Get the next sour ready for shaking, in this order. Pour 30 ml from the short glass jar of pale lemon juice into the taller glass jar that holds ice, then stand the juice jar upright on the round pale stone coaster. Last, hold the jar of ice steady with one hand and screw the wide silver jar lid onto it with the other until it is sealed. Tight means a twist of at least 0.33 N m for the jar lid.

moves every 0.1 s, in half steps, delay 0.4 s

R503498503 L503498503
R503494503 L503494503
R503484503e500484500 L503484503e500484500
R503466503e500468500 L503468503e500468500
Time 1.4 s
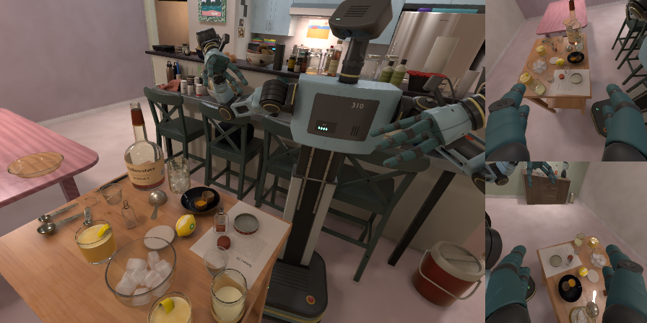C532 R489541439536549421418476448112t519434631i519566631m481566631r481434631e493583504 L576550355425562524544518588112t519566631i519434631m481434631r481566631e667571362

R503448503e498450499 L503448503e500452500
R503434503e496438499 L503434503e497440497
R503432503e496436499 L503432503e497436497
R503434503e497436500 L502434501e498438499
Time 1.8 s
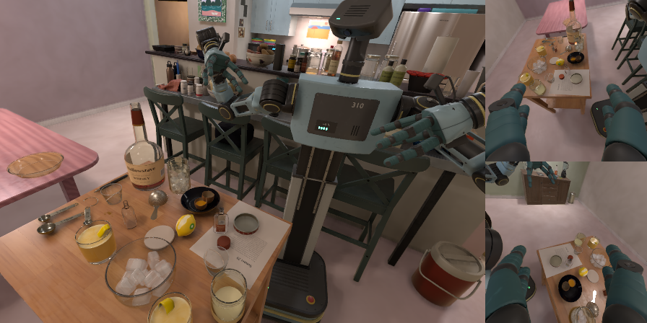C532 R489539439536549421418476448112t519434631i519566631m481566631r481434631e492582504 L576549355425562524544518588112t519566631i519434631m481434631r481566631e666571362

R503438503e500440500 L502438501e500440500
R503440503e500442500 L503440503e500440500
R504440501e500442500 L503440503e500442500
R504442501e500444500 L503442503e502444501
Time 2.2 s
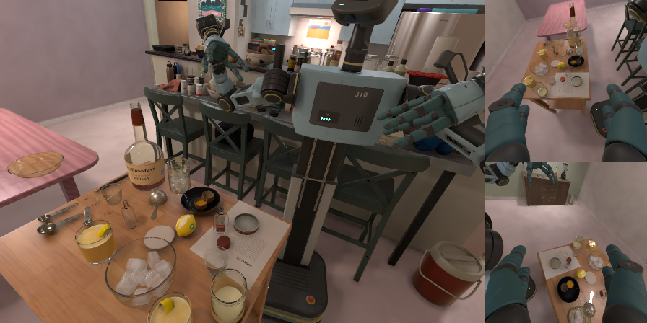C532 R489529439536549421418476448112t519434631i519566631m481566631r481434631e492573504 L576539355425562524544518588112t519566631i519434631m481434631r481566631e666562362

R503446503e503446500 L503446503e502446501
R503456503e510454501 L503456503e505452504
R503472503 L503472503e503466503
hold
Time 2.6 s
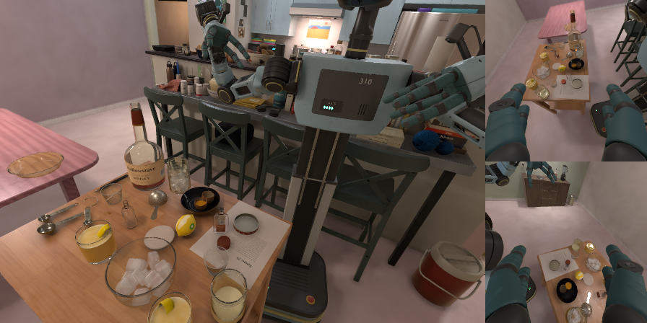C532 R489519439536549421418476448112t519434631i519566631m481566631r481434631e491563503 L576529355425562524544518588112t519566631i519434631m481434631r481566631e666552362

hold
hold
hold
hold
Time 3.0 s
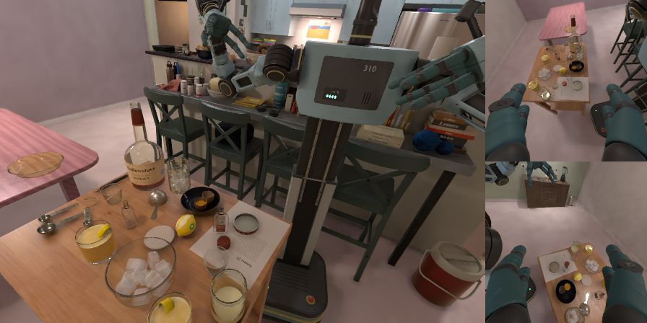C532 R489513439536549421418476448112t519434631i519566631m481566631r481434631e492555504 L576522355425562524544518588112t519566631i519434631m481434631r481566631e666544362

R500498500501502498500
R489496488507506495500
R473496466515516492500e476472495
R454498440526526485500e458454487
R435502410535540480500e445434481
R418512381545552478500e431416467
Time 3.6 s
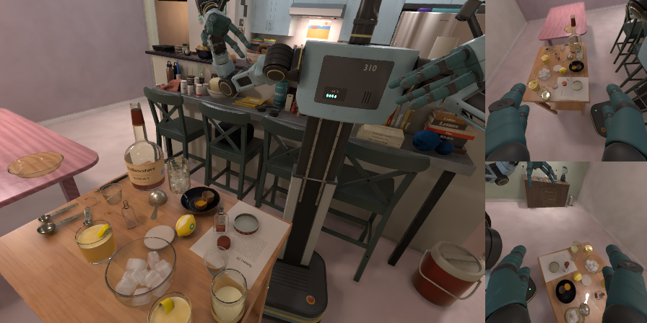C532 R489513438536549421418476448112t519434631i519566631m481566631r481434631e492555504 L576522355425562524544518588112t519566631i519434631m481434631r481566631e666543362

R407524351551562478500e421404448
R403546324553572482500e416398422
R406572300551580486500e417402397
R416602282548584496500
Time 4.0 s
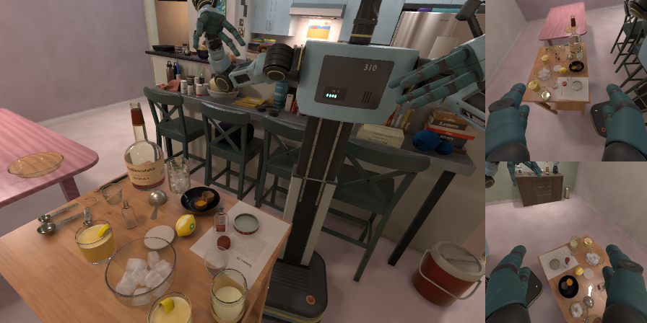C532 R482513430531557423411488456112t519434631i519566631m481566631r481434631e487548502 L576522355425562524543518588112t519566631i519434631m481434631r481566631e667543362

R435632269540584506500
R462664269532578515500
R495692274519570521500
R534712289508556525500
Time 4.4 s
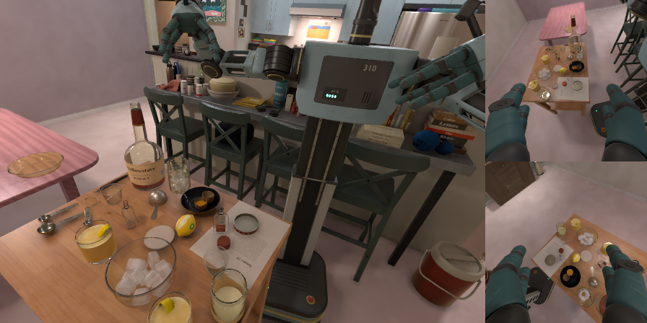C532 R466520404513576436401509490112t519434631i519566631m481566631r481434631e474532491 L576522355425562524543518588112t519566631i519434631m481434631r481566631e666543362

R572726309496542526500
R607728336488528524500
R635724365481516518500e544586348
R653708397478504513500e556594371
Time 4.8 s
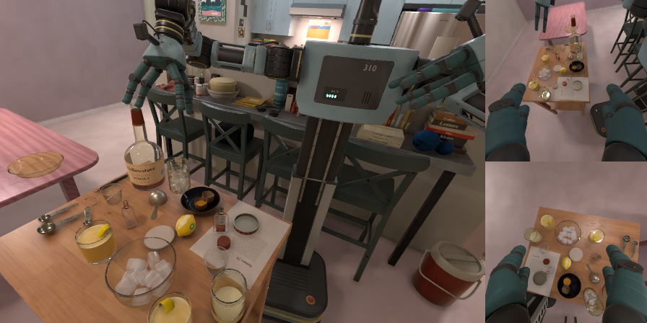C532 R456544367485588455406502535112t519434631i519566631m481566631r481434631e464523464 L576522355425562524543518588112t519566631i519434631m481434631r481566631e667543362

R662684426476496506500
R657656450479490500500
R640622470480490496500
R608588485484490494500
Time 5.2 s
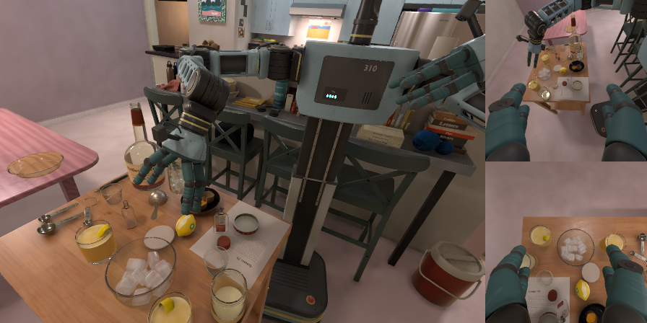C532 R469581338465584459416492554112t519434631i519566631m481566631r481434631e467530435 L576522355425562524543518588112t519566631i519434631m481434631r481566631e667543362

R571554495
R538526499
hold
hold
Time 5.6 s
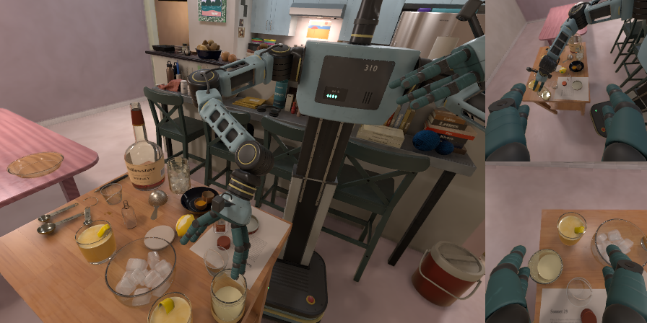C532 R493608327465578449415496552112t519434631i519566631m481566631r481434631e476544420 L577522355425562524544518588112t519566631i519434631m481434631r481566631e667543362

hold
hold
hold
hold
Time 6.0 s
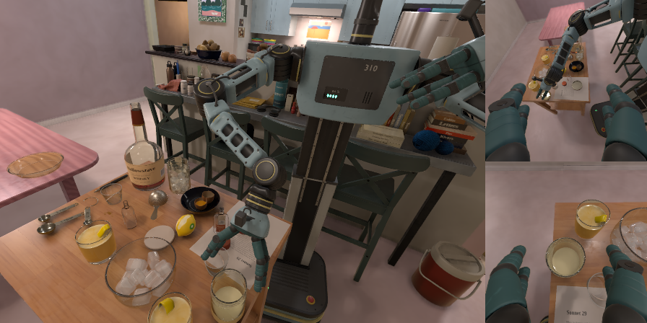C532 R502615326468577444413500550112t519434631i519566631m481566631r481434631e480549418 L577522355425562524544518588112t519566631i519434631m481434631r481566631e667543362

R500496506
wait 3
R500510500t500502500i500498500m500498500r500502500
R498524496t500510500i500491500m500491500r500509500
R495542490t500509503i500486504m500486504r500514504
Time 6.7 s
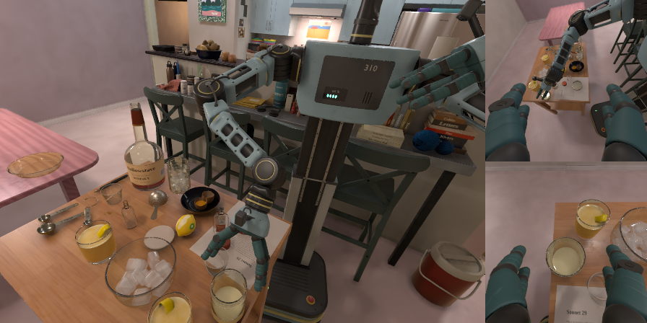C532 R502614326468577444413500550112t519434631i519566631m481566631r481434631e480549418 L577522355425562524544518588112t519566631i519434631m481434631r481566631e667543362

R492554488t500503500i500497500m500497500r500503500
R493556486t500503499i500498499m500498499r500502499
R494552489t500500498i500501498m500501498r500499498
R497542492t500502499i500499499m500499499r500501499
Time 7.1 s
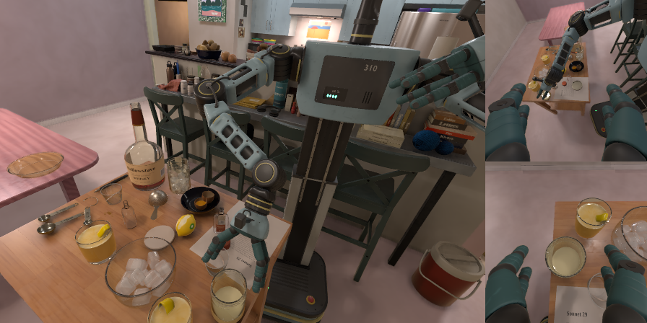C532 R502617326468577444413500550105t519440632i519561632m481561632r481439632e480549418 L577522355425562524544518588112t519566631i519434631m481434631r481566631e667543362

R495532493t500505501i500493501m500493501r500507501
R498520499t500519502i500472502m500472502r500528502
Rt500505501i500493501m500493501r500507501
R500502503t500495499i500506498m500506498r500494498
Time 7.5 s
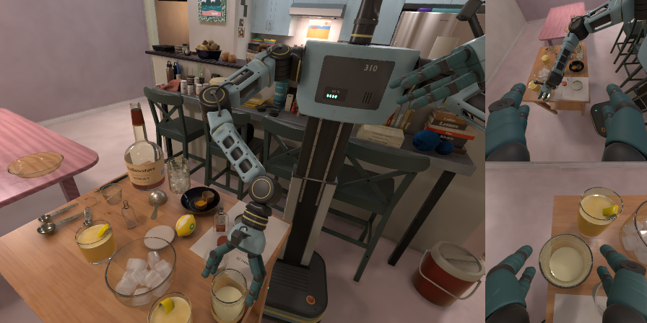C532 R500626323468577445413500550097t519443631i519557632m481557632r481443632e483553416 L577522355425562524544518588112t519566631i519434631m481434631r481566631e667543362

Ri500514497m500513497r500488497
Ri500510498m500509498
Ri500504499m500504499r500497499
Rt500504500i500495500m500495500r500505500
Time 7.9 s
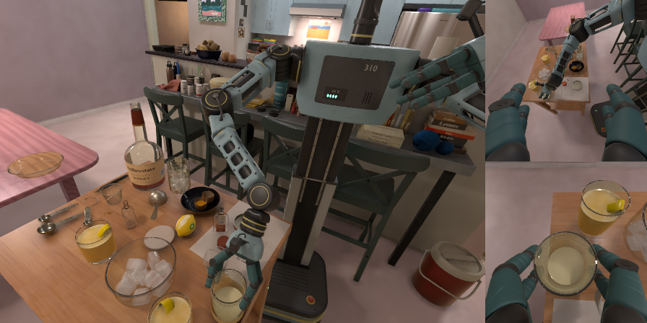C532 R500629322468577444413500550074t519453633i519544633m481545633r481454633e485555415 L577522355425562524544518588112t519566631i519434631m481434631r481566631e667543362

Ri500495500m500495500
Ri500495500m500495500r500506500
Rt500504500i500495500m500495500r500505500
Rt500504500i500495500m500495500r500505500
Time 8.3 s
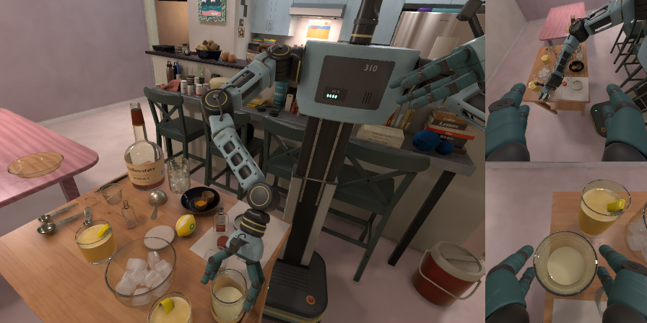C532 R500629322468577444413500550094t519445631i519555631m481555631r481445631e485555415 L577522355425562524544518588112t519566631i519434631m481434631r481566631e667543362

Rt500504500i500495500m500495500r500506500
Rt500504500i500495500m500495500r500506500
Rt500504500i500495500m500495500r500505500
Rt500504500i500495500m500495500r500501500
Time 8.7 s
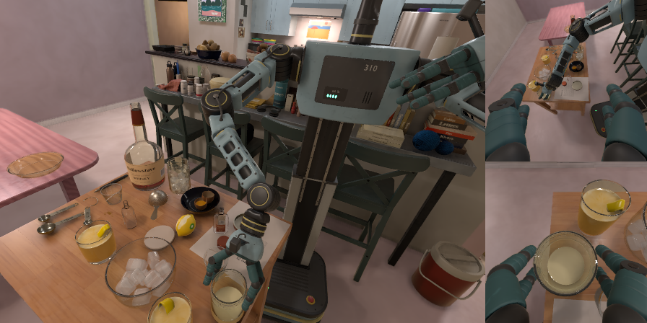C532 R500629322468577444413500550082t519451631i519549631m481549631r481452631e485555415 L577522355425562524544518588112t519566631i519434631m481434631r481566631e667543362

Rt500504500i500499500m500499500
Rt500505500i500491500m500491500r500510500
Rt500519498i500470496m500470496r500532495
Rt500532493i500451485m500451485r500549485
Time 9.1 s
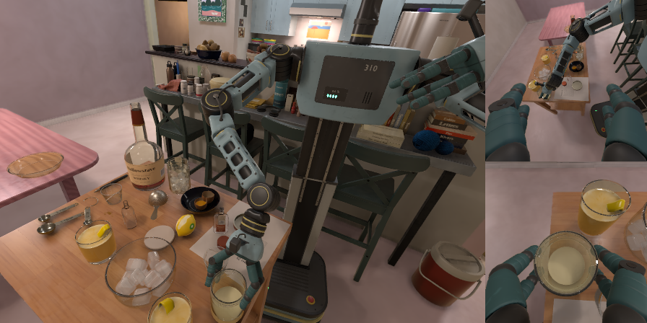C532 R500629322468577444413500550073t519455631i519544631m481544631r481456631e485555415 L577522355425562524544518588112t519566631i519434631m481434631r481566631e667543362

Rt500536491i500447480m500446480r500554480
R500492503i500447480
R499480502t499533492
R496458505500504500500m500447479r500552479
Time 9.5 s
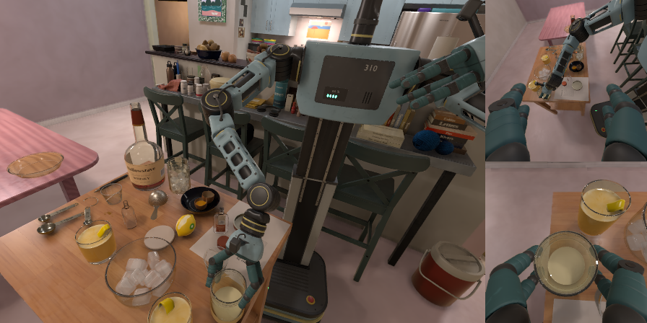C532 R500629322468577444413500550067t519458631i519542631m481542631r481458631e485555415 L577522355425562524544518588112t519566631i519434631m481434631r481566631e667543362

R495432512498506499500
R492410528498510499500e466458515
R485392545499512502500
R475390566500516500500
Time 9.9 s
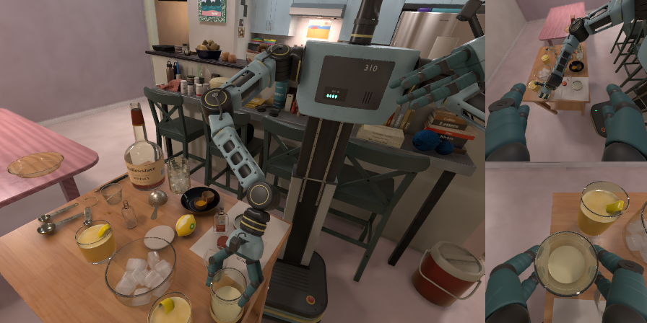C532 R500628322468577445413500550065t519460631i519541631m481541631r481460631e485554415 L577522355425562524544518588112t519566631i519434631m481434631r481566631e667543362

R466396582503518500500
R459408597507520498500
R457422608512522495500
R453438618517524493500
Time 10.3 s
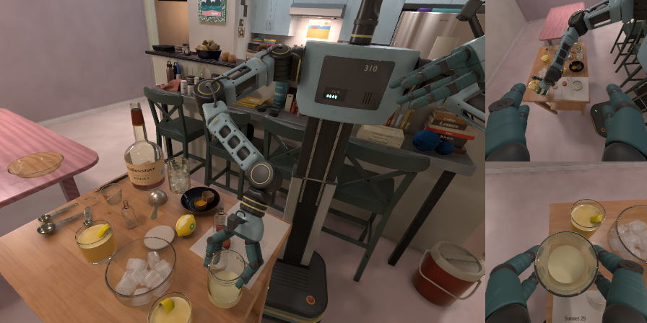C532 R498614327465577446416500554065t519460631i519541631m481541631r481460631e480549418 L577522355425562525544518588112t519566631i519434631m481434631r481566631e667543362

R452450623521526491500
R451462627522526490500
R453472628523528488500
R453480631523528486500
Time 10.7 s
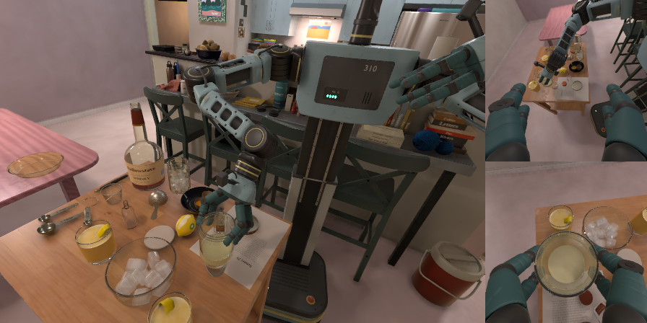C532 R491600342461579453423499563065t519460631i519541631m481541631r481460631e471541428 L576522355425562525544518588112t519566631i519434631m481434631r481566631e667543362

R454486632526530483500
R454494632527530481500
R454498632527530481500
R454502632527532478500
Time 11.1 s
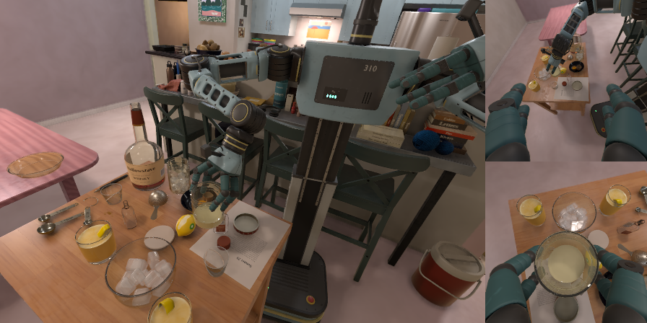C532 R483594362460586468432496573065t519460631i519541631m481541631r481460631e465535443 L576522355425562525544518588112t519566631i519434631m481434631r481566631e667543362

R454504632525532477500
R453506634525532474500
R455510635525532474500
R455512635524532473500e528472590
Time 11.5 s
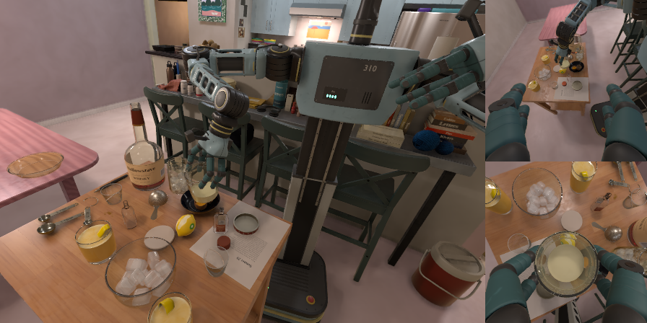C532 R475594384466593487444491583065t519460631i519541631m481541631r481460631e464530458 L576522355425562525544518588112t519566631i519434631m481434631r481566631e667543362

R456512634522532471500
R457512629519532472500
R458512625518530473500
R463510610515524476500
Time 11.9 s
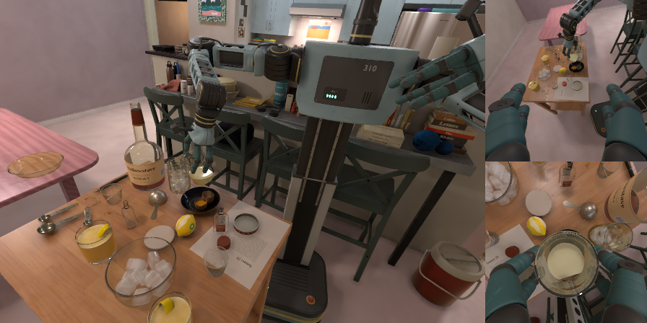C532 R467595406479598505458486590065t519460631i519541631m481541631r481460631e466524475 L576522355425562525544518588112t519566631i519434631m481434631r481566631e667543362

R470506590511520481500
R478504568507514485500
R485502551506510490500
R491502535
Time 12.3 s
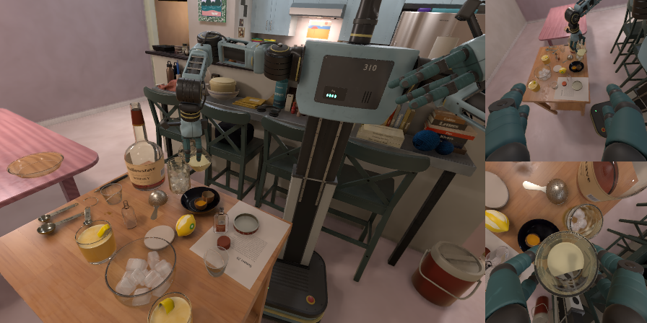C532 R460598426496598517471482594065t519460631i519541631m481541631r481460631e472520488 L576522355425562524544518588112t519566631i519434631m481434631r481566631e667543362

R497500519503504497500
R501498508
hold
hold
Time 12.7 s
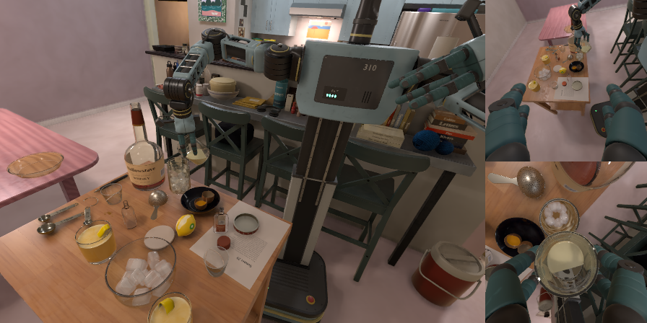C532 R456599438506597522477480595065t519460631i519541631m481541631r481460631e475517493 L576522355425562524544518588112t519566631i519434631m481434631r481566631e667543362

hold
hold
R504496501
hold
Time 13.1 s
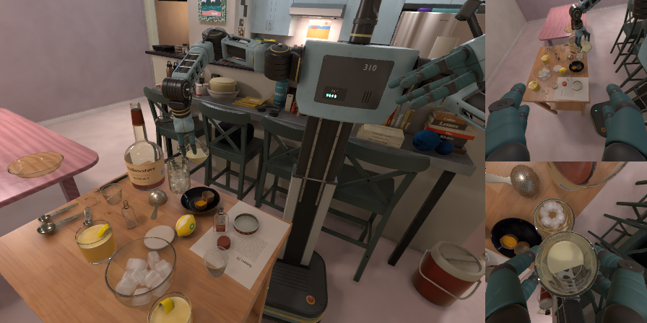C532 R456599439507597522478480596065t519460631i519541631m481541631r481460631e476517494 L576522355425562524544518588112t519566631i519434631m481434631r481566631e667543362

R506496500
hold
hold
hold
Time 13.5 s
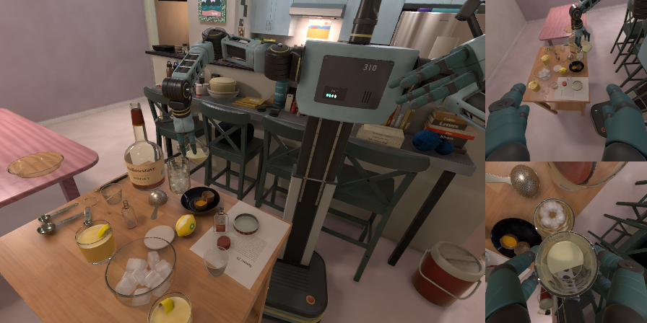C532 R456599439507597522478480596065t519460631i519541631m481541631r481460631e476517494 L576522355425562524544518588112t519566631i519434631m481434631r481566631e667543362

R503498503501500493500
R502500501505502485500
R499506502508502475500
R496510499512502468500
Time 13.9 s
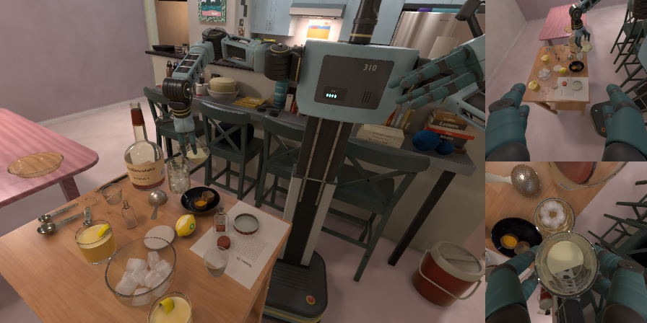C532 R456599439507597522478480596065t519460631i519541631m481541631r481460631e476517494 L576522355425562524544518588112t519566631i519434631m481434631r481566631e667543362

R494514498516500463500
R493516496517500462500
R493514496517500462500
R491510495516500463500
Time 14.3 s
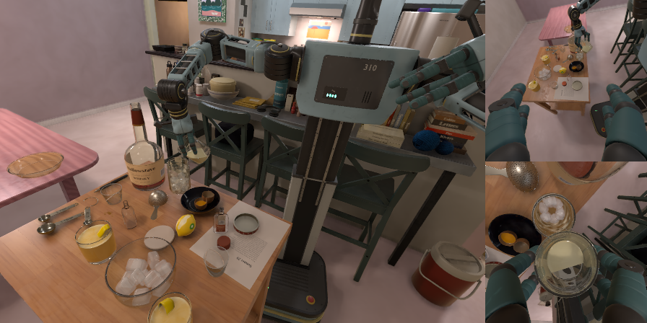C532 R456600439516596525477479595065t519460631i519541631m481541631r481460631e474518492 L576522355425562524544518588112t519566631i519434631m481434631r481566631e667543362

R491506495516500463500
R490504496516500463500
R491504498515500468500
R494502498512500474500
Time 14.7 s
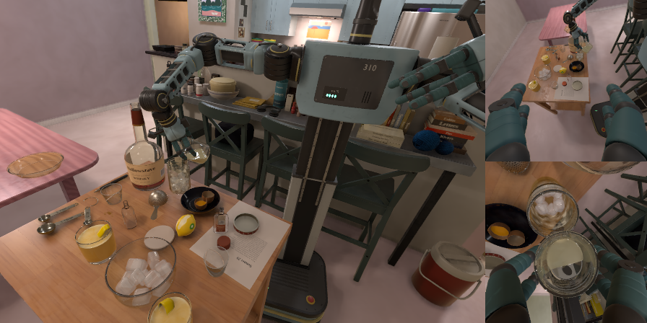C532 R455603438536587533473476593065t519460631i519541631m481541631r481460631e469522483 L576522355425562524543518588112t519566631i519434631m481434631r481566631e667543362

R497500497510498479500
R498498499507498485500
R500496500
R502496501501500496500
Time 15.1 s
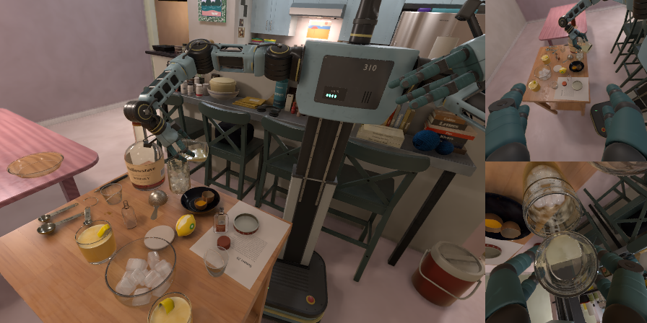C532 R453604438553575540468474591065t519460631i519541631m481541631r481460631e465527472 L576522355425562524543518588112t519566631i519434631m481434631r481566631e667543362

hold
hold
hold
hold
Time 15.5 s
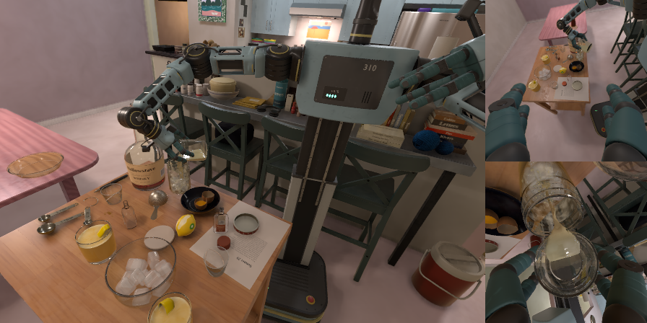C532 R452604437558569544465473590065t519460631i519541631m481541631r481460631e464530466 L576522355425562524544518588112t519566631i519434631m481434631r481566631e667543362

R504496501499500504500
R506496502496500510500
R512496505491500519500
R515494507488500526500
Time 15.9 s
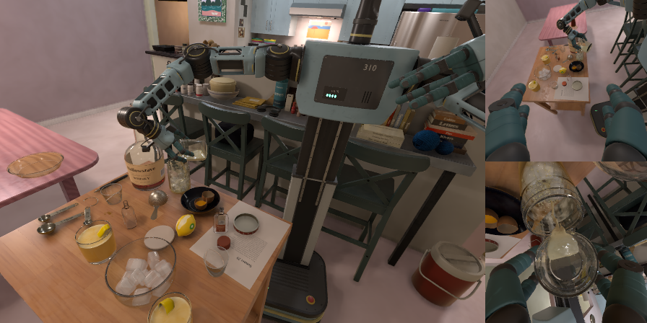C532 R452604437559568543465473590065t519460631i519541631m481541631r481460631e464530465 L576522355425562524544518588112t519566631i519434631m481434631r481566631e667543362

R516490509484500537500
R518488507482502542500
R518484507481500544500e529472580
R518480507481500544500e532474576
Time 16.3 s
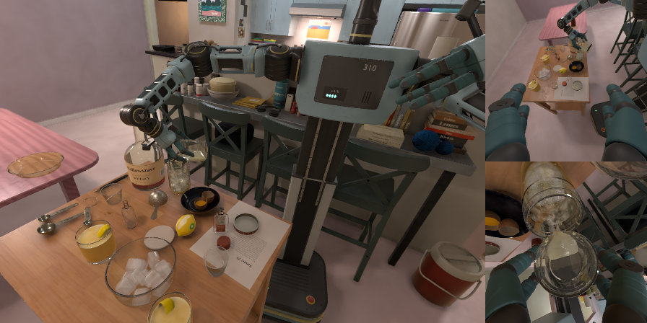C532 R453604437554573542467473590065t519460631i519541631m481541631r481460631e465529468 L576522355425562524544518588112t519566631i519434631m481434631r481566631e667543362

R516476506481500544500
R516474506479502543500
R512476505483502535500
R510480504488500526500
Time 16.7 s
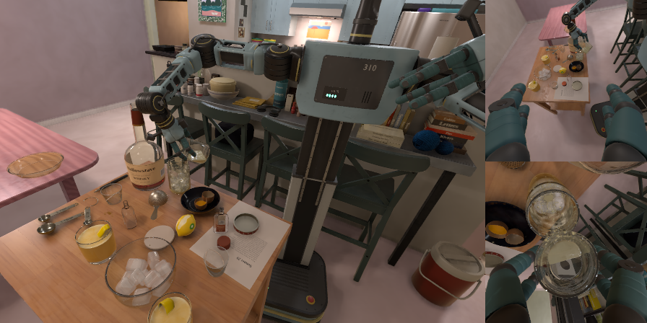C532 R455603439535588534473475593065t519460631i519541631m481541631r481460631e468523480 L576522355425562525544518588112t519566631i519434631m481434631r481566631e667543362

R507486504493500515500
hold
hold
hold
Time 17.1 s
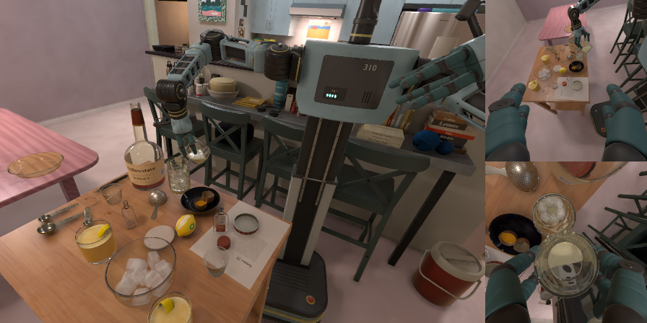C532 R456599439513596523478480596065t519460631i519541631m481541631r481460631e474518492 L576522355425562525544518588112t519566631i519434631m481434631r481566631e667543362

hold
hold
hold
hold
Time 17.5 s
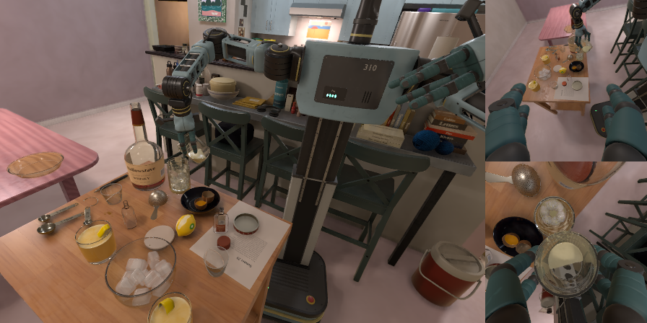C532 R456598439509597521479481596065t519460631i519541631m481541631r481460631e476517495 L576522355425562524544518588112t519566631i519434631m481434631r481566631e667543362

R506494490500500503500
R512488474498498506500
R518482449495498512500
R523476427493496518500
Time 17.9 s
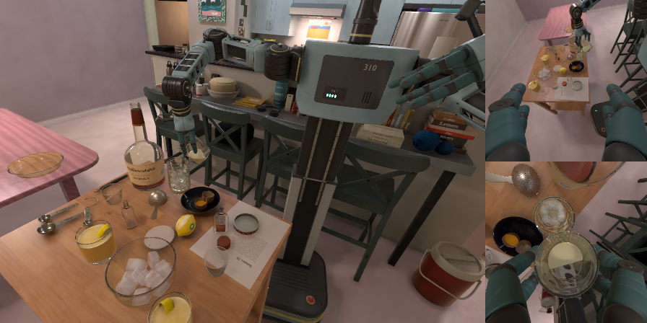C532 R456598439509597521479481596065t519460631i519541631m481541631r481460631e476517495 L576522355425562524544518588112t519566631i519434631m481434631r481566631e667543362

R521476402490496523500
R516478384486494528500
R502486372484492531500
R490494370481490534500
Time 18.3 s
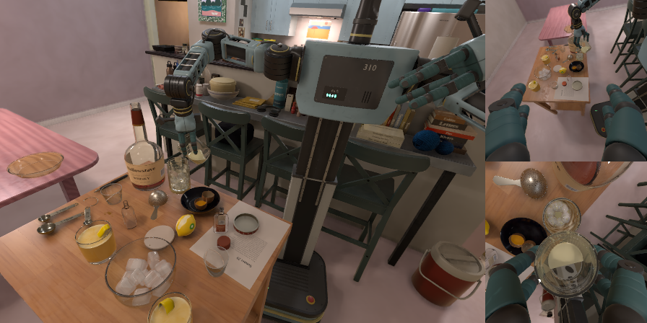C532 R458597434505598520479482596065t519460631i519541631m481541631r481460631e475517494 L576522355425562524544518588112t519566631i519434631m481434631r481566631e667543362

R476506371480490536500
R468518375479490537500
R461530379477488539500
R456542386477488539500
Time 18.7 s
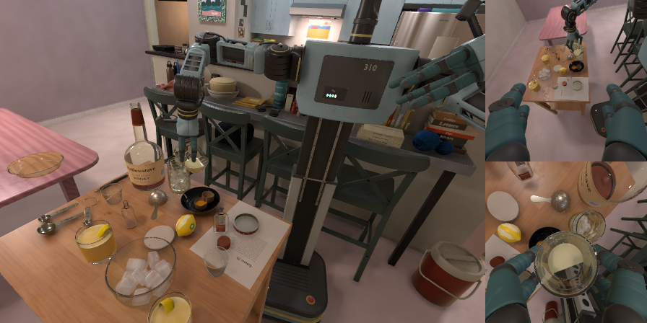C532 R459594415489599513478485596065t519460631i519541631m481541631r481460631e470520484 L576522355425562524543518588112t519566631i519434631m481434631r481566631e667543362

R457556391476486540500
R460568399476486540500
R470582413476484537500
R481592428478484531500
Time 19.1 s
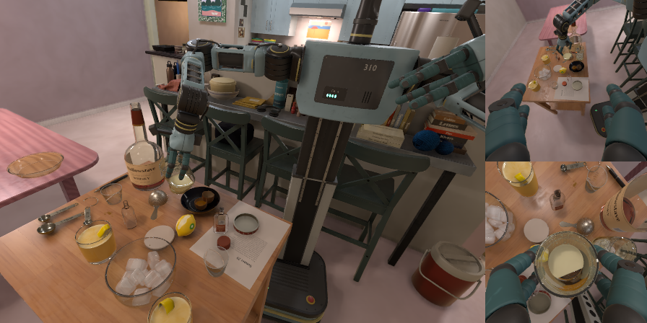C532 R453598394468595501475491596065t519460631i519541631m481541631r481460631e465526470 L576522355425562524544518588112t519566631i519434631m481434631r481566631e667543362

R489590448485484521500e507542446
R496582468490488512500e508534454
R499564483495490506500
R501548493
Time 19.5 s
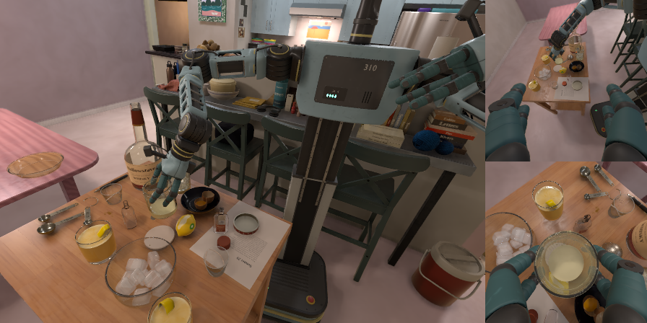C532 R446609377450585486470497595065t519460631i519541631m481541631r481460631e464533457 L576522355425562524543518588112t519566631i519434631m481434631r481566631e667543362

R504534498500494500500
R504524501
R503514503
hold
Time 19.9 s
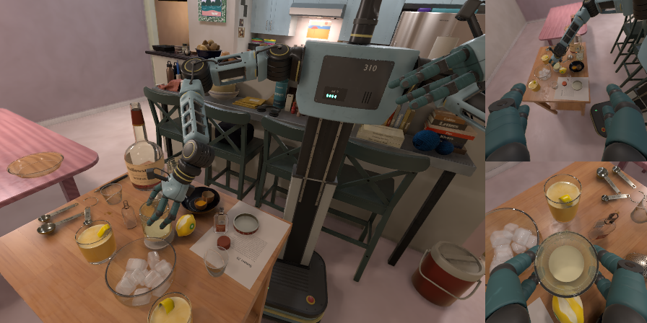C532 R444622371445581478463501593065t519460631i519541631m481541631r481460631e465539450 L576522355425562524544518588112t519566631i519434631m481434631r481566631e667543362

hold
hold
hold
R500502503499500502500t500525496i501459489m501458488r501541488
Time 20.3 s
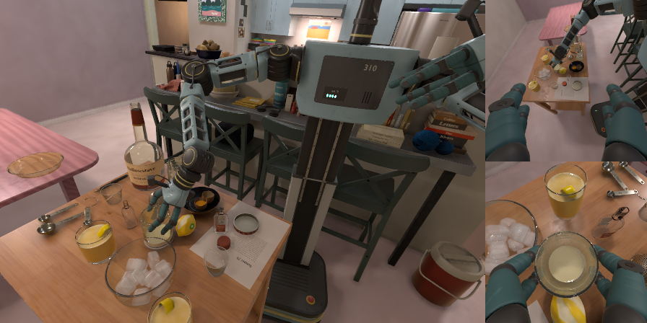C532 R445626370446581477462501592065t519460631i519541631m481541631r481460631e466541448 L576522355425562524544518588112t519566631i519434631m481434631r481566631e667543362

Rt500509500i500485499m500485499r500515499
Rt500499500i500501500m500501500r500499500
Rt500497500i500503500m500503500r500497500
R503502503500500500500t500496500i500505500m500505500r500496500
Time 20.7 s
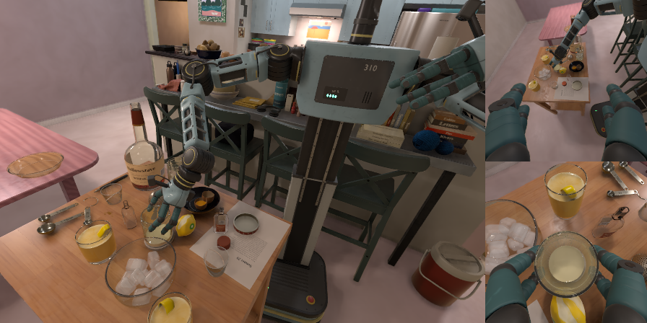C532 R445626370446581477462500592065t519460631i519541631m481541631r481460631e466541448 L576522355425562524544518588112t519566631i519434631m481434631r481566631e667543362

Rt499486500i500514500m500514500r500486500
Rt499485500i500514500m500514500r500486500
R500498503t499491500i500508500m500508500r500491500
Rt500499500i500502500m500501500r500498500
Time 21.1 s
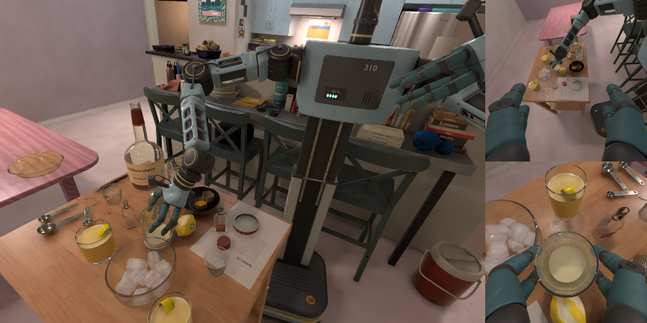C532 R445627370445580477461501592071t519456631i519544631m481544631r481457631e466541448 L576522355425562524544518588112t519566631i519434631m481434631r481566631e667543362

Ri500499500
R503496503
R507486504t500501500
R512472505
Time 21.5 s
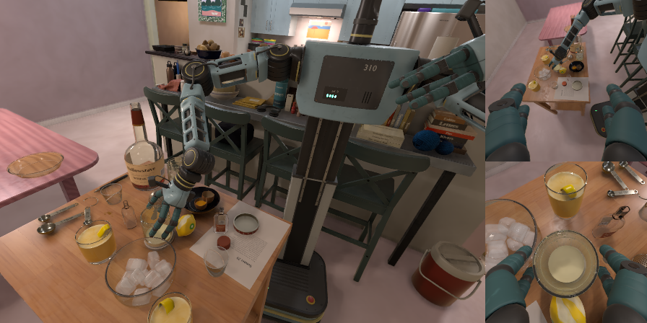C532 R444627371445581477461500592097t518443631i519556631m481556631r481444631e466541448 L576522355425562524544518588112t519566631i519434631m481434631r481566631e667543362

R525452508
R539436513
R562424520501504498500
R581420525501508496500
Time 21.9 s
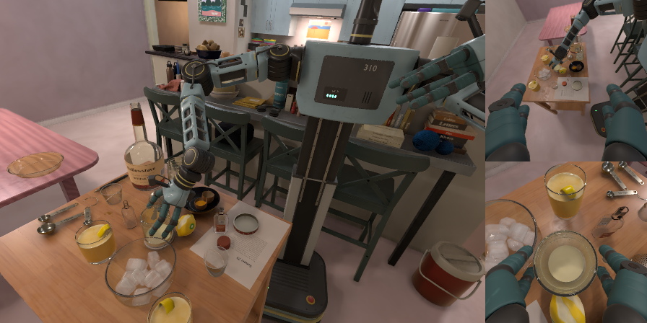C532 R445626371445581477461500592094t518445631i519555631m481555631r481445631e466541448 L576522355425562524544518588112t519566631i519434631m481434631r481566631e667543362

R600424528502510494500
R611436530504510493500
R620452532505510494500
R627468533505510494500
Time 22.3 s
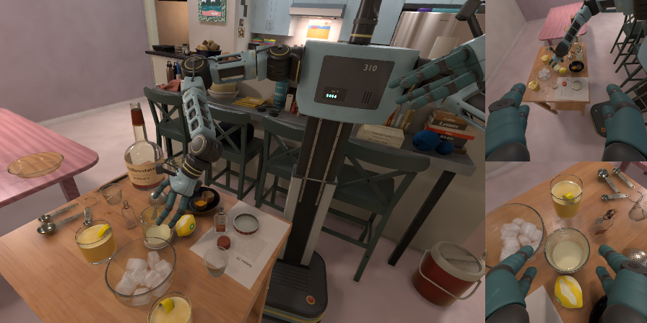C532 R451616373446581477462501593094t518445631i519555631m481555631r481445631e465538451 L576522355425562524544518588112t519566631i519434631m481434631r481566631e667543362

R630488533502510494500
R630506533502512494500e511528441
R627526533502512494500
R623544532504512495500
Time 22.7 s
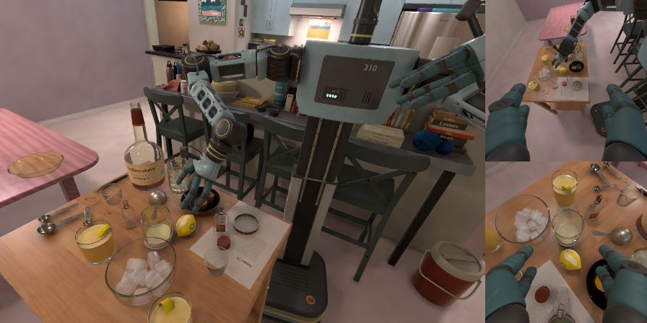C532 R469606378447583481467501594094t518445631i519555631m481555631r481445631e464536453 L576522355425562524544518588112t519566631i519434631m481434631r481566631e667543362

R614564527502510494500
R600580525501510496500
R580588521501510496500
R559588517501510496500
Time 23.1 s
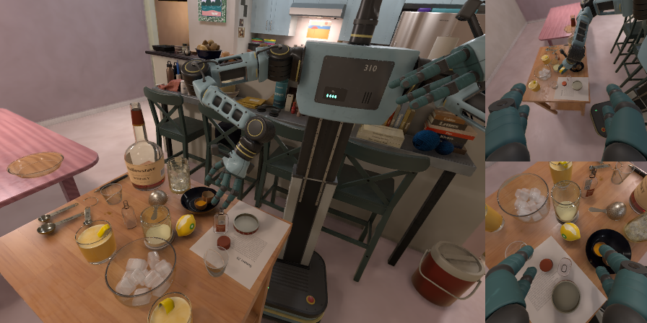C532 R490607383449585485473501596094t518445631i519555631m481555631r481445631e466540445 L576522355425562524544518588112t519566631i519434631m481434631r481566631e667543362

R538574511
R520556507500506497500
R507532504
hold
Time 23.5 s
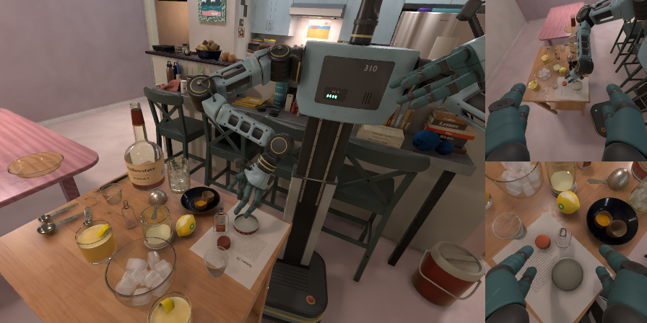C532 R505620387450586489479500598094t518445631i519555631m481555631r481445631e471550435 L577522355425562524544518588112t519566631i519434631m481434631r481566631e667543362

R500504503
hold
hold
hold
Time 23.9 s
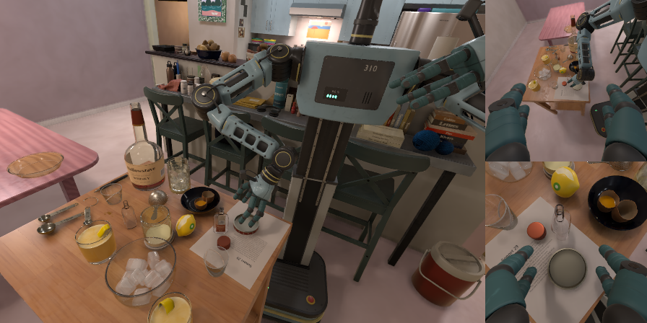C532 R509629388451586491482500598094t518445631i519555631m481555631r481445631e475556432 L577522355425562524544518588112t519566631i519434631m481434631r481566631e667543362

hold
hold
R499500502
hold
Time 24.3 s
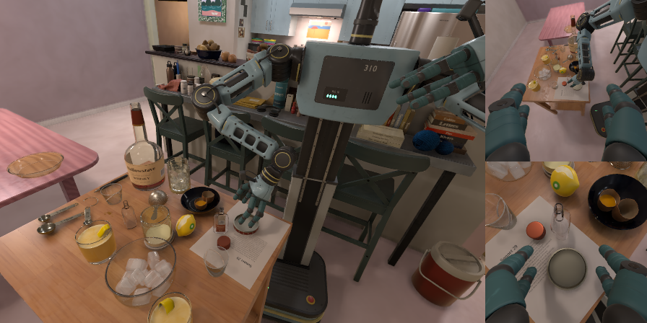C532 R509630388451587491482500598094t518445631i519555631m481555631r481445631e475556432 L577522355425562524544518588112t519566631i519434631m481434631r481566631e667543362

hold
hold
R500510503t500496500i500503500m500504500r500496500
R500520503
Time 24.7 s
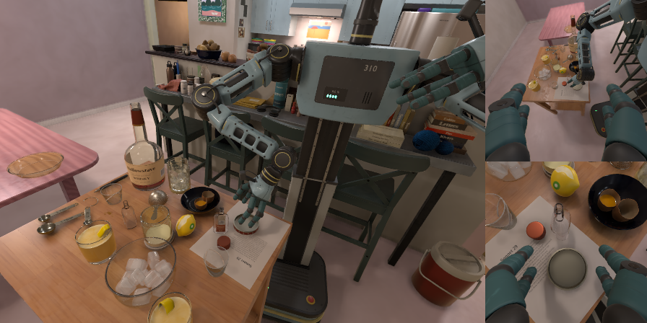C532 R509630388451587491482500598094t518445631i519555631m481555631r481445631e475556432 L577522355425562524544518588112t519566631i519434631m481434631r481566631e667543362

R500536503i500503500
R502544501
R503546503
R503542503
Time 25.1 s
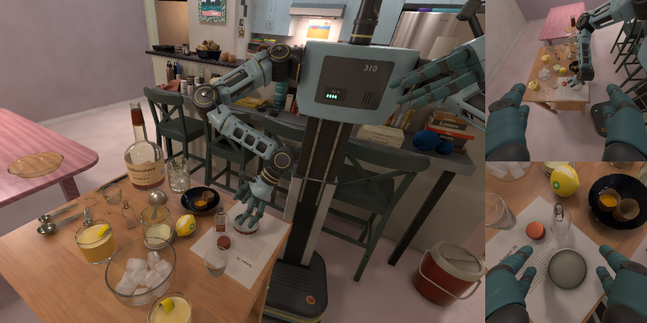C532 R508631388451587491482500598097t518443631i519556631m481557631r481443631e475556432 L577522355425562524544518588112t519566631i519434631m481434631r481566631e667543362

R500534503
R500528503
R500518503
hold
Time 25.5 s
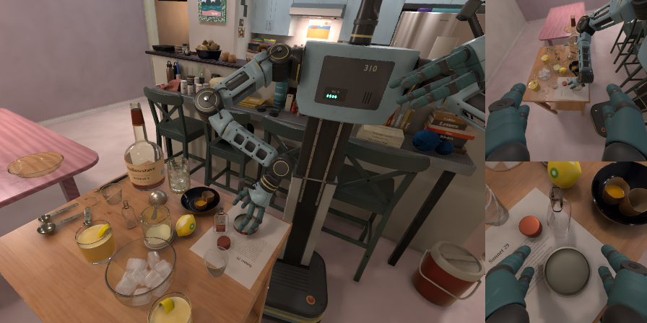C532 R508638388451586491483500598101t518441631i519559631m481559631r481441631e477559431 L577522355425562524544518588112t519566631i519434631m481434631r481566631e667543362

hold
hold
hold
Rt500512500i500488500m500489500r500511500 Lt500489500i500511500m500511500r500489500
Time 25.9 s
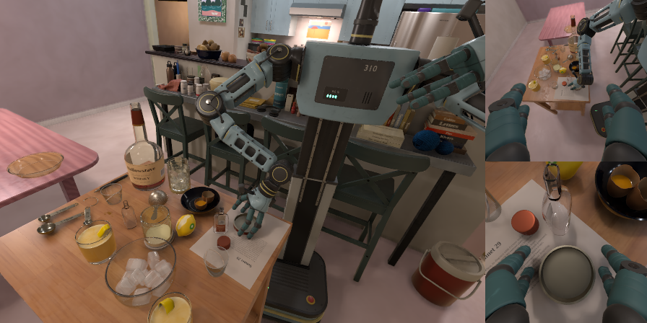C532 R508642388451587491482500598101t518441631i519559631m481559631r481441631e478561431 L577522355425562524544518588112t519566631i519434631m481434631r481566631e667543362

Lt500491503i500514504m500514504r500486504
Rt500510500m500489500r500511500 Lt500497500i500503500m500503500r500497500
Rt500508501i500488501m500488501r500512501 Lt500498499i500502499m500502499r500498499
Rt500518500i500471499m500470499r500530499 Lt500500498i500499498m500499498r500501498
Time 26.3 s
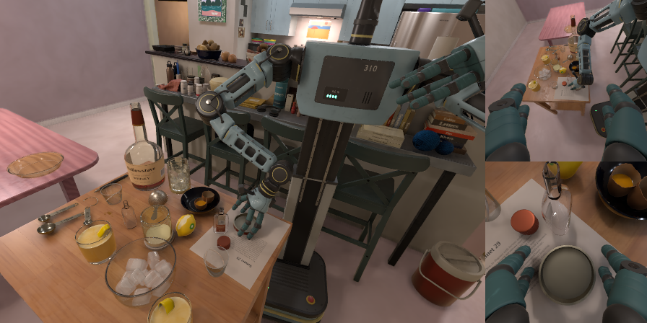C532 R508642388451587491482500598101t518441631i519559631m481559631r481441631e479561431 L577522355425562524544518588112t519566631i519434631m481434631r481566631e667543362

Rt500526497i500459493m500456494r500544494 Lt500498499i500501499m500501499r500499499
Rt500495499i500507499m500497499r500503499 Lt500494501i500509501m500509501r500491501
Rm500497499r500504499 Lt500480502i500530501m500530501r500470501
Rm500496499 Lt500495501i500507501m500507501r500493501
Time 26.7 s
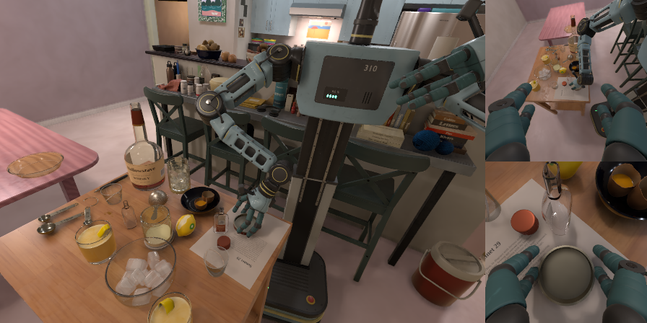C532 R508642388451587491482500598072t518456632i519544632m481550631r481450631e478561431 L577522355425562524544518588099t519558632i519442632m481442632r481558632e667543362

Rm500494500r500506500 Lt500505498i500493498m500493498r500507498
Rm500493500r500507500 Lt500511498
Rm500492500r500508500
hold
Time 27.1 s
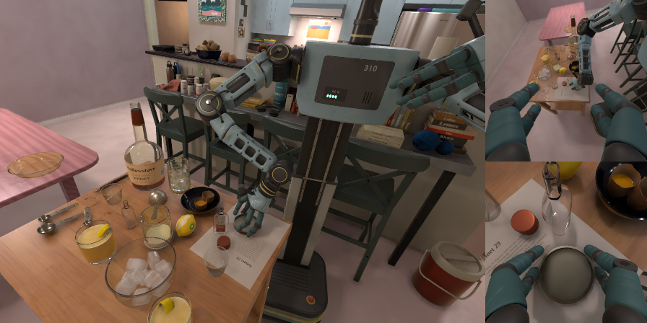C532 R508642388451587491482500598064t518457631i519538632m481550631r481450631e478561431 L577522355425562524544518588072t519546633i519458633m481458633r481542633e667543362

Rm500491501r500509501 Li500498500m500498500r500502500
R502492501m500490501r500510501 L502502501503498500500
R502480501 L498508499507494498500
R506460500498500496500m500489501r500511501 L495516496512488495500
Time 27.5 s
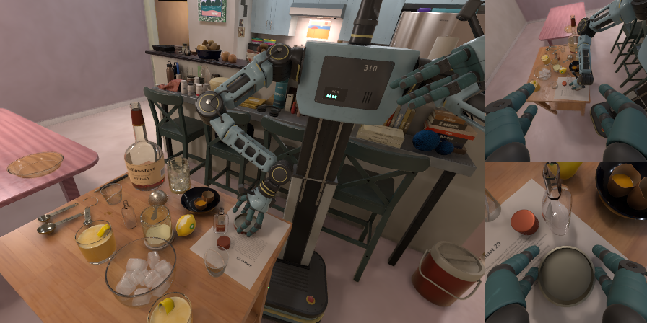C532 R508642388451587491482500598075t518454631i519546631m481550630r481450630e478561431 L577522355425562524544518588093t519555631i519446631m481446631r481554631e667543362

R507440498496502489500m500488501r500512501 L491524492519482493500
R512420492491504479500 L488534490526476491500
R516404487488506468500m500487501r500513501e460442531 L483544486535470488500
R521396481483508459500r500514501 L482554481541464486500
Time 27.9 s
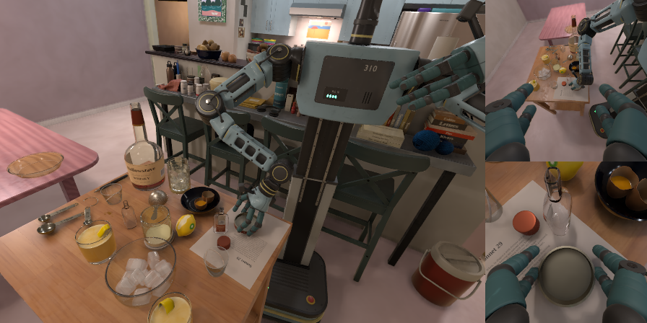C532 R508640388451587491482500598075t518454631i519546631m481550630r481450630e478561431 L576523355425561525542516589094t519555631i519445631m481445631r481555631e667543362

R527396475481510455500m500486501 L479562479548458484500
R529402470481510452500m500485501r500515501 L477566478551454483500
R530410468482510450500r500516501 L477566478554452483500
R532418466483510449500m500484501 L477566478554452483500
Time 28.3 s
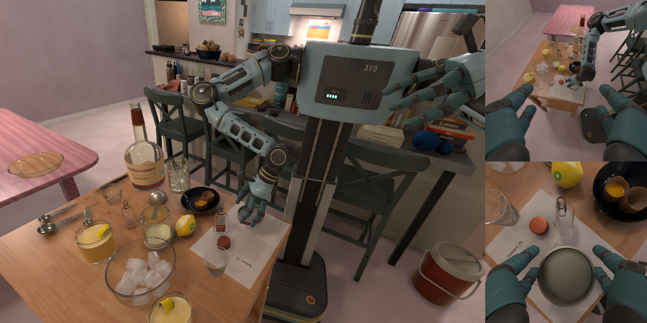C532 R511628386462592487485507599075t518454631i519546631m481550630r481450630e474555434 L574529352425562524530499595094t519555631i519445631m481445631r481555631e667545363

R533426465483510449500m500483501r500517501 L477564480554454483500
R533432462483510449500r500517501 L476562482554454483500
R534438461483510449500m500482501r500518501 L475560483554454483500
R533442462485510447500 L473558485554454483500
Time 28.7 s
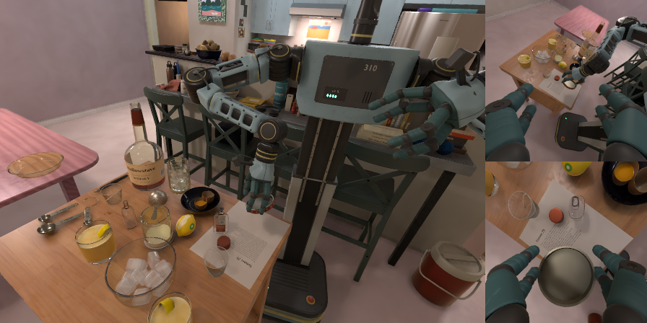C532 R516612381486597479494520598075t518454631i519546631m481550631r481451631e468545442 L570539348425562523504469595094t519555631i519445631m481445631r481555631e667548364

R533448462486510446500m500481500r500519500 L474554488554454483500
R533452462488508447500m500480500r500520500 L472552489554454483500
R533456462488506447500 L474550491554454483500
R533460462488506447500m500479500r500521500 L474546493553456485500
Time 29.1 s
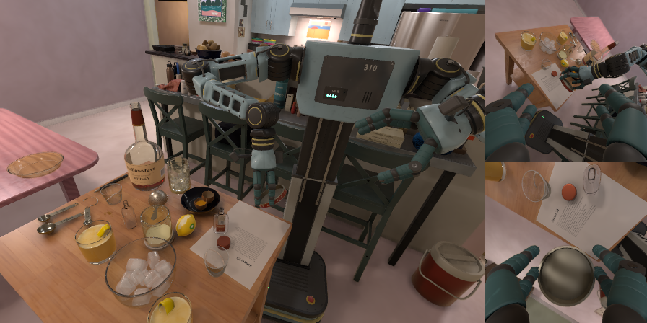C532 R522601375513595471507528596075t518454631i519546631m481549631r481451631e465540448 L566550345425562523477442578094t519555631i519445631m481445631r481555631e666552365

R531464464489506448500r500521499 L476540498550458485500
R531466464489504448500m500478499r500522499 L479532500546462487500
R531468464490502447500 L482524503540468487500
R530470465490502447500m500477499r500523499 L483518504532474491500
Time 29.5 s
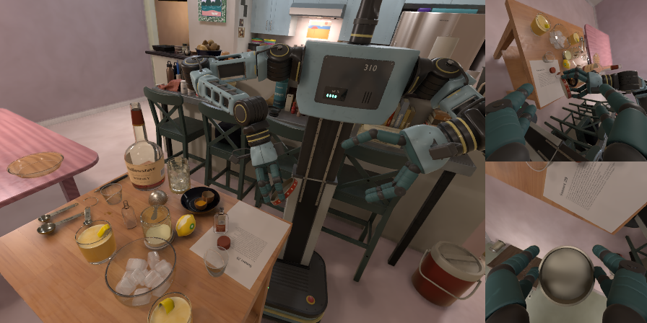C532 R528593368538585464519531593075t518454631i519546631m481549631r481451631e465537451 L561558342425562523454425548094t519555631i519445631m481445631r481555631e664554366

R530472465492502448500m500476499 L488514505524480494500
R529474467492500448500 L493508505514486496500
R529476467492498448500r500524498
R529478467492496448500m500475498r500525498 L502500501503498500500
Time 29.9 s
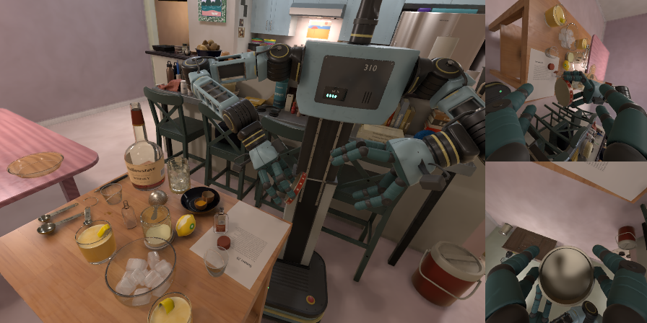C532 R533588362560569459530528591075t518454631i519546631m481549631r481451631e465538452 L557564342424561523441421517094t519555631i519445631m481445631r481555631e661556366

R529478467492496448500
R529480470493494449500m500474498
R528482471493494449500r500526498e529560470 L503498503500500500500
R528482471492492451500m500473498
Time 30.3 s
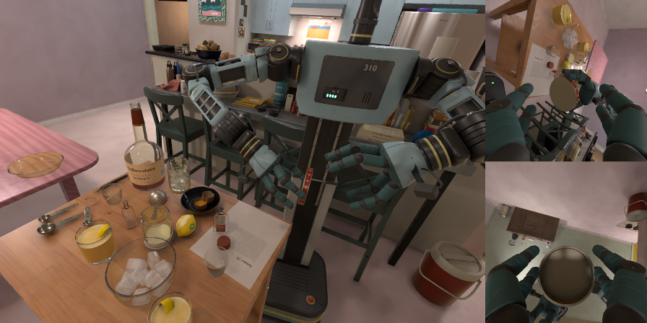C532 R538583356577547457537522590075t518454631i519546631m481549631r481451631e466543450 L555565342424561523438421505094t519555631i519445631m481445631r481555631e660557366

R526484473492490451500r500527498
R525484474492488454500m500472498
R522488477494488458500r500528498
R519490482496490465500m500471498
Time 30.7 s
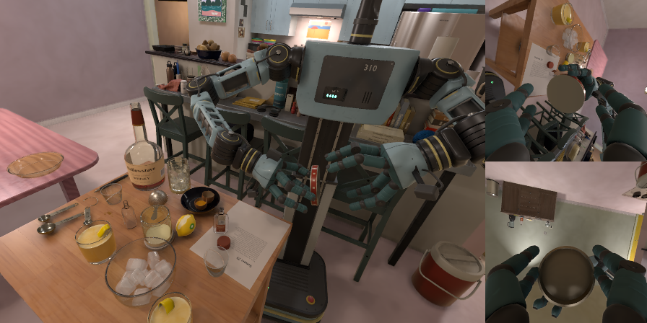C532 R543580351589522459539514591075t518454631i519546631m481549631r481451631e470552446 L555565342424561523438421505094t519555631i519445631m481445631r481555631e660557366

R515492486497492473500r500529497
R509494492497496482500m500470497
R505496497r500530497
Rm500469497
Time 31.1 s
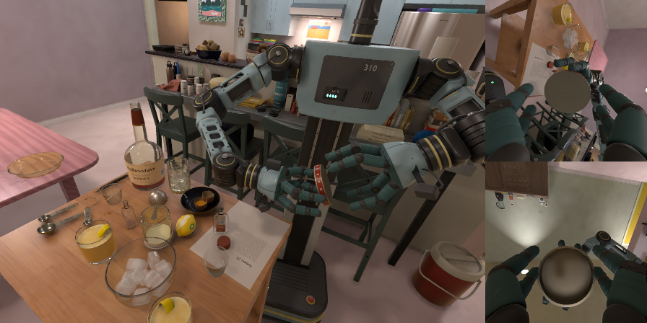C532 R546577346594497465535508593075t518454631i519546631m481549631r481451631e476562440 L555565342424561523438421505094t519555631i519445631m481445631r481555631e660557366

R503498503r500531497
hold
Rm500468497r500532497
hold
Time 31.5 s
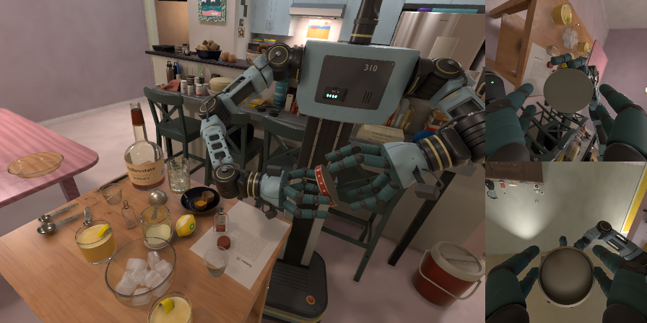C532 R548576345594486468533505594075t518454631i519546631m481549631r481451631e481567436 L556565342424561523438421505094t519555631i519445631m481445631r481555631e660557366

Rm500467497
Rr500533497 L502498504
Rm500466496
Rr500534497
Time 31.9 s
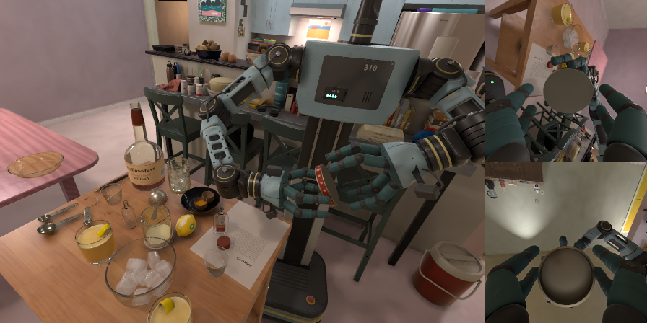C532 R548576345594486468533505594075t518454631i519546631m481549631r481451631e481567436 L556565342424561523438421505094t519555631i519445631m481445631r481555631e660557366

Rm500465496 L503498503
Rr500535496
hold
Rm500464496r500536496
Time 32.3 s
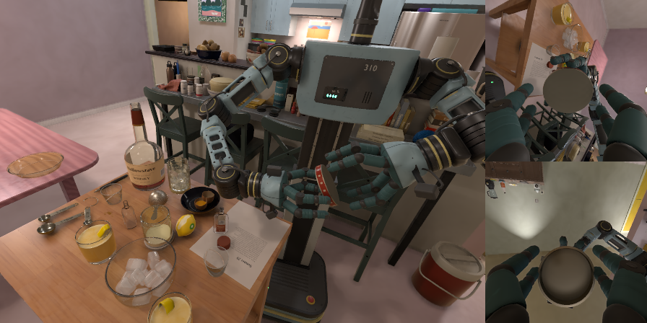C532 R548576345594486468533505594075t518454631i519546631m481549631r481451631e481567436 L556565343424561523438421505094t519555631i519445631m481445631r481555631e660557366

L502500504
Rm500463495 L495504506
Rr500537496 L488510508
L481516510
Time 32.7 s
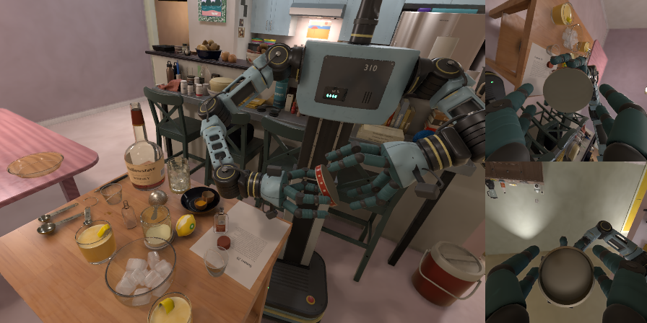C532 R548576345594486468533505594075t518454631i519546631m481549631r481451631e481567436 L556565343424561523438421505094t519555631i519445631m481445631r481555631e660557366

Rm500462495r500538496 L478518510
Rr500538495 L478518510
Rm500461494 L481514510
Rr500539495 L488510508
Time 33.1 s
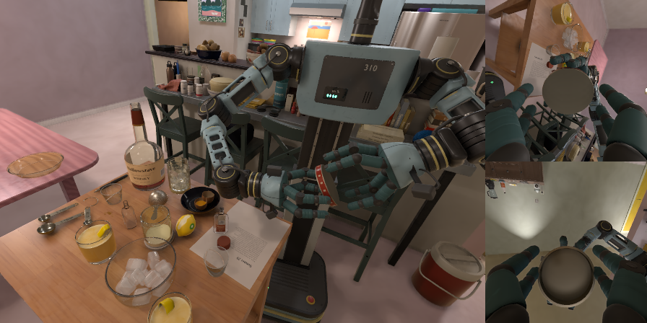C532 R548576345594486468533505594075t518454631i519546631m481549631r481451631e481567436 L554566343424561523438421505094t519555631i519445631m481445631r481555631e660557366

Rm500460494
hold
Rr500540494
Rm500459494
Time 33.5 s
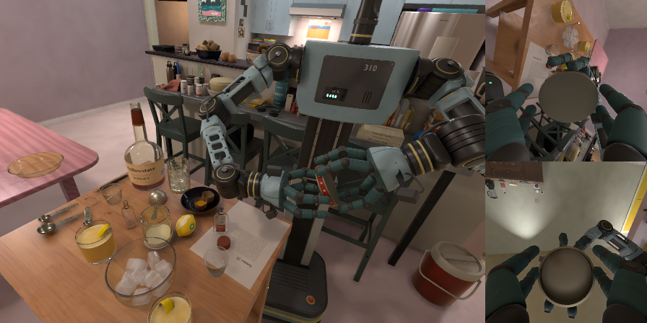C532 R548576345594486468533505594075t518454631i519546631m481549631r481452631e481567436 L551569344424561523438421505094t519555631i519445631m481445631r481555631e657558366

Rr500541494
Rm500458493 L502498501t500495500i500505500m500505500r500495500
hold
Rr500542494 Lt500495500
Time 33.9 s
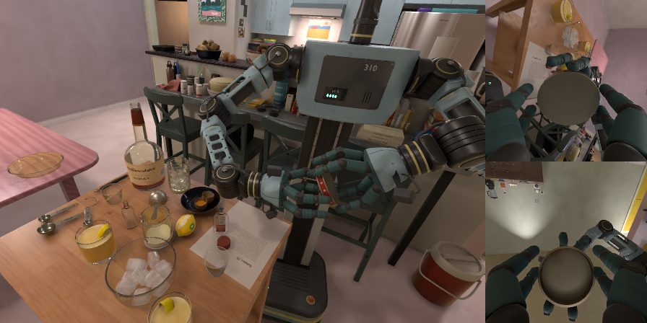C532 R548576345594486468533505594075t518454631i519546631m481549631r481452631e481567436 L550570345424561523438421505094t519555631i519445631m481445631r481555631e657558366

Lt500495500i500505500m500505500r500495500
Rm500457493r500542493 Lt500495500i500505500m500505500r500495500
Rr500543493 Lt500499500i500505500m500505500r500499500
Lt500501500i500505500m500505500r500501500
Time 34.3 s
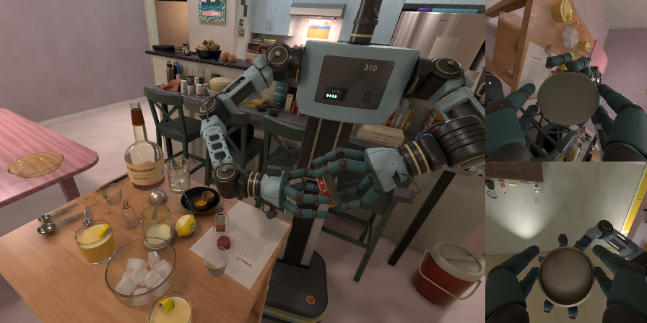C532 R548576345594486468533505594075t518454631i519546631m481549631r481452631e481567436 L550570344424561523438421505087t519551631i519448631m481448631r481552631e657558366

Rm500456493 Li500505500m500505500
Li500505500m500505500
Li500499500m500505500
Rr500544492 Lt500494501i500506500m500506500r500492501
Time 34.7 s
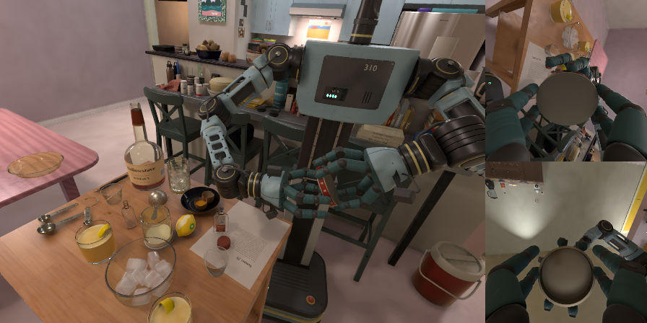C532 R548576345594486468533505594075t518454631i519546631m481549631r481452631e481567436 L550569344424561523438421505080t519549631i519453631m481453631r481550631e657558366

Lt500485501i500520499m500519499r500478501
Lt500476499i500534495m500532495r500465497
Lt500475498i500537493m500536493r500462495
hold
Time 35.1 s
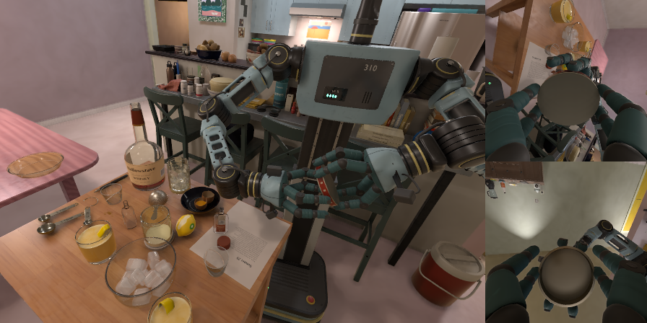C532 R548576345594486468533505594075t518454631i519546631m481549631r481452631e481567436 L550570344424561523438421505080t519551631i519455631m481457631r481551631e657558366

Lr500464495
hold
hold
Rt500491500i500509500m500463498r500536498
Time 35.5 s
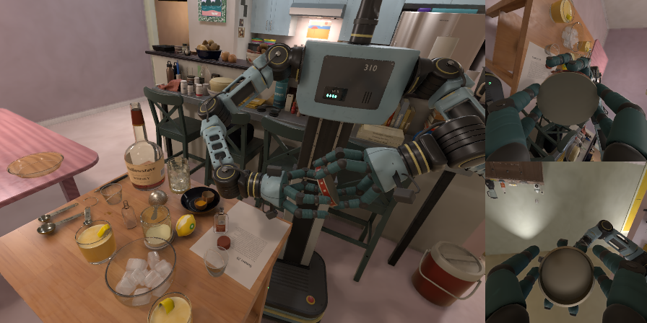C532 R548576345594486468533505594075t518454631i519546631m481549631r481452631e481567436 L550570344424561523438421505074t519547631i519457631m481458631r481548631e657558366

Rm500465499r500535499
Rm500466499r500534499
R503498503500500500500m500467499r500533499
Rm500468499r500532499
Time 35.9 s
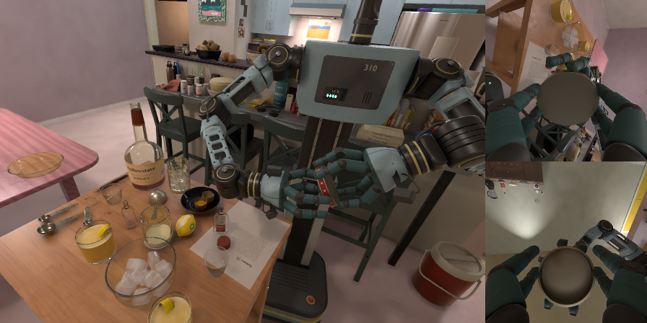C532 R548576345594486468533505594076t518454631i519546631m481549631r481452631e481567436 L550570344424561523438421505074t519547631i519457631m481458631r481548631e657558366

Rm500469499r500531499
R496502505m500470499r500530499
R487508509m500472499r500529499 L502500501
R467520519m500473499r500528499
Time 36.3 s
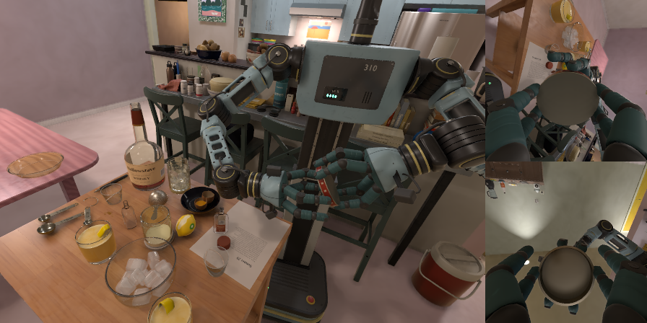C532 R548576345594486468533505594093t518445631i519554631m481549633r481451633e481567436 L550569344424561523438421505074t519547631i519457631m481458631r481548631e657558366

R446530532m500474499r500527499
R423542550511506496500m500476499r500526499
R402552571526518488500m500478499r500526499 L514492493
R397554588542528478500m500496499r500504499 L513492500503498497500
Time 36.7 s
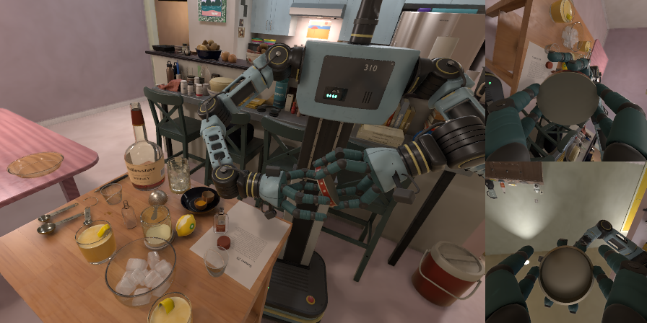C532 R547576345594486468533505594093t518445631i519555631m481548633r481451633e481567436 L550570345424561523438421505074t519547631i519457631m481458631r481548631e657558366

R409550599552536471500m500520499r500480499 L505500510505494494500
R413548607557538465500m500525499r500475499 L501504517510486488500
R417544611558540460500m500520498r500480498 L501508520516478482500
R420542614556540456500m500511498 L502510525524468476500
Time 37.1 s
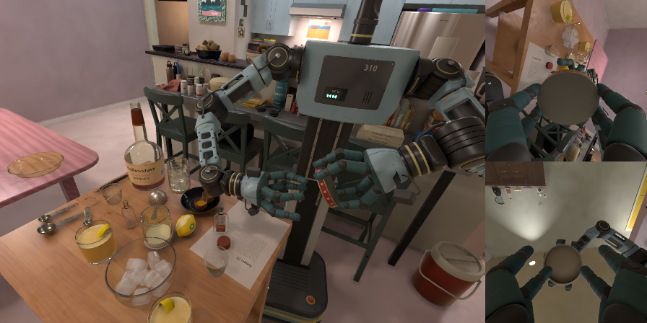C532 R535583352591487462538496592093t518445631i519555631m481528633r481472632e478565444 L550570344424561523438421505074t519548631i519457631m481459632r481548631e657558366

R425540618553540454500 L502514531530458468500
R428538620550540451500 L500516537534450463500
R431536623549540447500r500499500 L500516540537444460500
R433534624544540443500m500501500 L500516543537440460500e474494493
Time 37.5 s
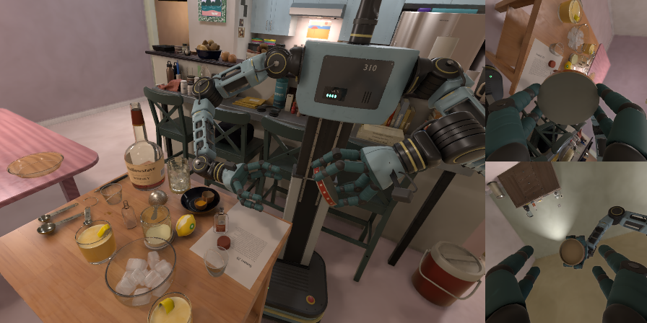C532 R520591369578486439552461576093t518445631i519555631m481551632r481448632e472557464 L550571346427565521433426495074t519548631i519457631m481459632r481548631e657558366

R433534624541542440500 L500518543537438460500
R435532624536544436500 L502518541535436462500
R435532624535544432500 L502518541534434463500
R437532622530544428500 L502516541531432464500
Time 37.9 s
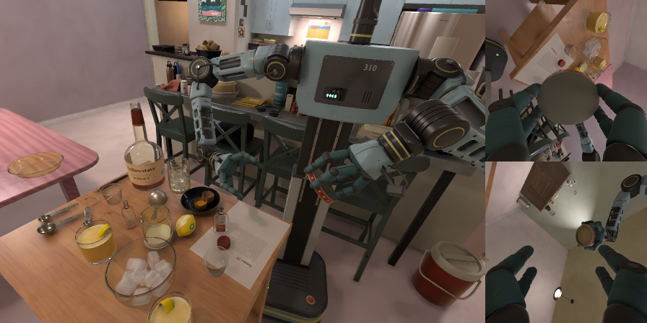C532 R507597388558488420550428547093t518445631i519555631m481554631r481445631e467541473 L550574352436575516426445462074t519548631i519457631m481459632r481548631e656556364

R438532621526546427500 L502516541530430465500
R439532616520546425500 L500516540527428465500
R437532612514548422500 L500518540526428467500
R438532605508548420500 L500518540522426469500
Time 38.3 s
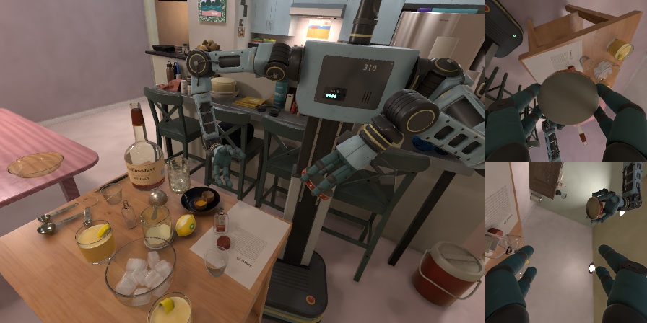C532 R495602407534491406528406519093t518445631i519555631m481555631r481445631e466533472 L550577358448585511437471428074t519548631i519457631m481459632r481548631e651555364

R438534600502548418500 L500518540521426470500
R440534591495548417500 L500516540518424470500
R439536582491550416500e521536531 L500516540518424470500
R439536571484550415500 L500516540515424471500
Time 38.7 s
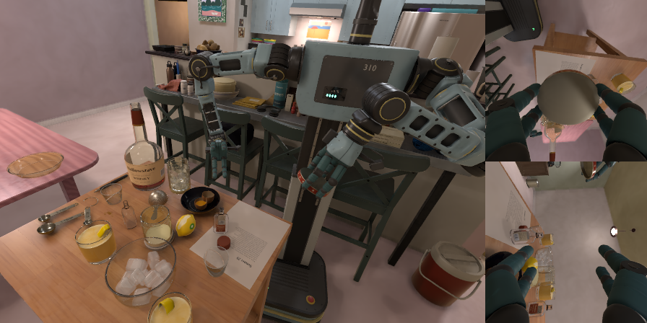C532 R484608425506495400489401505093t518445631i519555631m481555631r481445631e467535476 L550580364462592507468494405074t519548631i519457631m481459632r481548631e644554363

R438538560477550414500 L499518538512422471500e451484502
R440538546468550412500 L499518538509424474500e456466496
R441538531460552412500 L500516537505424476500e457466497
R446534517454550415500 L502514534504430477500e459480504
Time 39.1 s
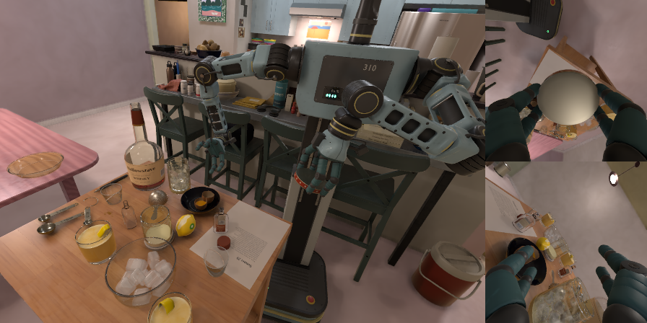C532 R473614439478498403448416514093t518445631i519555631m481555631r481445631e470540482 L550583371476597503510506401074t519548631i519457631m481459632r481548631e636554364

R455532503452546424500 L504512530501438480500e464484506
R464526493456538438500 L502510525500452484500e472480502
R474518488464528453500 L503508518499464489500e477482502
R485510490475518471500 L501506511500476494500
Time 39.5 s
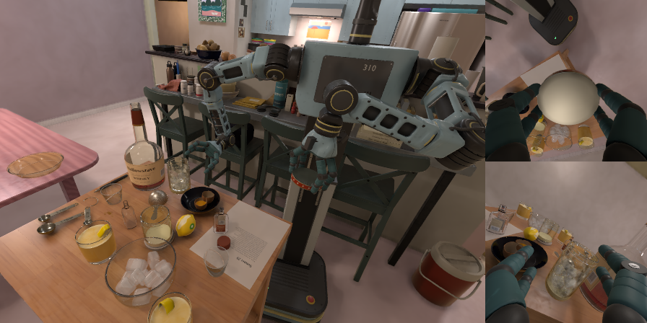C532 R462620446451499413423454543093t518445631i519555631m481555631r481445631e474545486 L549586377490600501552506415074t519548631i519457631m481459632r481548631e629551364

R494506495487510484500 L502502507
hold
hold
L503498503500500500500
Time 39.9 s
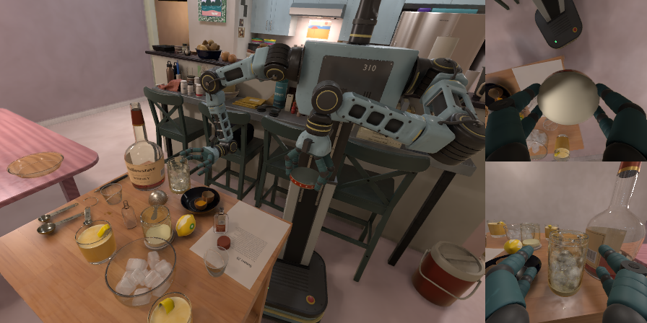C532 R455624446434500424425494565093t518445631i519555631m481555631r481445631e476549487 L549588380499600500573500432074t519548631i519457631m481459632r481548631e624548365

hold
hold
hold
R504496501
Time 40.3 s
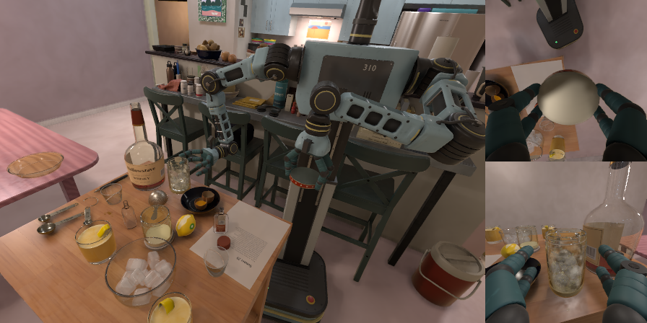C532 R455625445432500426426500568093t518445631i519555631m481555631r481445631e476550487 L549589381500600500576500435074t519548631i519457631m481459632r481548631e623548365

hold
hold
hold
R495504493
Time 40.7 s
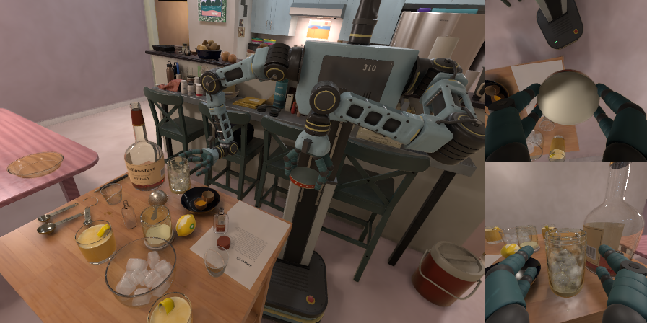C532 R455625445432500426426500568093t518445631i519555631m481555631r481445631e476550487 L549588381500600500576500435074t519548631i519457631m481459632r481548631e623548365

R487510484
R477518472
R469522465
R466524463
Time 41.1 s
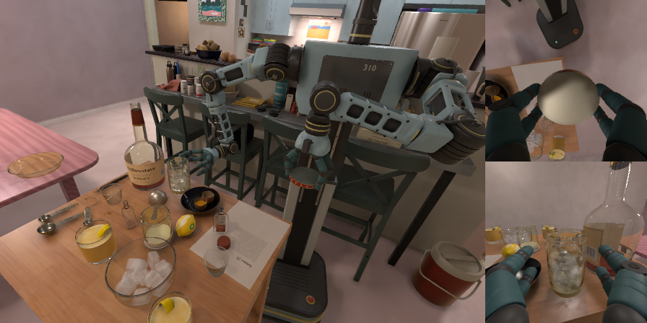C532 R455625445432500426426500568093t518445631i519555631m481555631r481445631e476550487 L549588381500600500576500435074t519548631i519457631m481459632r481548631e623548365

R469522465
R475518471
R480514477
R488510487
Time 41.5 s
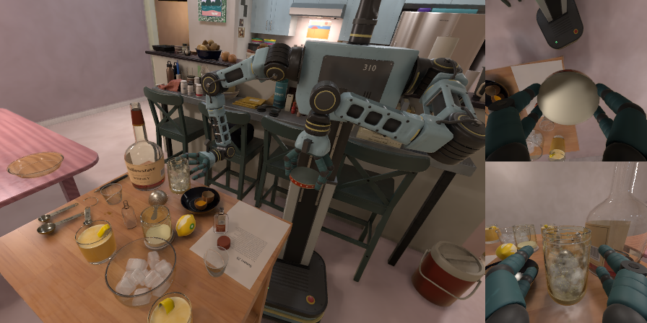C532 R451628440432500426426500568093t518445631i519555631m481555631r481445631e477552487 L549588381500600500576500435074t519548631i519457631m481459632r481548631e623548365

hold
hold
hold
hold
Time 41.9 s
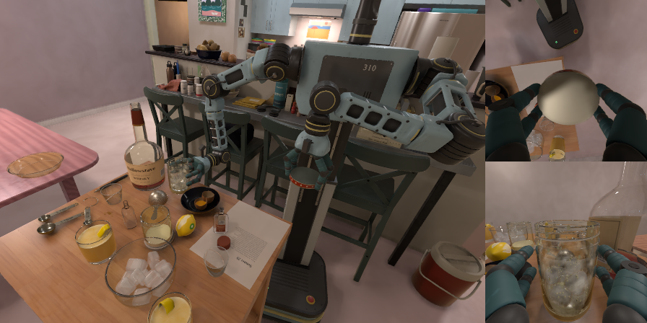C532 R446631435432500426426500568093t518445631i519555631m481555631r481445631e478555486 L549588381500600500576500435074t519548631i519457631m481459632r481548631e623548365

Rt500506500i500495500m500494500r500505500
hold
Rt500506500i500495500r500505500
Rt500506500i500495500m500494500r500505500
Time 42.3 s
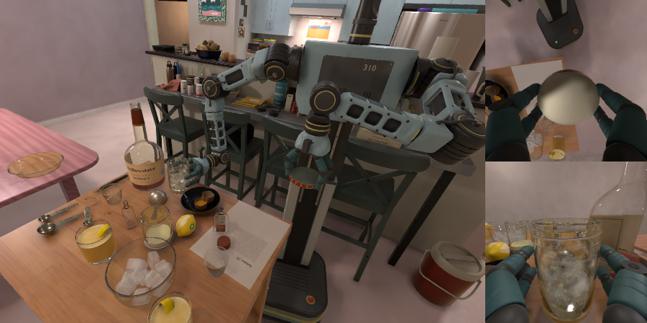C532 R445632435432500426426500568093t518445631i519555631m481555631r481445631e478556485 L549588381500600500576500435074t519548631i519457631m481459632r481548631e623548365

Rt500506500i500495500m500494500r500506500
Rt500501500i500495500m500494500
Ri500500501m500499500r500505500
Rt500507501i500490501m500490501r500510501
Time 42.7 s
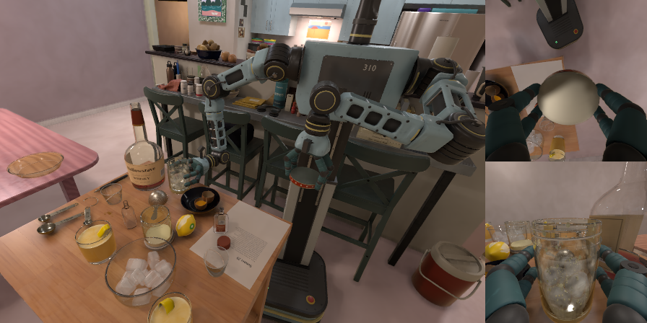C532 R445632435432500426426500568082t518452631i519550631m481550631r481450631e478556485 L549588381500600500576500435074t519548631i519457631m481459632r481548631e623548365

Rt500523499i500468497m500468497r500531497
Rt500535493i500449487m500449487r500549487
R503492500t500539491i500444482m500444482r500554482
R503480500r500554482
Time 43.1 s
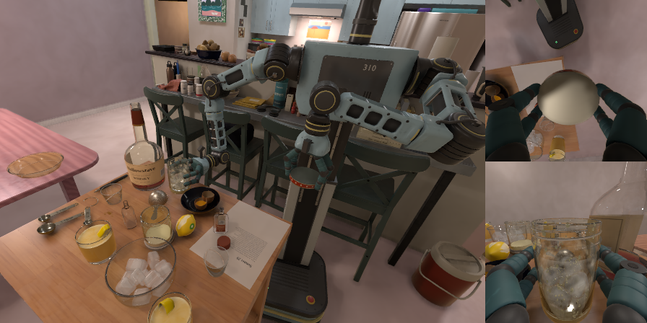C532 R445632435432500426426500568080t518453631i519549631m481548631r481453631e478556485 L549588381500600500576500435074t519548631i519457631m481459632r481548631e623548365

R508460497m500444481
R515440492r500553482
R531420482
R547404470
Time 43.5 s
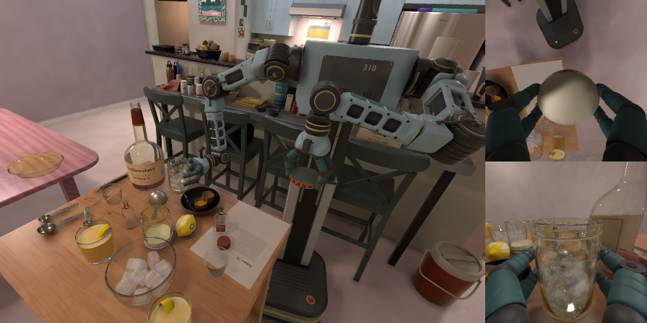C532 R445631435432501426426500568074t518456631i519547631m481546631r481456631e478556485 L549589381500600500576500435074t519548631i519457631m481459632r481548631e623548365

R568400455
R584404443
R597416433
R607428426
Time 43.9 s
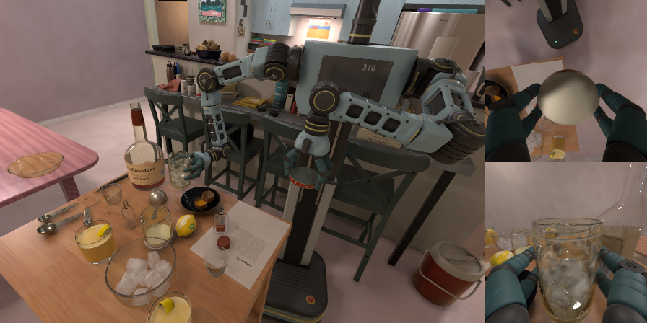C532 R448622433432501427427500568074t518456631i519547631m481546631r481456631e474548484 L549588381500600500576500435074t519548631i519457631m481459632r481548631e623548365

R610444421
R616456418496498502500
R619470415
R618482412e555608529
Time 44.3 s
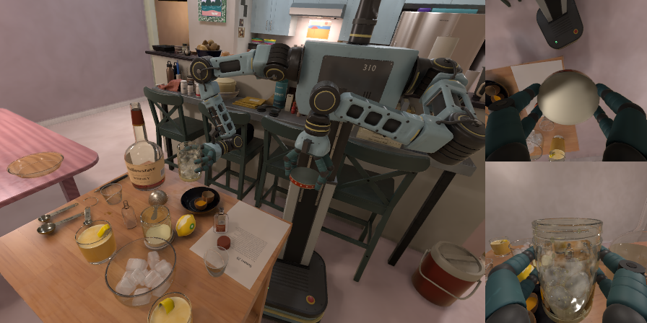C532 R461608424432502427427500568074t518456631i519547631m481546631r481456631e468538478 L549589381500600500576500435074t519548631i519457631m481459632r481548631e623548365

R618496409e568622519
R618508409e581630504
R618522409e593630488
R617532411e600624470
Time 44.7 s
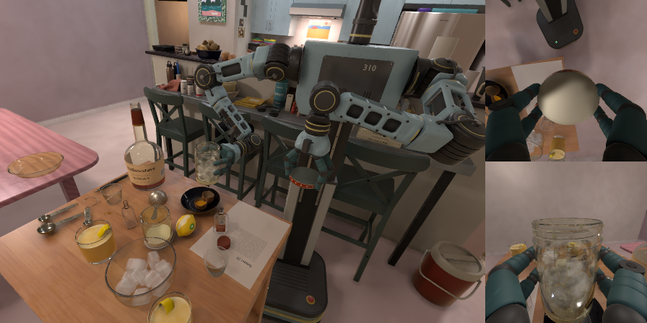C532 R479601411431501427427500569074t518456631i519547631m481546631r481456631e471545481 L549588381500600500576500435074t519548631i519457631m481459632r481548631e623548365

R616544412e603614457 L500504500
R614554416e605600445 L493512496
R614566424e607586437 L481524491
R613574431e608572432 L469536487
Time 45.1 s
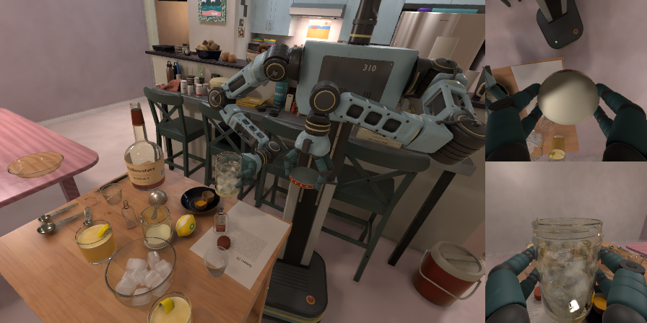C532 R497603396431500427427500569074t518456631i519547631m481546631r481456631e484566483 L549588381500600500576500435074t519548631i519457631m481459632r481548631e623548365

R608578440e604558431 L459546483
R600576449e597546436 L455552482500500500500
R582562460e581532446 L453554481
R560544473e559520459 L455554479
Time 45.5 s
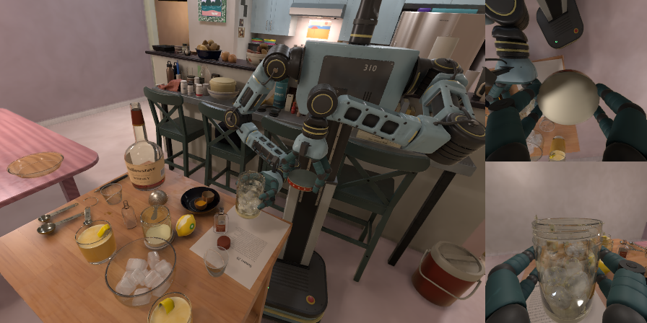C532 R515613384431499427427500569074t518456631i519547631m481546631r481456631e501584476 L547591380500600500576500435074t519548631i519457631m481459632r481548631e622548365

R541528483 L460546482
R526518491 L471534488
R517510496 L480522493
L487514497
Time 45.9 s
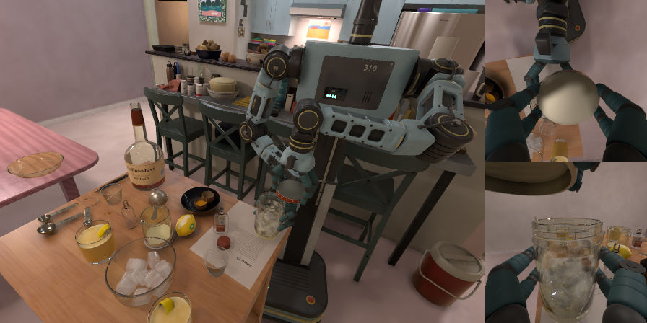C532 R530625376432499427427500568074t518456631i519547631m481546631r481456631e517592466 L540599376501600501576500435074t519548631i519457631m481459632r481548631e616549369

L494508498
L497504500
hold
hold
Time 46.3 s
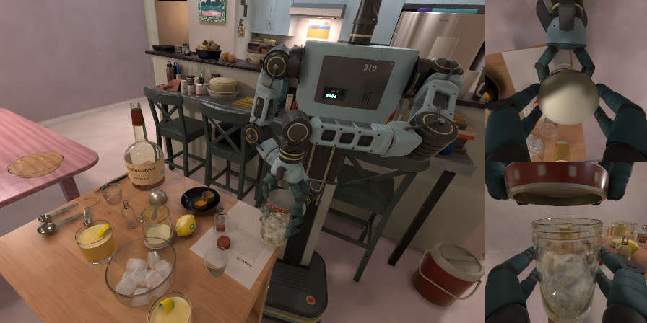C532 R534628374432500427427500568074t518456631i519547631m481546631r481456631e523593462 L534605374501600500576500435074t519548631i519457631m481459632r481548631e611550372

hold
L502506504
L498516506
L498522506
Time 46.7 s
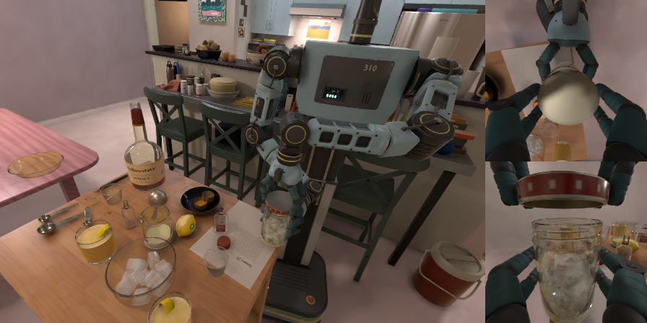C532 R534628374432500426426500568074t518456631i519547631m481546631r481456631e523593462 L533606373500600500576500435074t519548631i519457631m481459632r481548631e610550373

L499522504
L503520503
L503518503
L504516501
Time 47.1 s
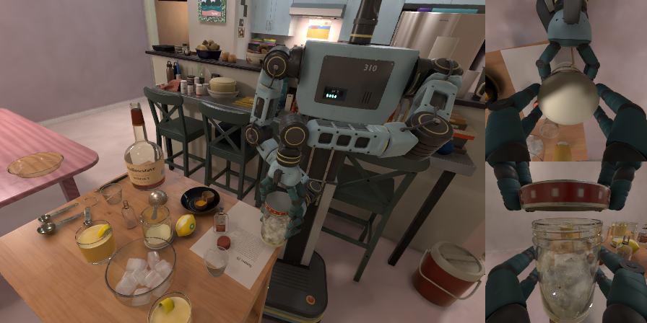C532 R534628374432500426426500568074t518456631i519547631m481546631r481456631e523593462 L533608374500600500576500435074t519548631i519457631m481459632r481548631e610551373

L503512503
L503508503
hold
hold
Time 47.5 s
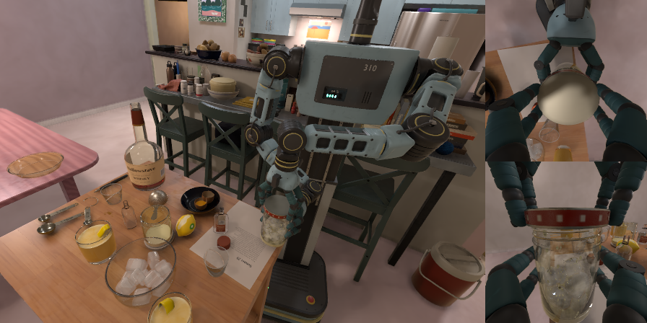C532 R534628374432500426426500568074t518456631i519547631m481546631r481456631e523593462 L533611374500600500576500435074t519548631i519457631m481459632r481548631e609552374

hold
L503502503500522500500
L505502504500550500500
L505502504500586500500
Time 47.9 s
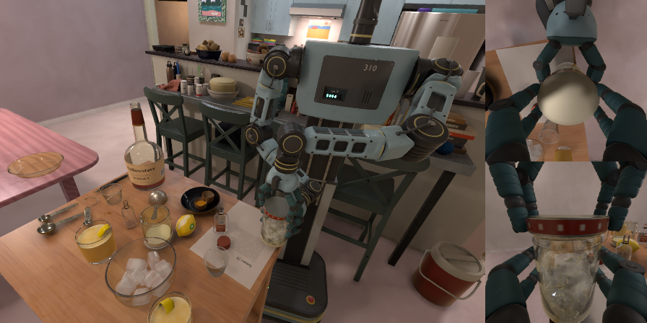C532 R534629374432500426426500568074t518456631i519547631m481546631r481456631e523593462 L533612374500600500576500435074t519548631i519457631m481459632r481548631e609552374

L507502504500612500500
L507502504500628500500
L507502504500636500500
L507502504500638500500
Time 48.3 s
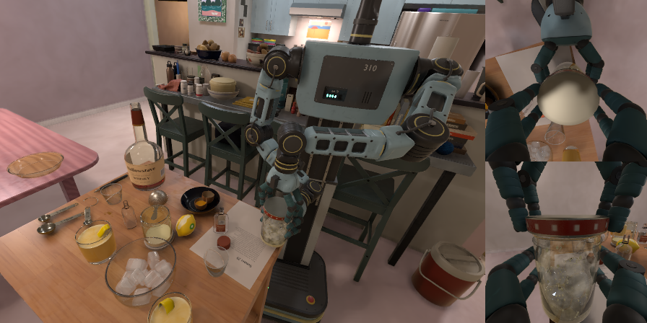C532 R534629374432500426426500568074t518456631i519547631m481546631r481456631e523593462 L533613374500600500565500424074t519548631i519457631m481459632r481548631e609552374

L506502502500640500500
L507502501500640500500
L507502501500640500500
L507502501500640500500
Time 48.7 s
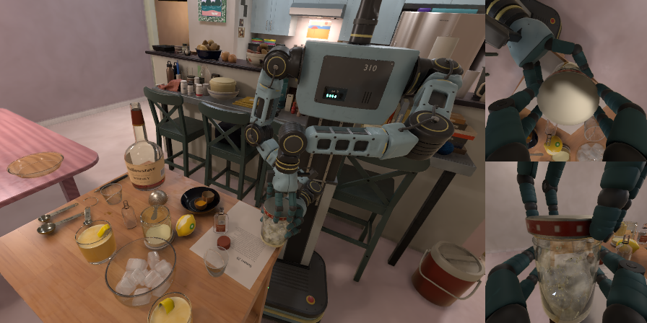C532 R534629374432500426426500568074t518456631i519547631m481546631r481456631e523593462 L533613374500600500501500400074t519548631i519457631m481459632r481548631e610550373

L507502501500640500500
R503496503500500500500 L506502500500640500500
L506502500500638500500
L504502498499638502500
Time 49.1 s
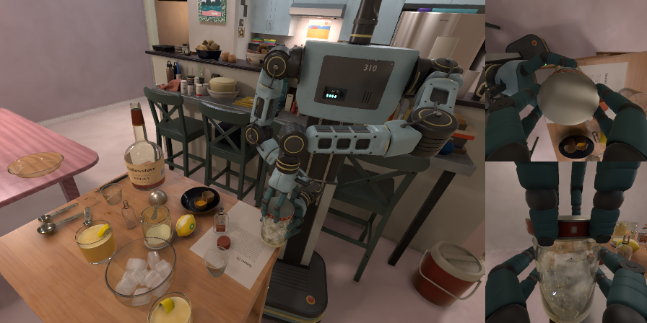C532 R534628374432500426426500568074t518456631i519547631m481546631r481456631e523593462 L534613374500600500430500428074t520548631i519457631m481459632r481548631e610547372

L504500498499640502500
L503502497499640502500
L503502497500640500500
L501502498502640501500
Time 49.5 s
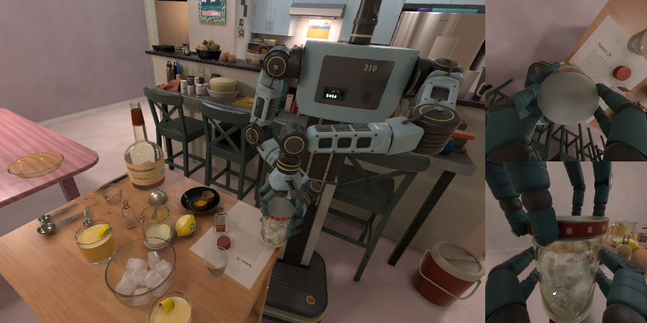C532 R534629374432500427427500568074t518456631i519547631m481546631r481456631e523593462 L534613374500600500400500498074t520548631i519457631m481459632r481548631e610545371

L501500498502640501500
L500500500502640501500
L500500500502638501500
L499502502502638501500
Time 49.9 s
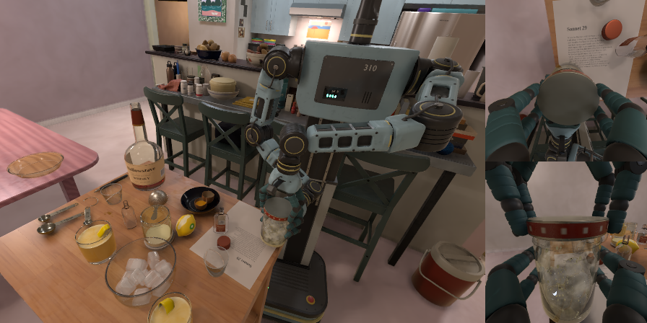C532 R534629374432500427427500568074t518456631i519547631m481546631r481456631e523593462 L534613373501600500427501569074t520548631i519457631m481459632r481548631e609543370

L499502502502636501500
L499502502502624501500
L500500503502606501500
L500500503502582501500
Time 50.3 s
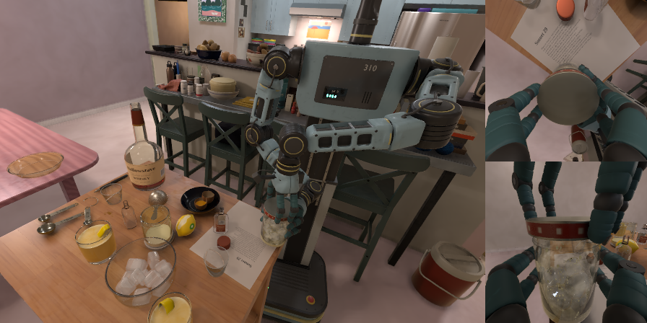C532 R534628374432500427427500568074t518456631i519547631m481546631r481456631e523593462 L534613373500600500496500600074t520548631i519457631m481459632r481548631e608541370

L503500503500560500500
L503500503501536498500
L503500503501520498500
hold
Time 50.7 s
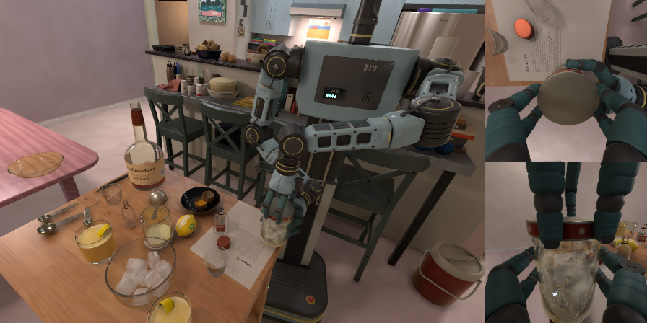C532 R534628374432501427427500568074t518456631i519547631m481546631r481456631e523593462 L533613373500600500558500581074t520548631i519457631m481459632r481548631e608540371

hold
hold
Lt499482500i501528496m501526496r501472498
Lt499494501i500510500m500509500r500491501
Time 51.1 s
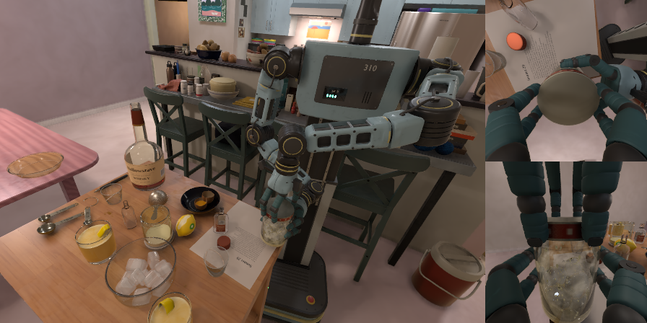C532 R534628374430501428428500570074t518456631i519547631m481546631r481456631e524594462 L533613373500600500572500570074t520547631i519457631m481459631r481548631e607540371

Lt500501500i500499500m500499500r500501500
Lt500503500i500497500m500497500r500503500
Lt500505500i500495500m500495500r500504500
Lt499507500i500490500m500487500r500508500
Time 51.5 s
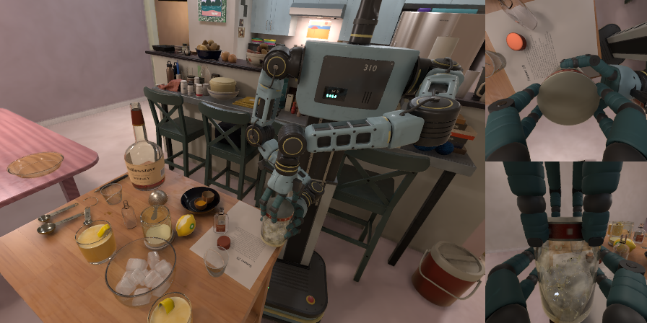C532 R534628374430501429429500570074t518456631i519547631m481546631r481456631e524594461 L533613373500600500572500569075t521548631i519457631m481459631r481548631e607540371

Lt498507500i500492500r500506500
Lt498502500m500492500r500501500
L503496503t499499500
L503486503
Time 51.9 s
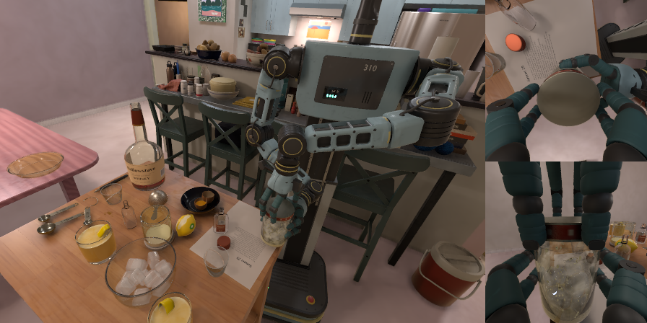C532 R534628374431500427427500569074t518456631i519547631m481546631r481456631e524594462 L533613373500600500573500568083t521552631i519453631m481455632r481552631e607540371

L505472504
L509452505e513484488
R502496501 L515432507
R492488506 L525412511
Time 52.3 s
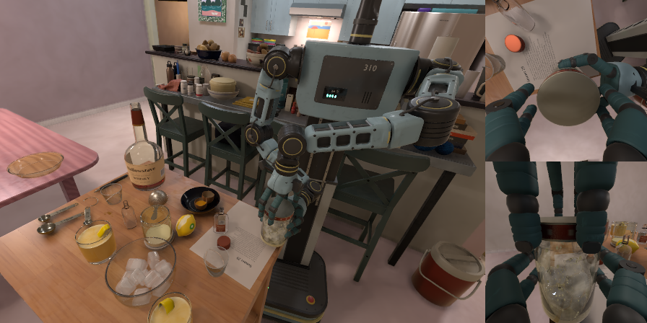C532 R534628374432500427427500568074t518456631i519547631m481546631r481456631e523593462 L533613373500600500574499567093t519555631i519446631m481445632r481555631e607540371

R480476511 L537398516
R459458520 L549394523
R441442531 L557396528
R422426544 L559408530
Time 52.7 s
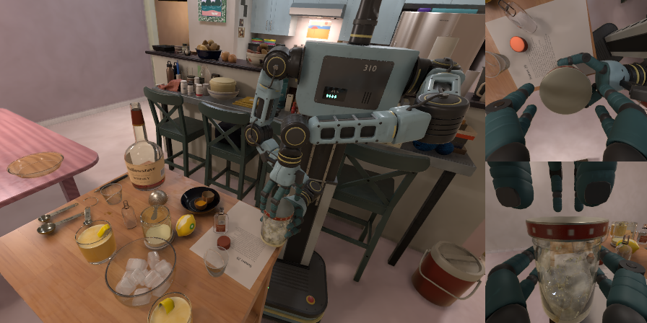C532 R534628374432500426426500568074t518456631i519547631m481546631r481456631e523594462 L534605373500600500574500567092t519555631i519446631m481445632r481555631e609537369

R409418553e401452557 L557422528
R401416563e394438559 L549442523
R399422568e392424555 L538458517
R396430577
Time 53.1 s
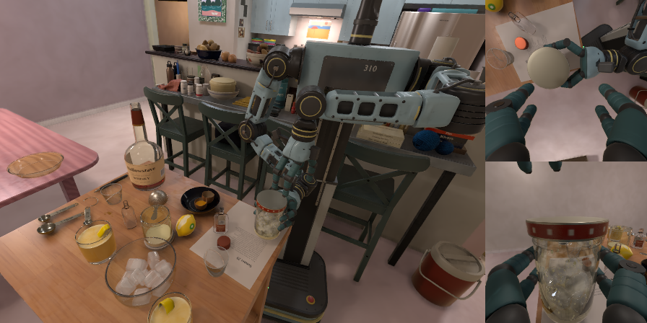C532 R527622377432501426426500568074t518456631i519547631m481546631r481456631e517592467 L541589377500600500574500567092t519555631i519446631m481445632r481555631e616529364

R395440581 L513488506
R394450586
R393462587 L506498502500500500500
R390474590
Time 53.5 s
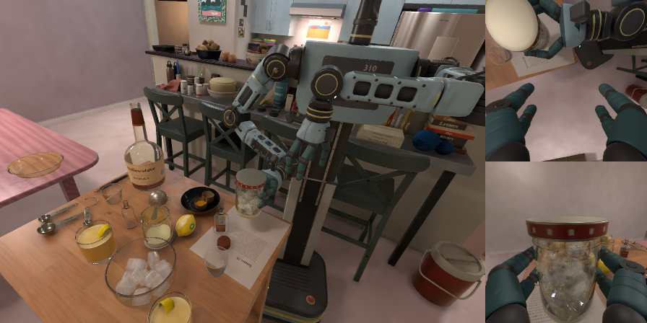C532 R510609387433501426426500567074t518456631i519547631m481546631r481456631e500583477 L548579380500600500574500567092t519555631i519446631m481445632r481555631e622524361

R390486590
R389498589
R386510589
R387524588
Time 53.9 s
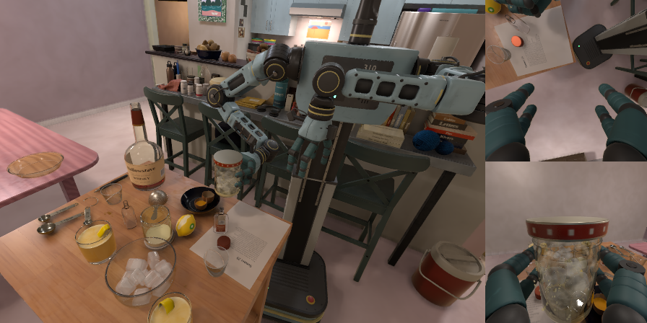C532 R492602400433501426426500567074t518456631i519547631m481546631r481456631e482564484 L549578381500600500574500567092t519555631i519446631m481445632r481555631e623524361

R389536586
R391552583
R397566580
R407580571
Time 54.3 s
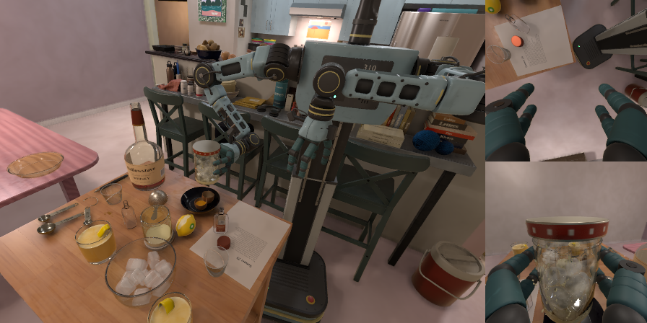C532 R474602414433501425425500567074t518456631i519547631m481546631r481456631e471544480 L549579380500600500574500567092t519555631i519446631m481445632r481555631e624524361

R421588561
R441586547
R461578535
R478562523e529556515
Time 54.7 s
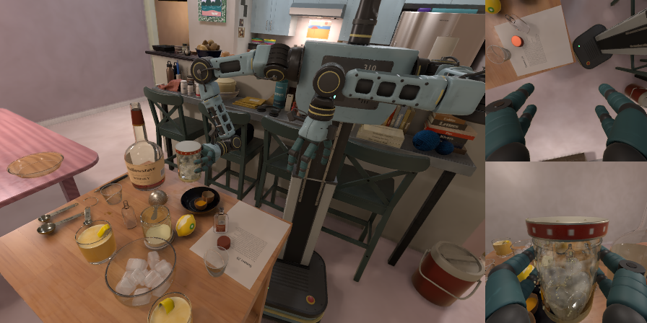C532 R457611427433500425425501567074t518456631i519547631m481546631r481456631e469539478 L549579380500600500574500567092t519555631i519446631m481445632r481555631e624524361

R490548515
R496534507
R499524504
R500514503
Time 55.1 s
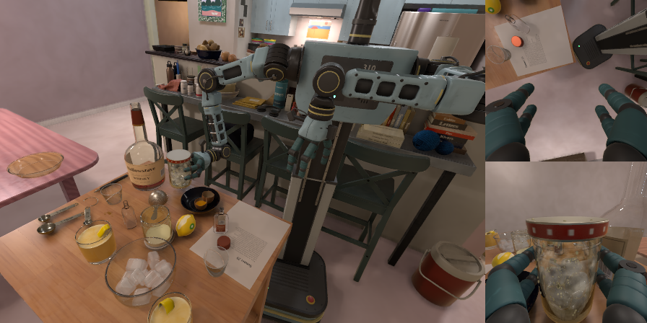C532 R447625434433499426426501567074t518456631i519547631m481546631r481456631e474549484 L549578381500600500574500567092t519555631i519446631m481445632r481555631e624524361

hold
hold
hold
Rt500529495i500456490m500456490r500542490
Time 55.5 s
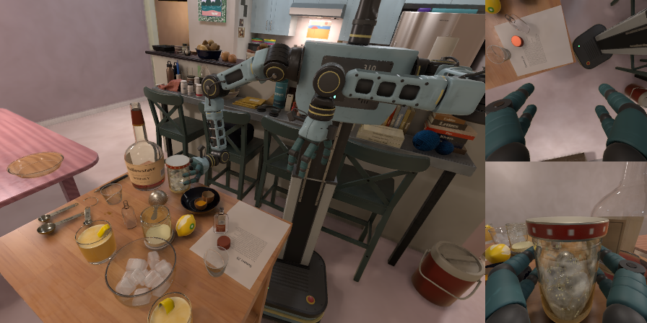C532 R445631435432500426426500568074t518456631i519547631m481546631r481456631e478555486 L549579380500600500574500567092t519555631i519446631m481445632r481555631e624524361

Rt500510500i500485500m500484500r500515500
Rt500499500i500501500m500501500r500499500
Rt500497500i500503500m500503500r500497500
Rt500495500i500505500m500505500r500495500
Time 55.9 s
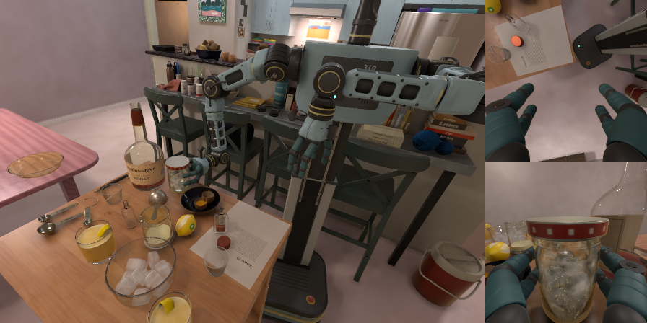C532 R445631435432500426426500568074t518456631i519547631m481546631r481456631e478556486 L549578380500600500574500567092t519555631i519446631m481445632r481555631e624524361

R504498501t500489500i500510500m500509500r500490500
Rt500491500i500508500
Rt500495500i500503500m500504500r500494500
R503498503r500498500
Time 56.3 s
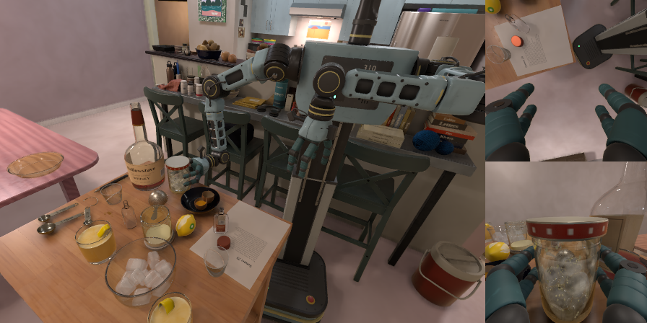C532 R445631435432500426426500568080t518453631i519549631m481549631r481453631e478556486 L549579380500600500574500567092t519555631i519446631m481445632r481555631e624524361

R509494511t500501500m500499500
R518488519
R532478533
R543470545
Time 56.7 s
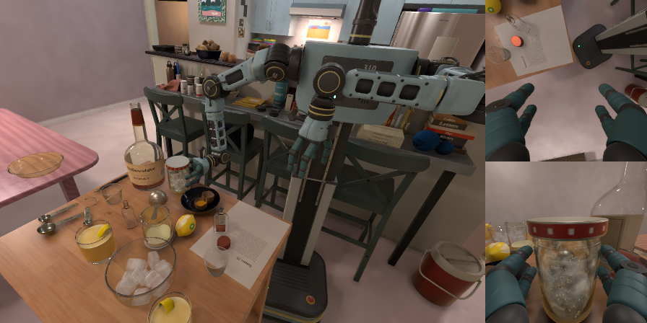C532 R446631435432500426426500568096t518444631i519556632m481556631r481445631e478556486 L549579381500600500574500567092t519555631i519446631m481445632r481555631e624524361

R551464554
R551464554
R545468546
R535476536
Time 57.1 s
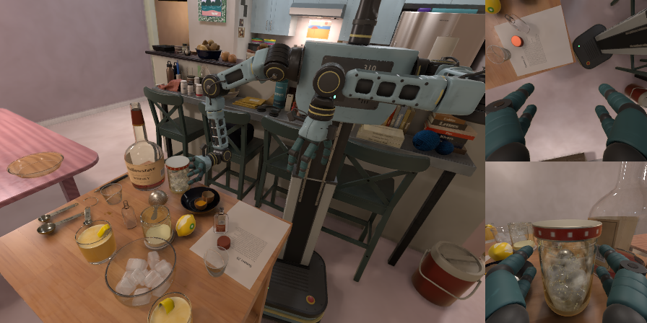C532 R448630438432500426426500568094t518445631i519556632m481555631r481445631e478554486 L549579380500600500574500567092t519555631i519446631m481445632r481555631e624524361

R521484521
hold
R506496505
hold
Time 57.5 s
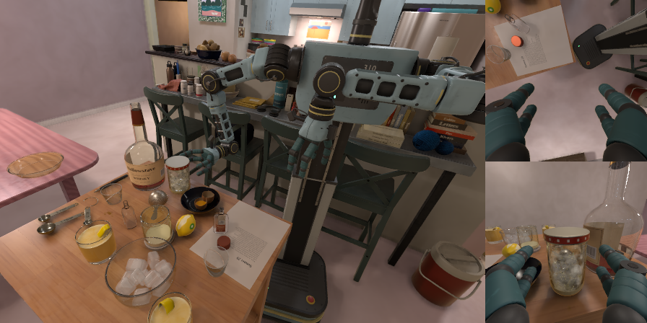C532 R456624446432501426426500568094t518445631i519556632m481555631r481445631e476550488 L549578381500600500574500567092t519555631i519446631m481445632r481555631e624524361

hold
hold
hold
hold
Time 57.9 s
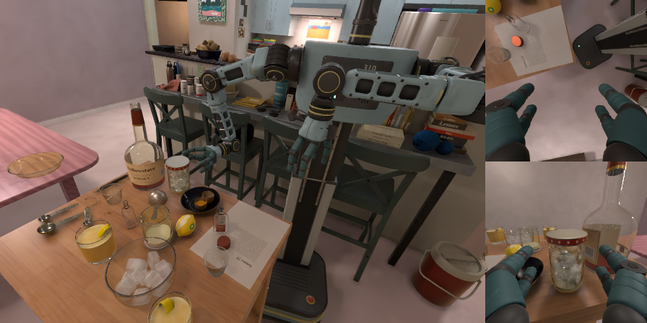C532 R458623448432500426426500568094t518445631i519556632m481555631r481445631e476549488 L549579380500600500574500567092t519555631i519446631m481445632r481555631e624524361

hold
hold
hold
hold
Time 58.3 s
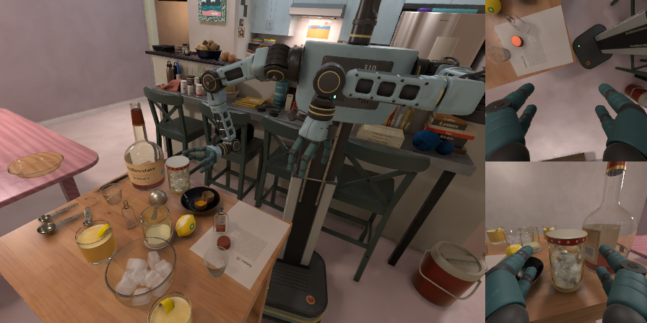C532 R458623448432500426426500568094t518445631i519556632m481555631r481445631e476549489 L549578381500600500574500567092t519555631i519446631m481445632r481555631e624524361

hold
hold
hold
hold
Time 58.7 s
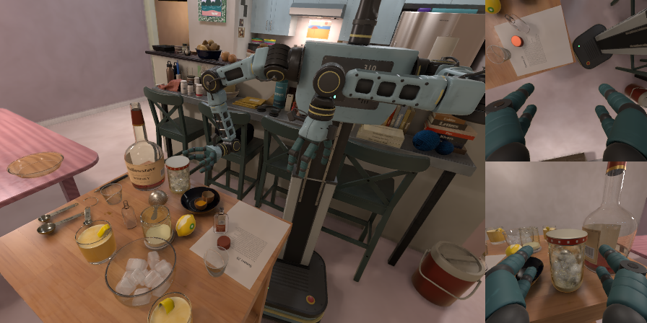C532 R458623448432500426426500568094t518445631i519556632m481555631r481445631e476549489 L549578380500600500574500567092t519555631i519446631m481445632r481555631e624524361

hold
hold
hold
hold
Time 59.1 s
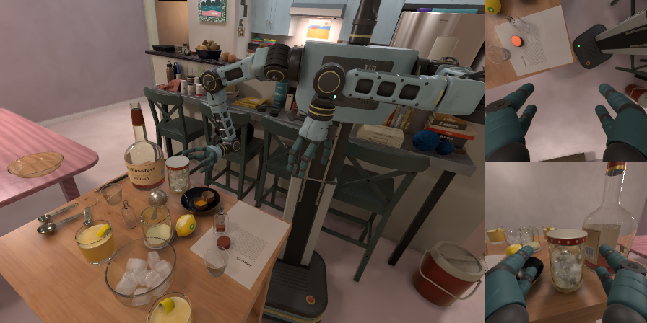C532 R458623448432500426426500568094t518445631i519556632m481555631r481445631e476549489 L549578381500600500574500567092t519555631i519446631m481445632r481555631e624524361

hold
hold
hold
hold
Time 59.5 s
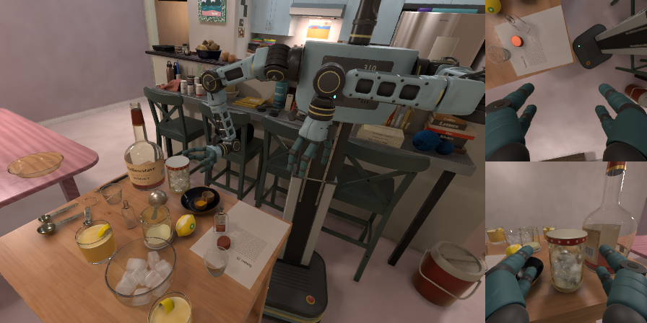C532 R458623448432500426426500568094t518445631i519556632m481555631r481445631e476549489 L549578381500600500574500567092t519555631i519446631m481445632r481555631e624524361

done
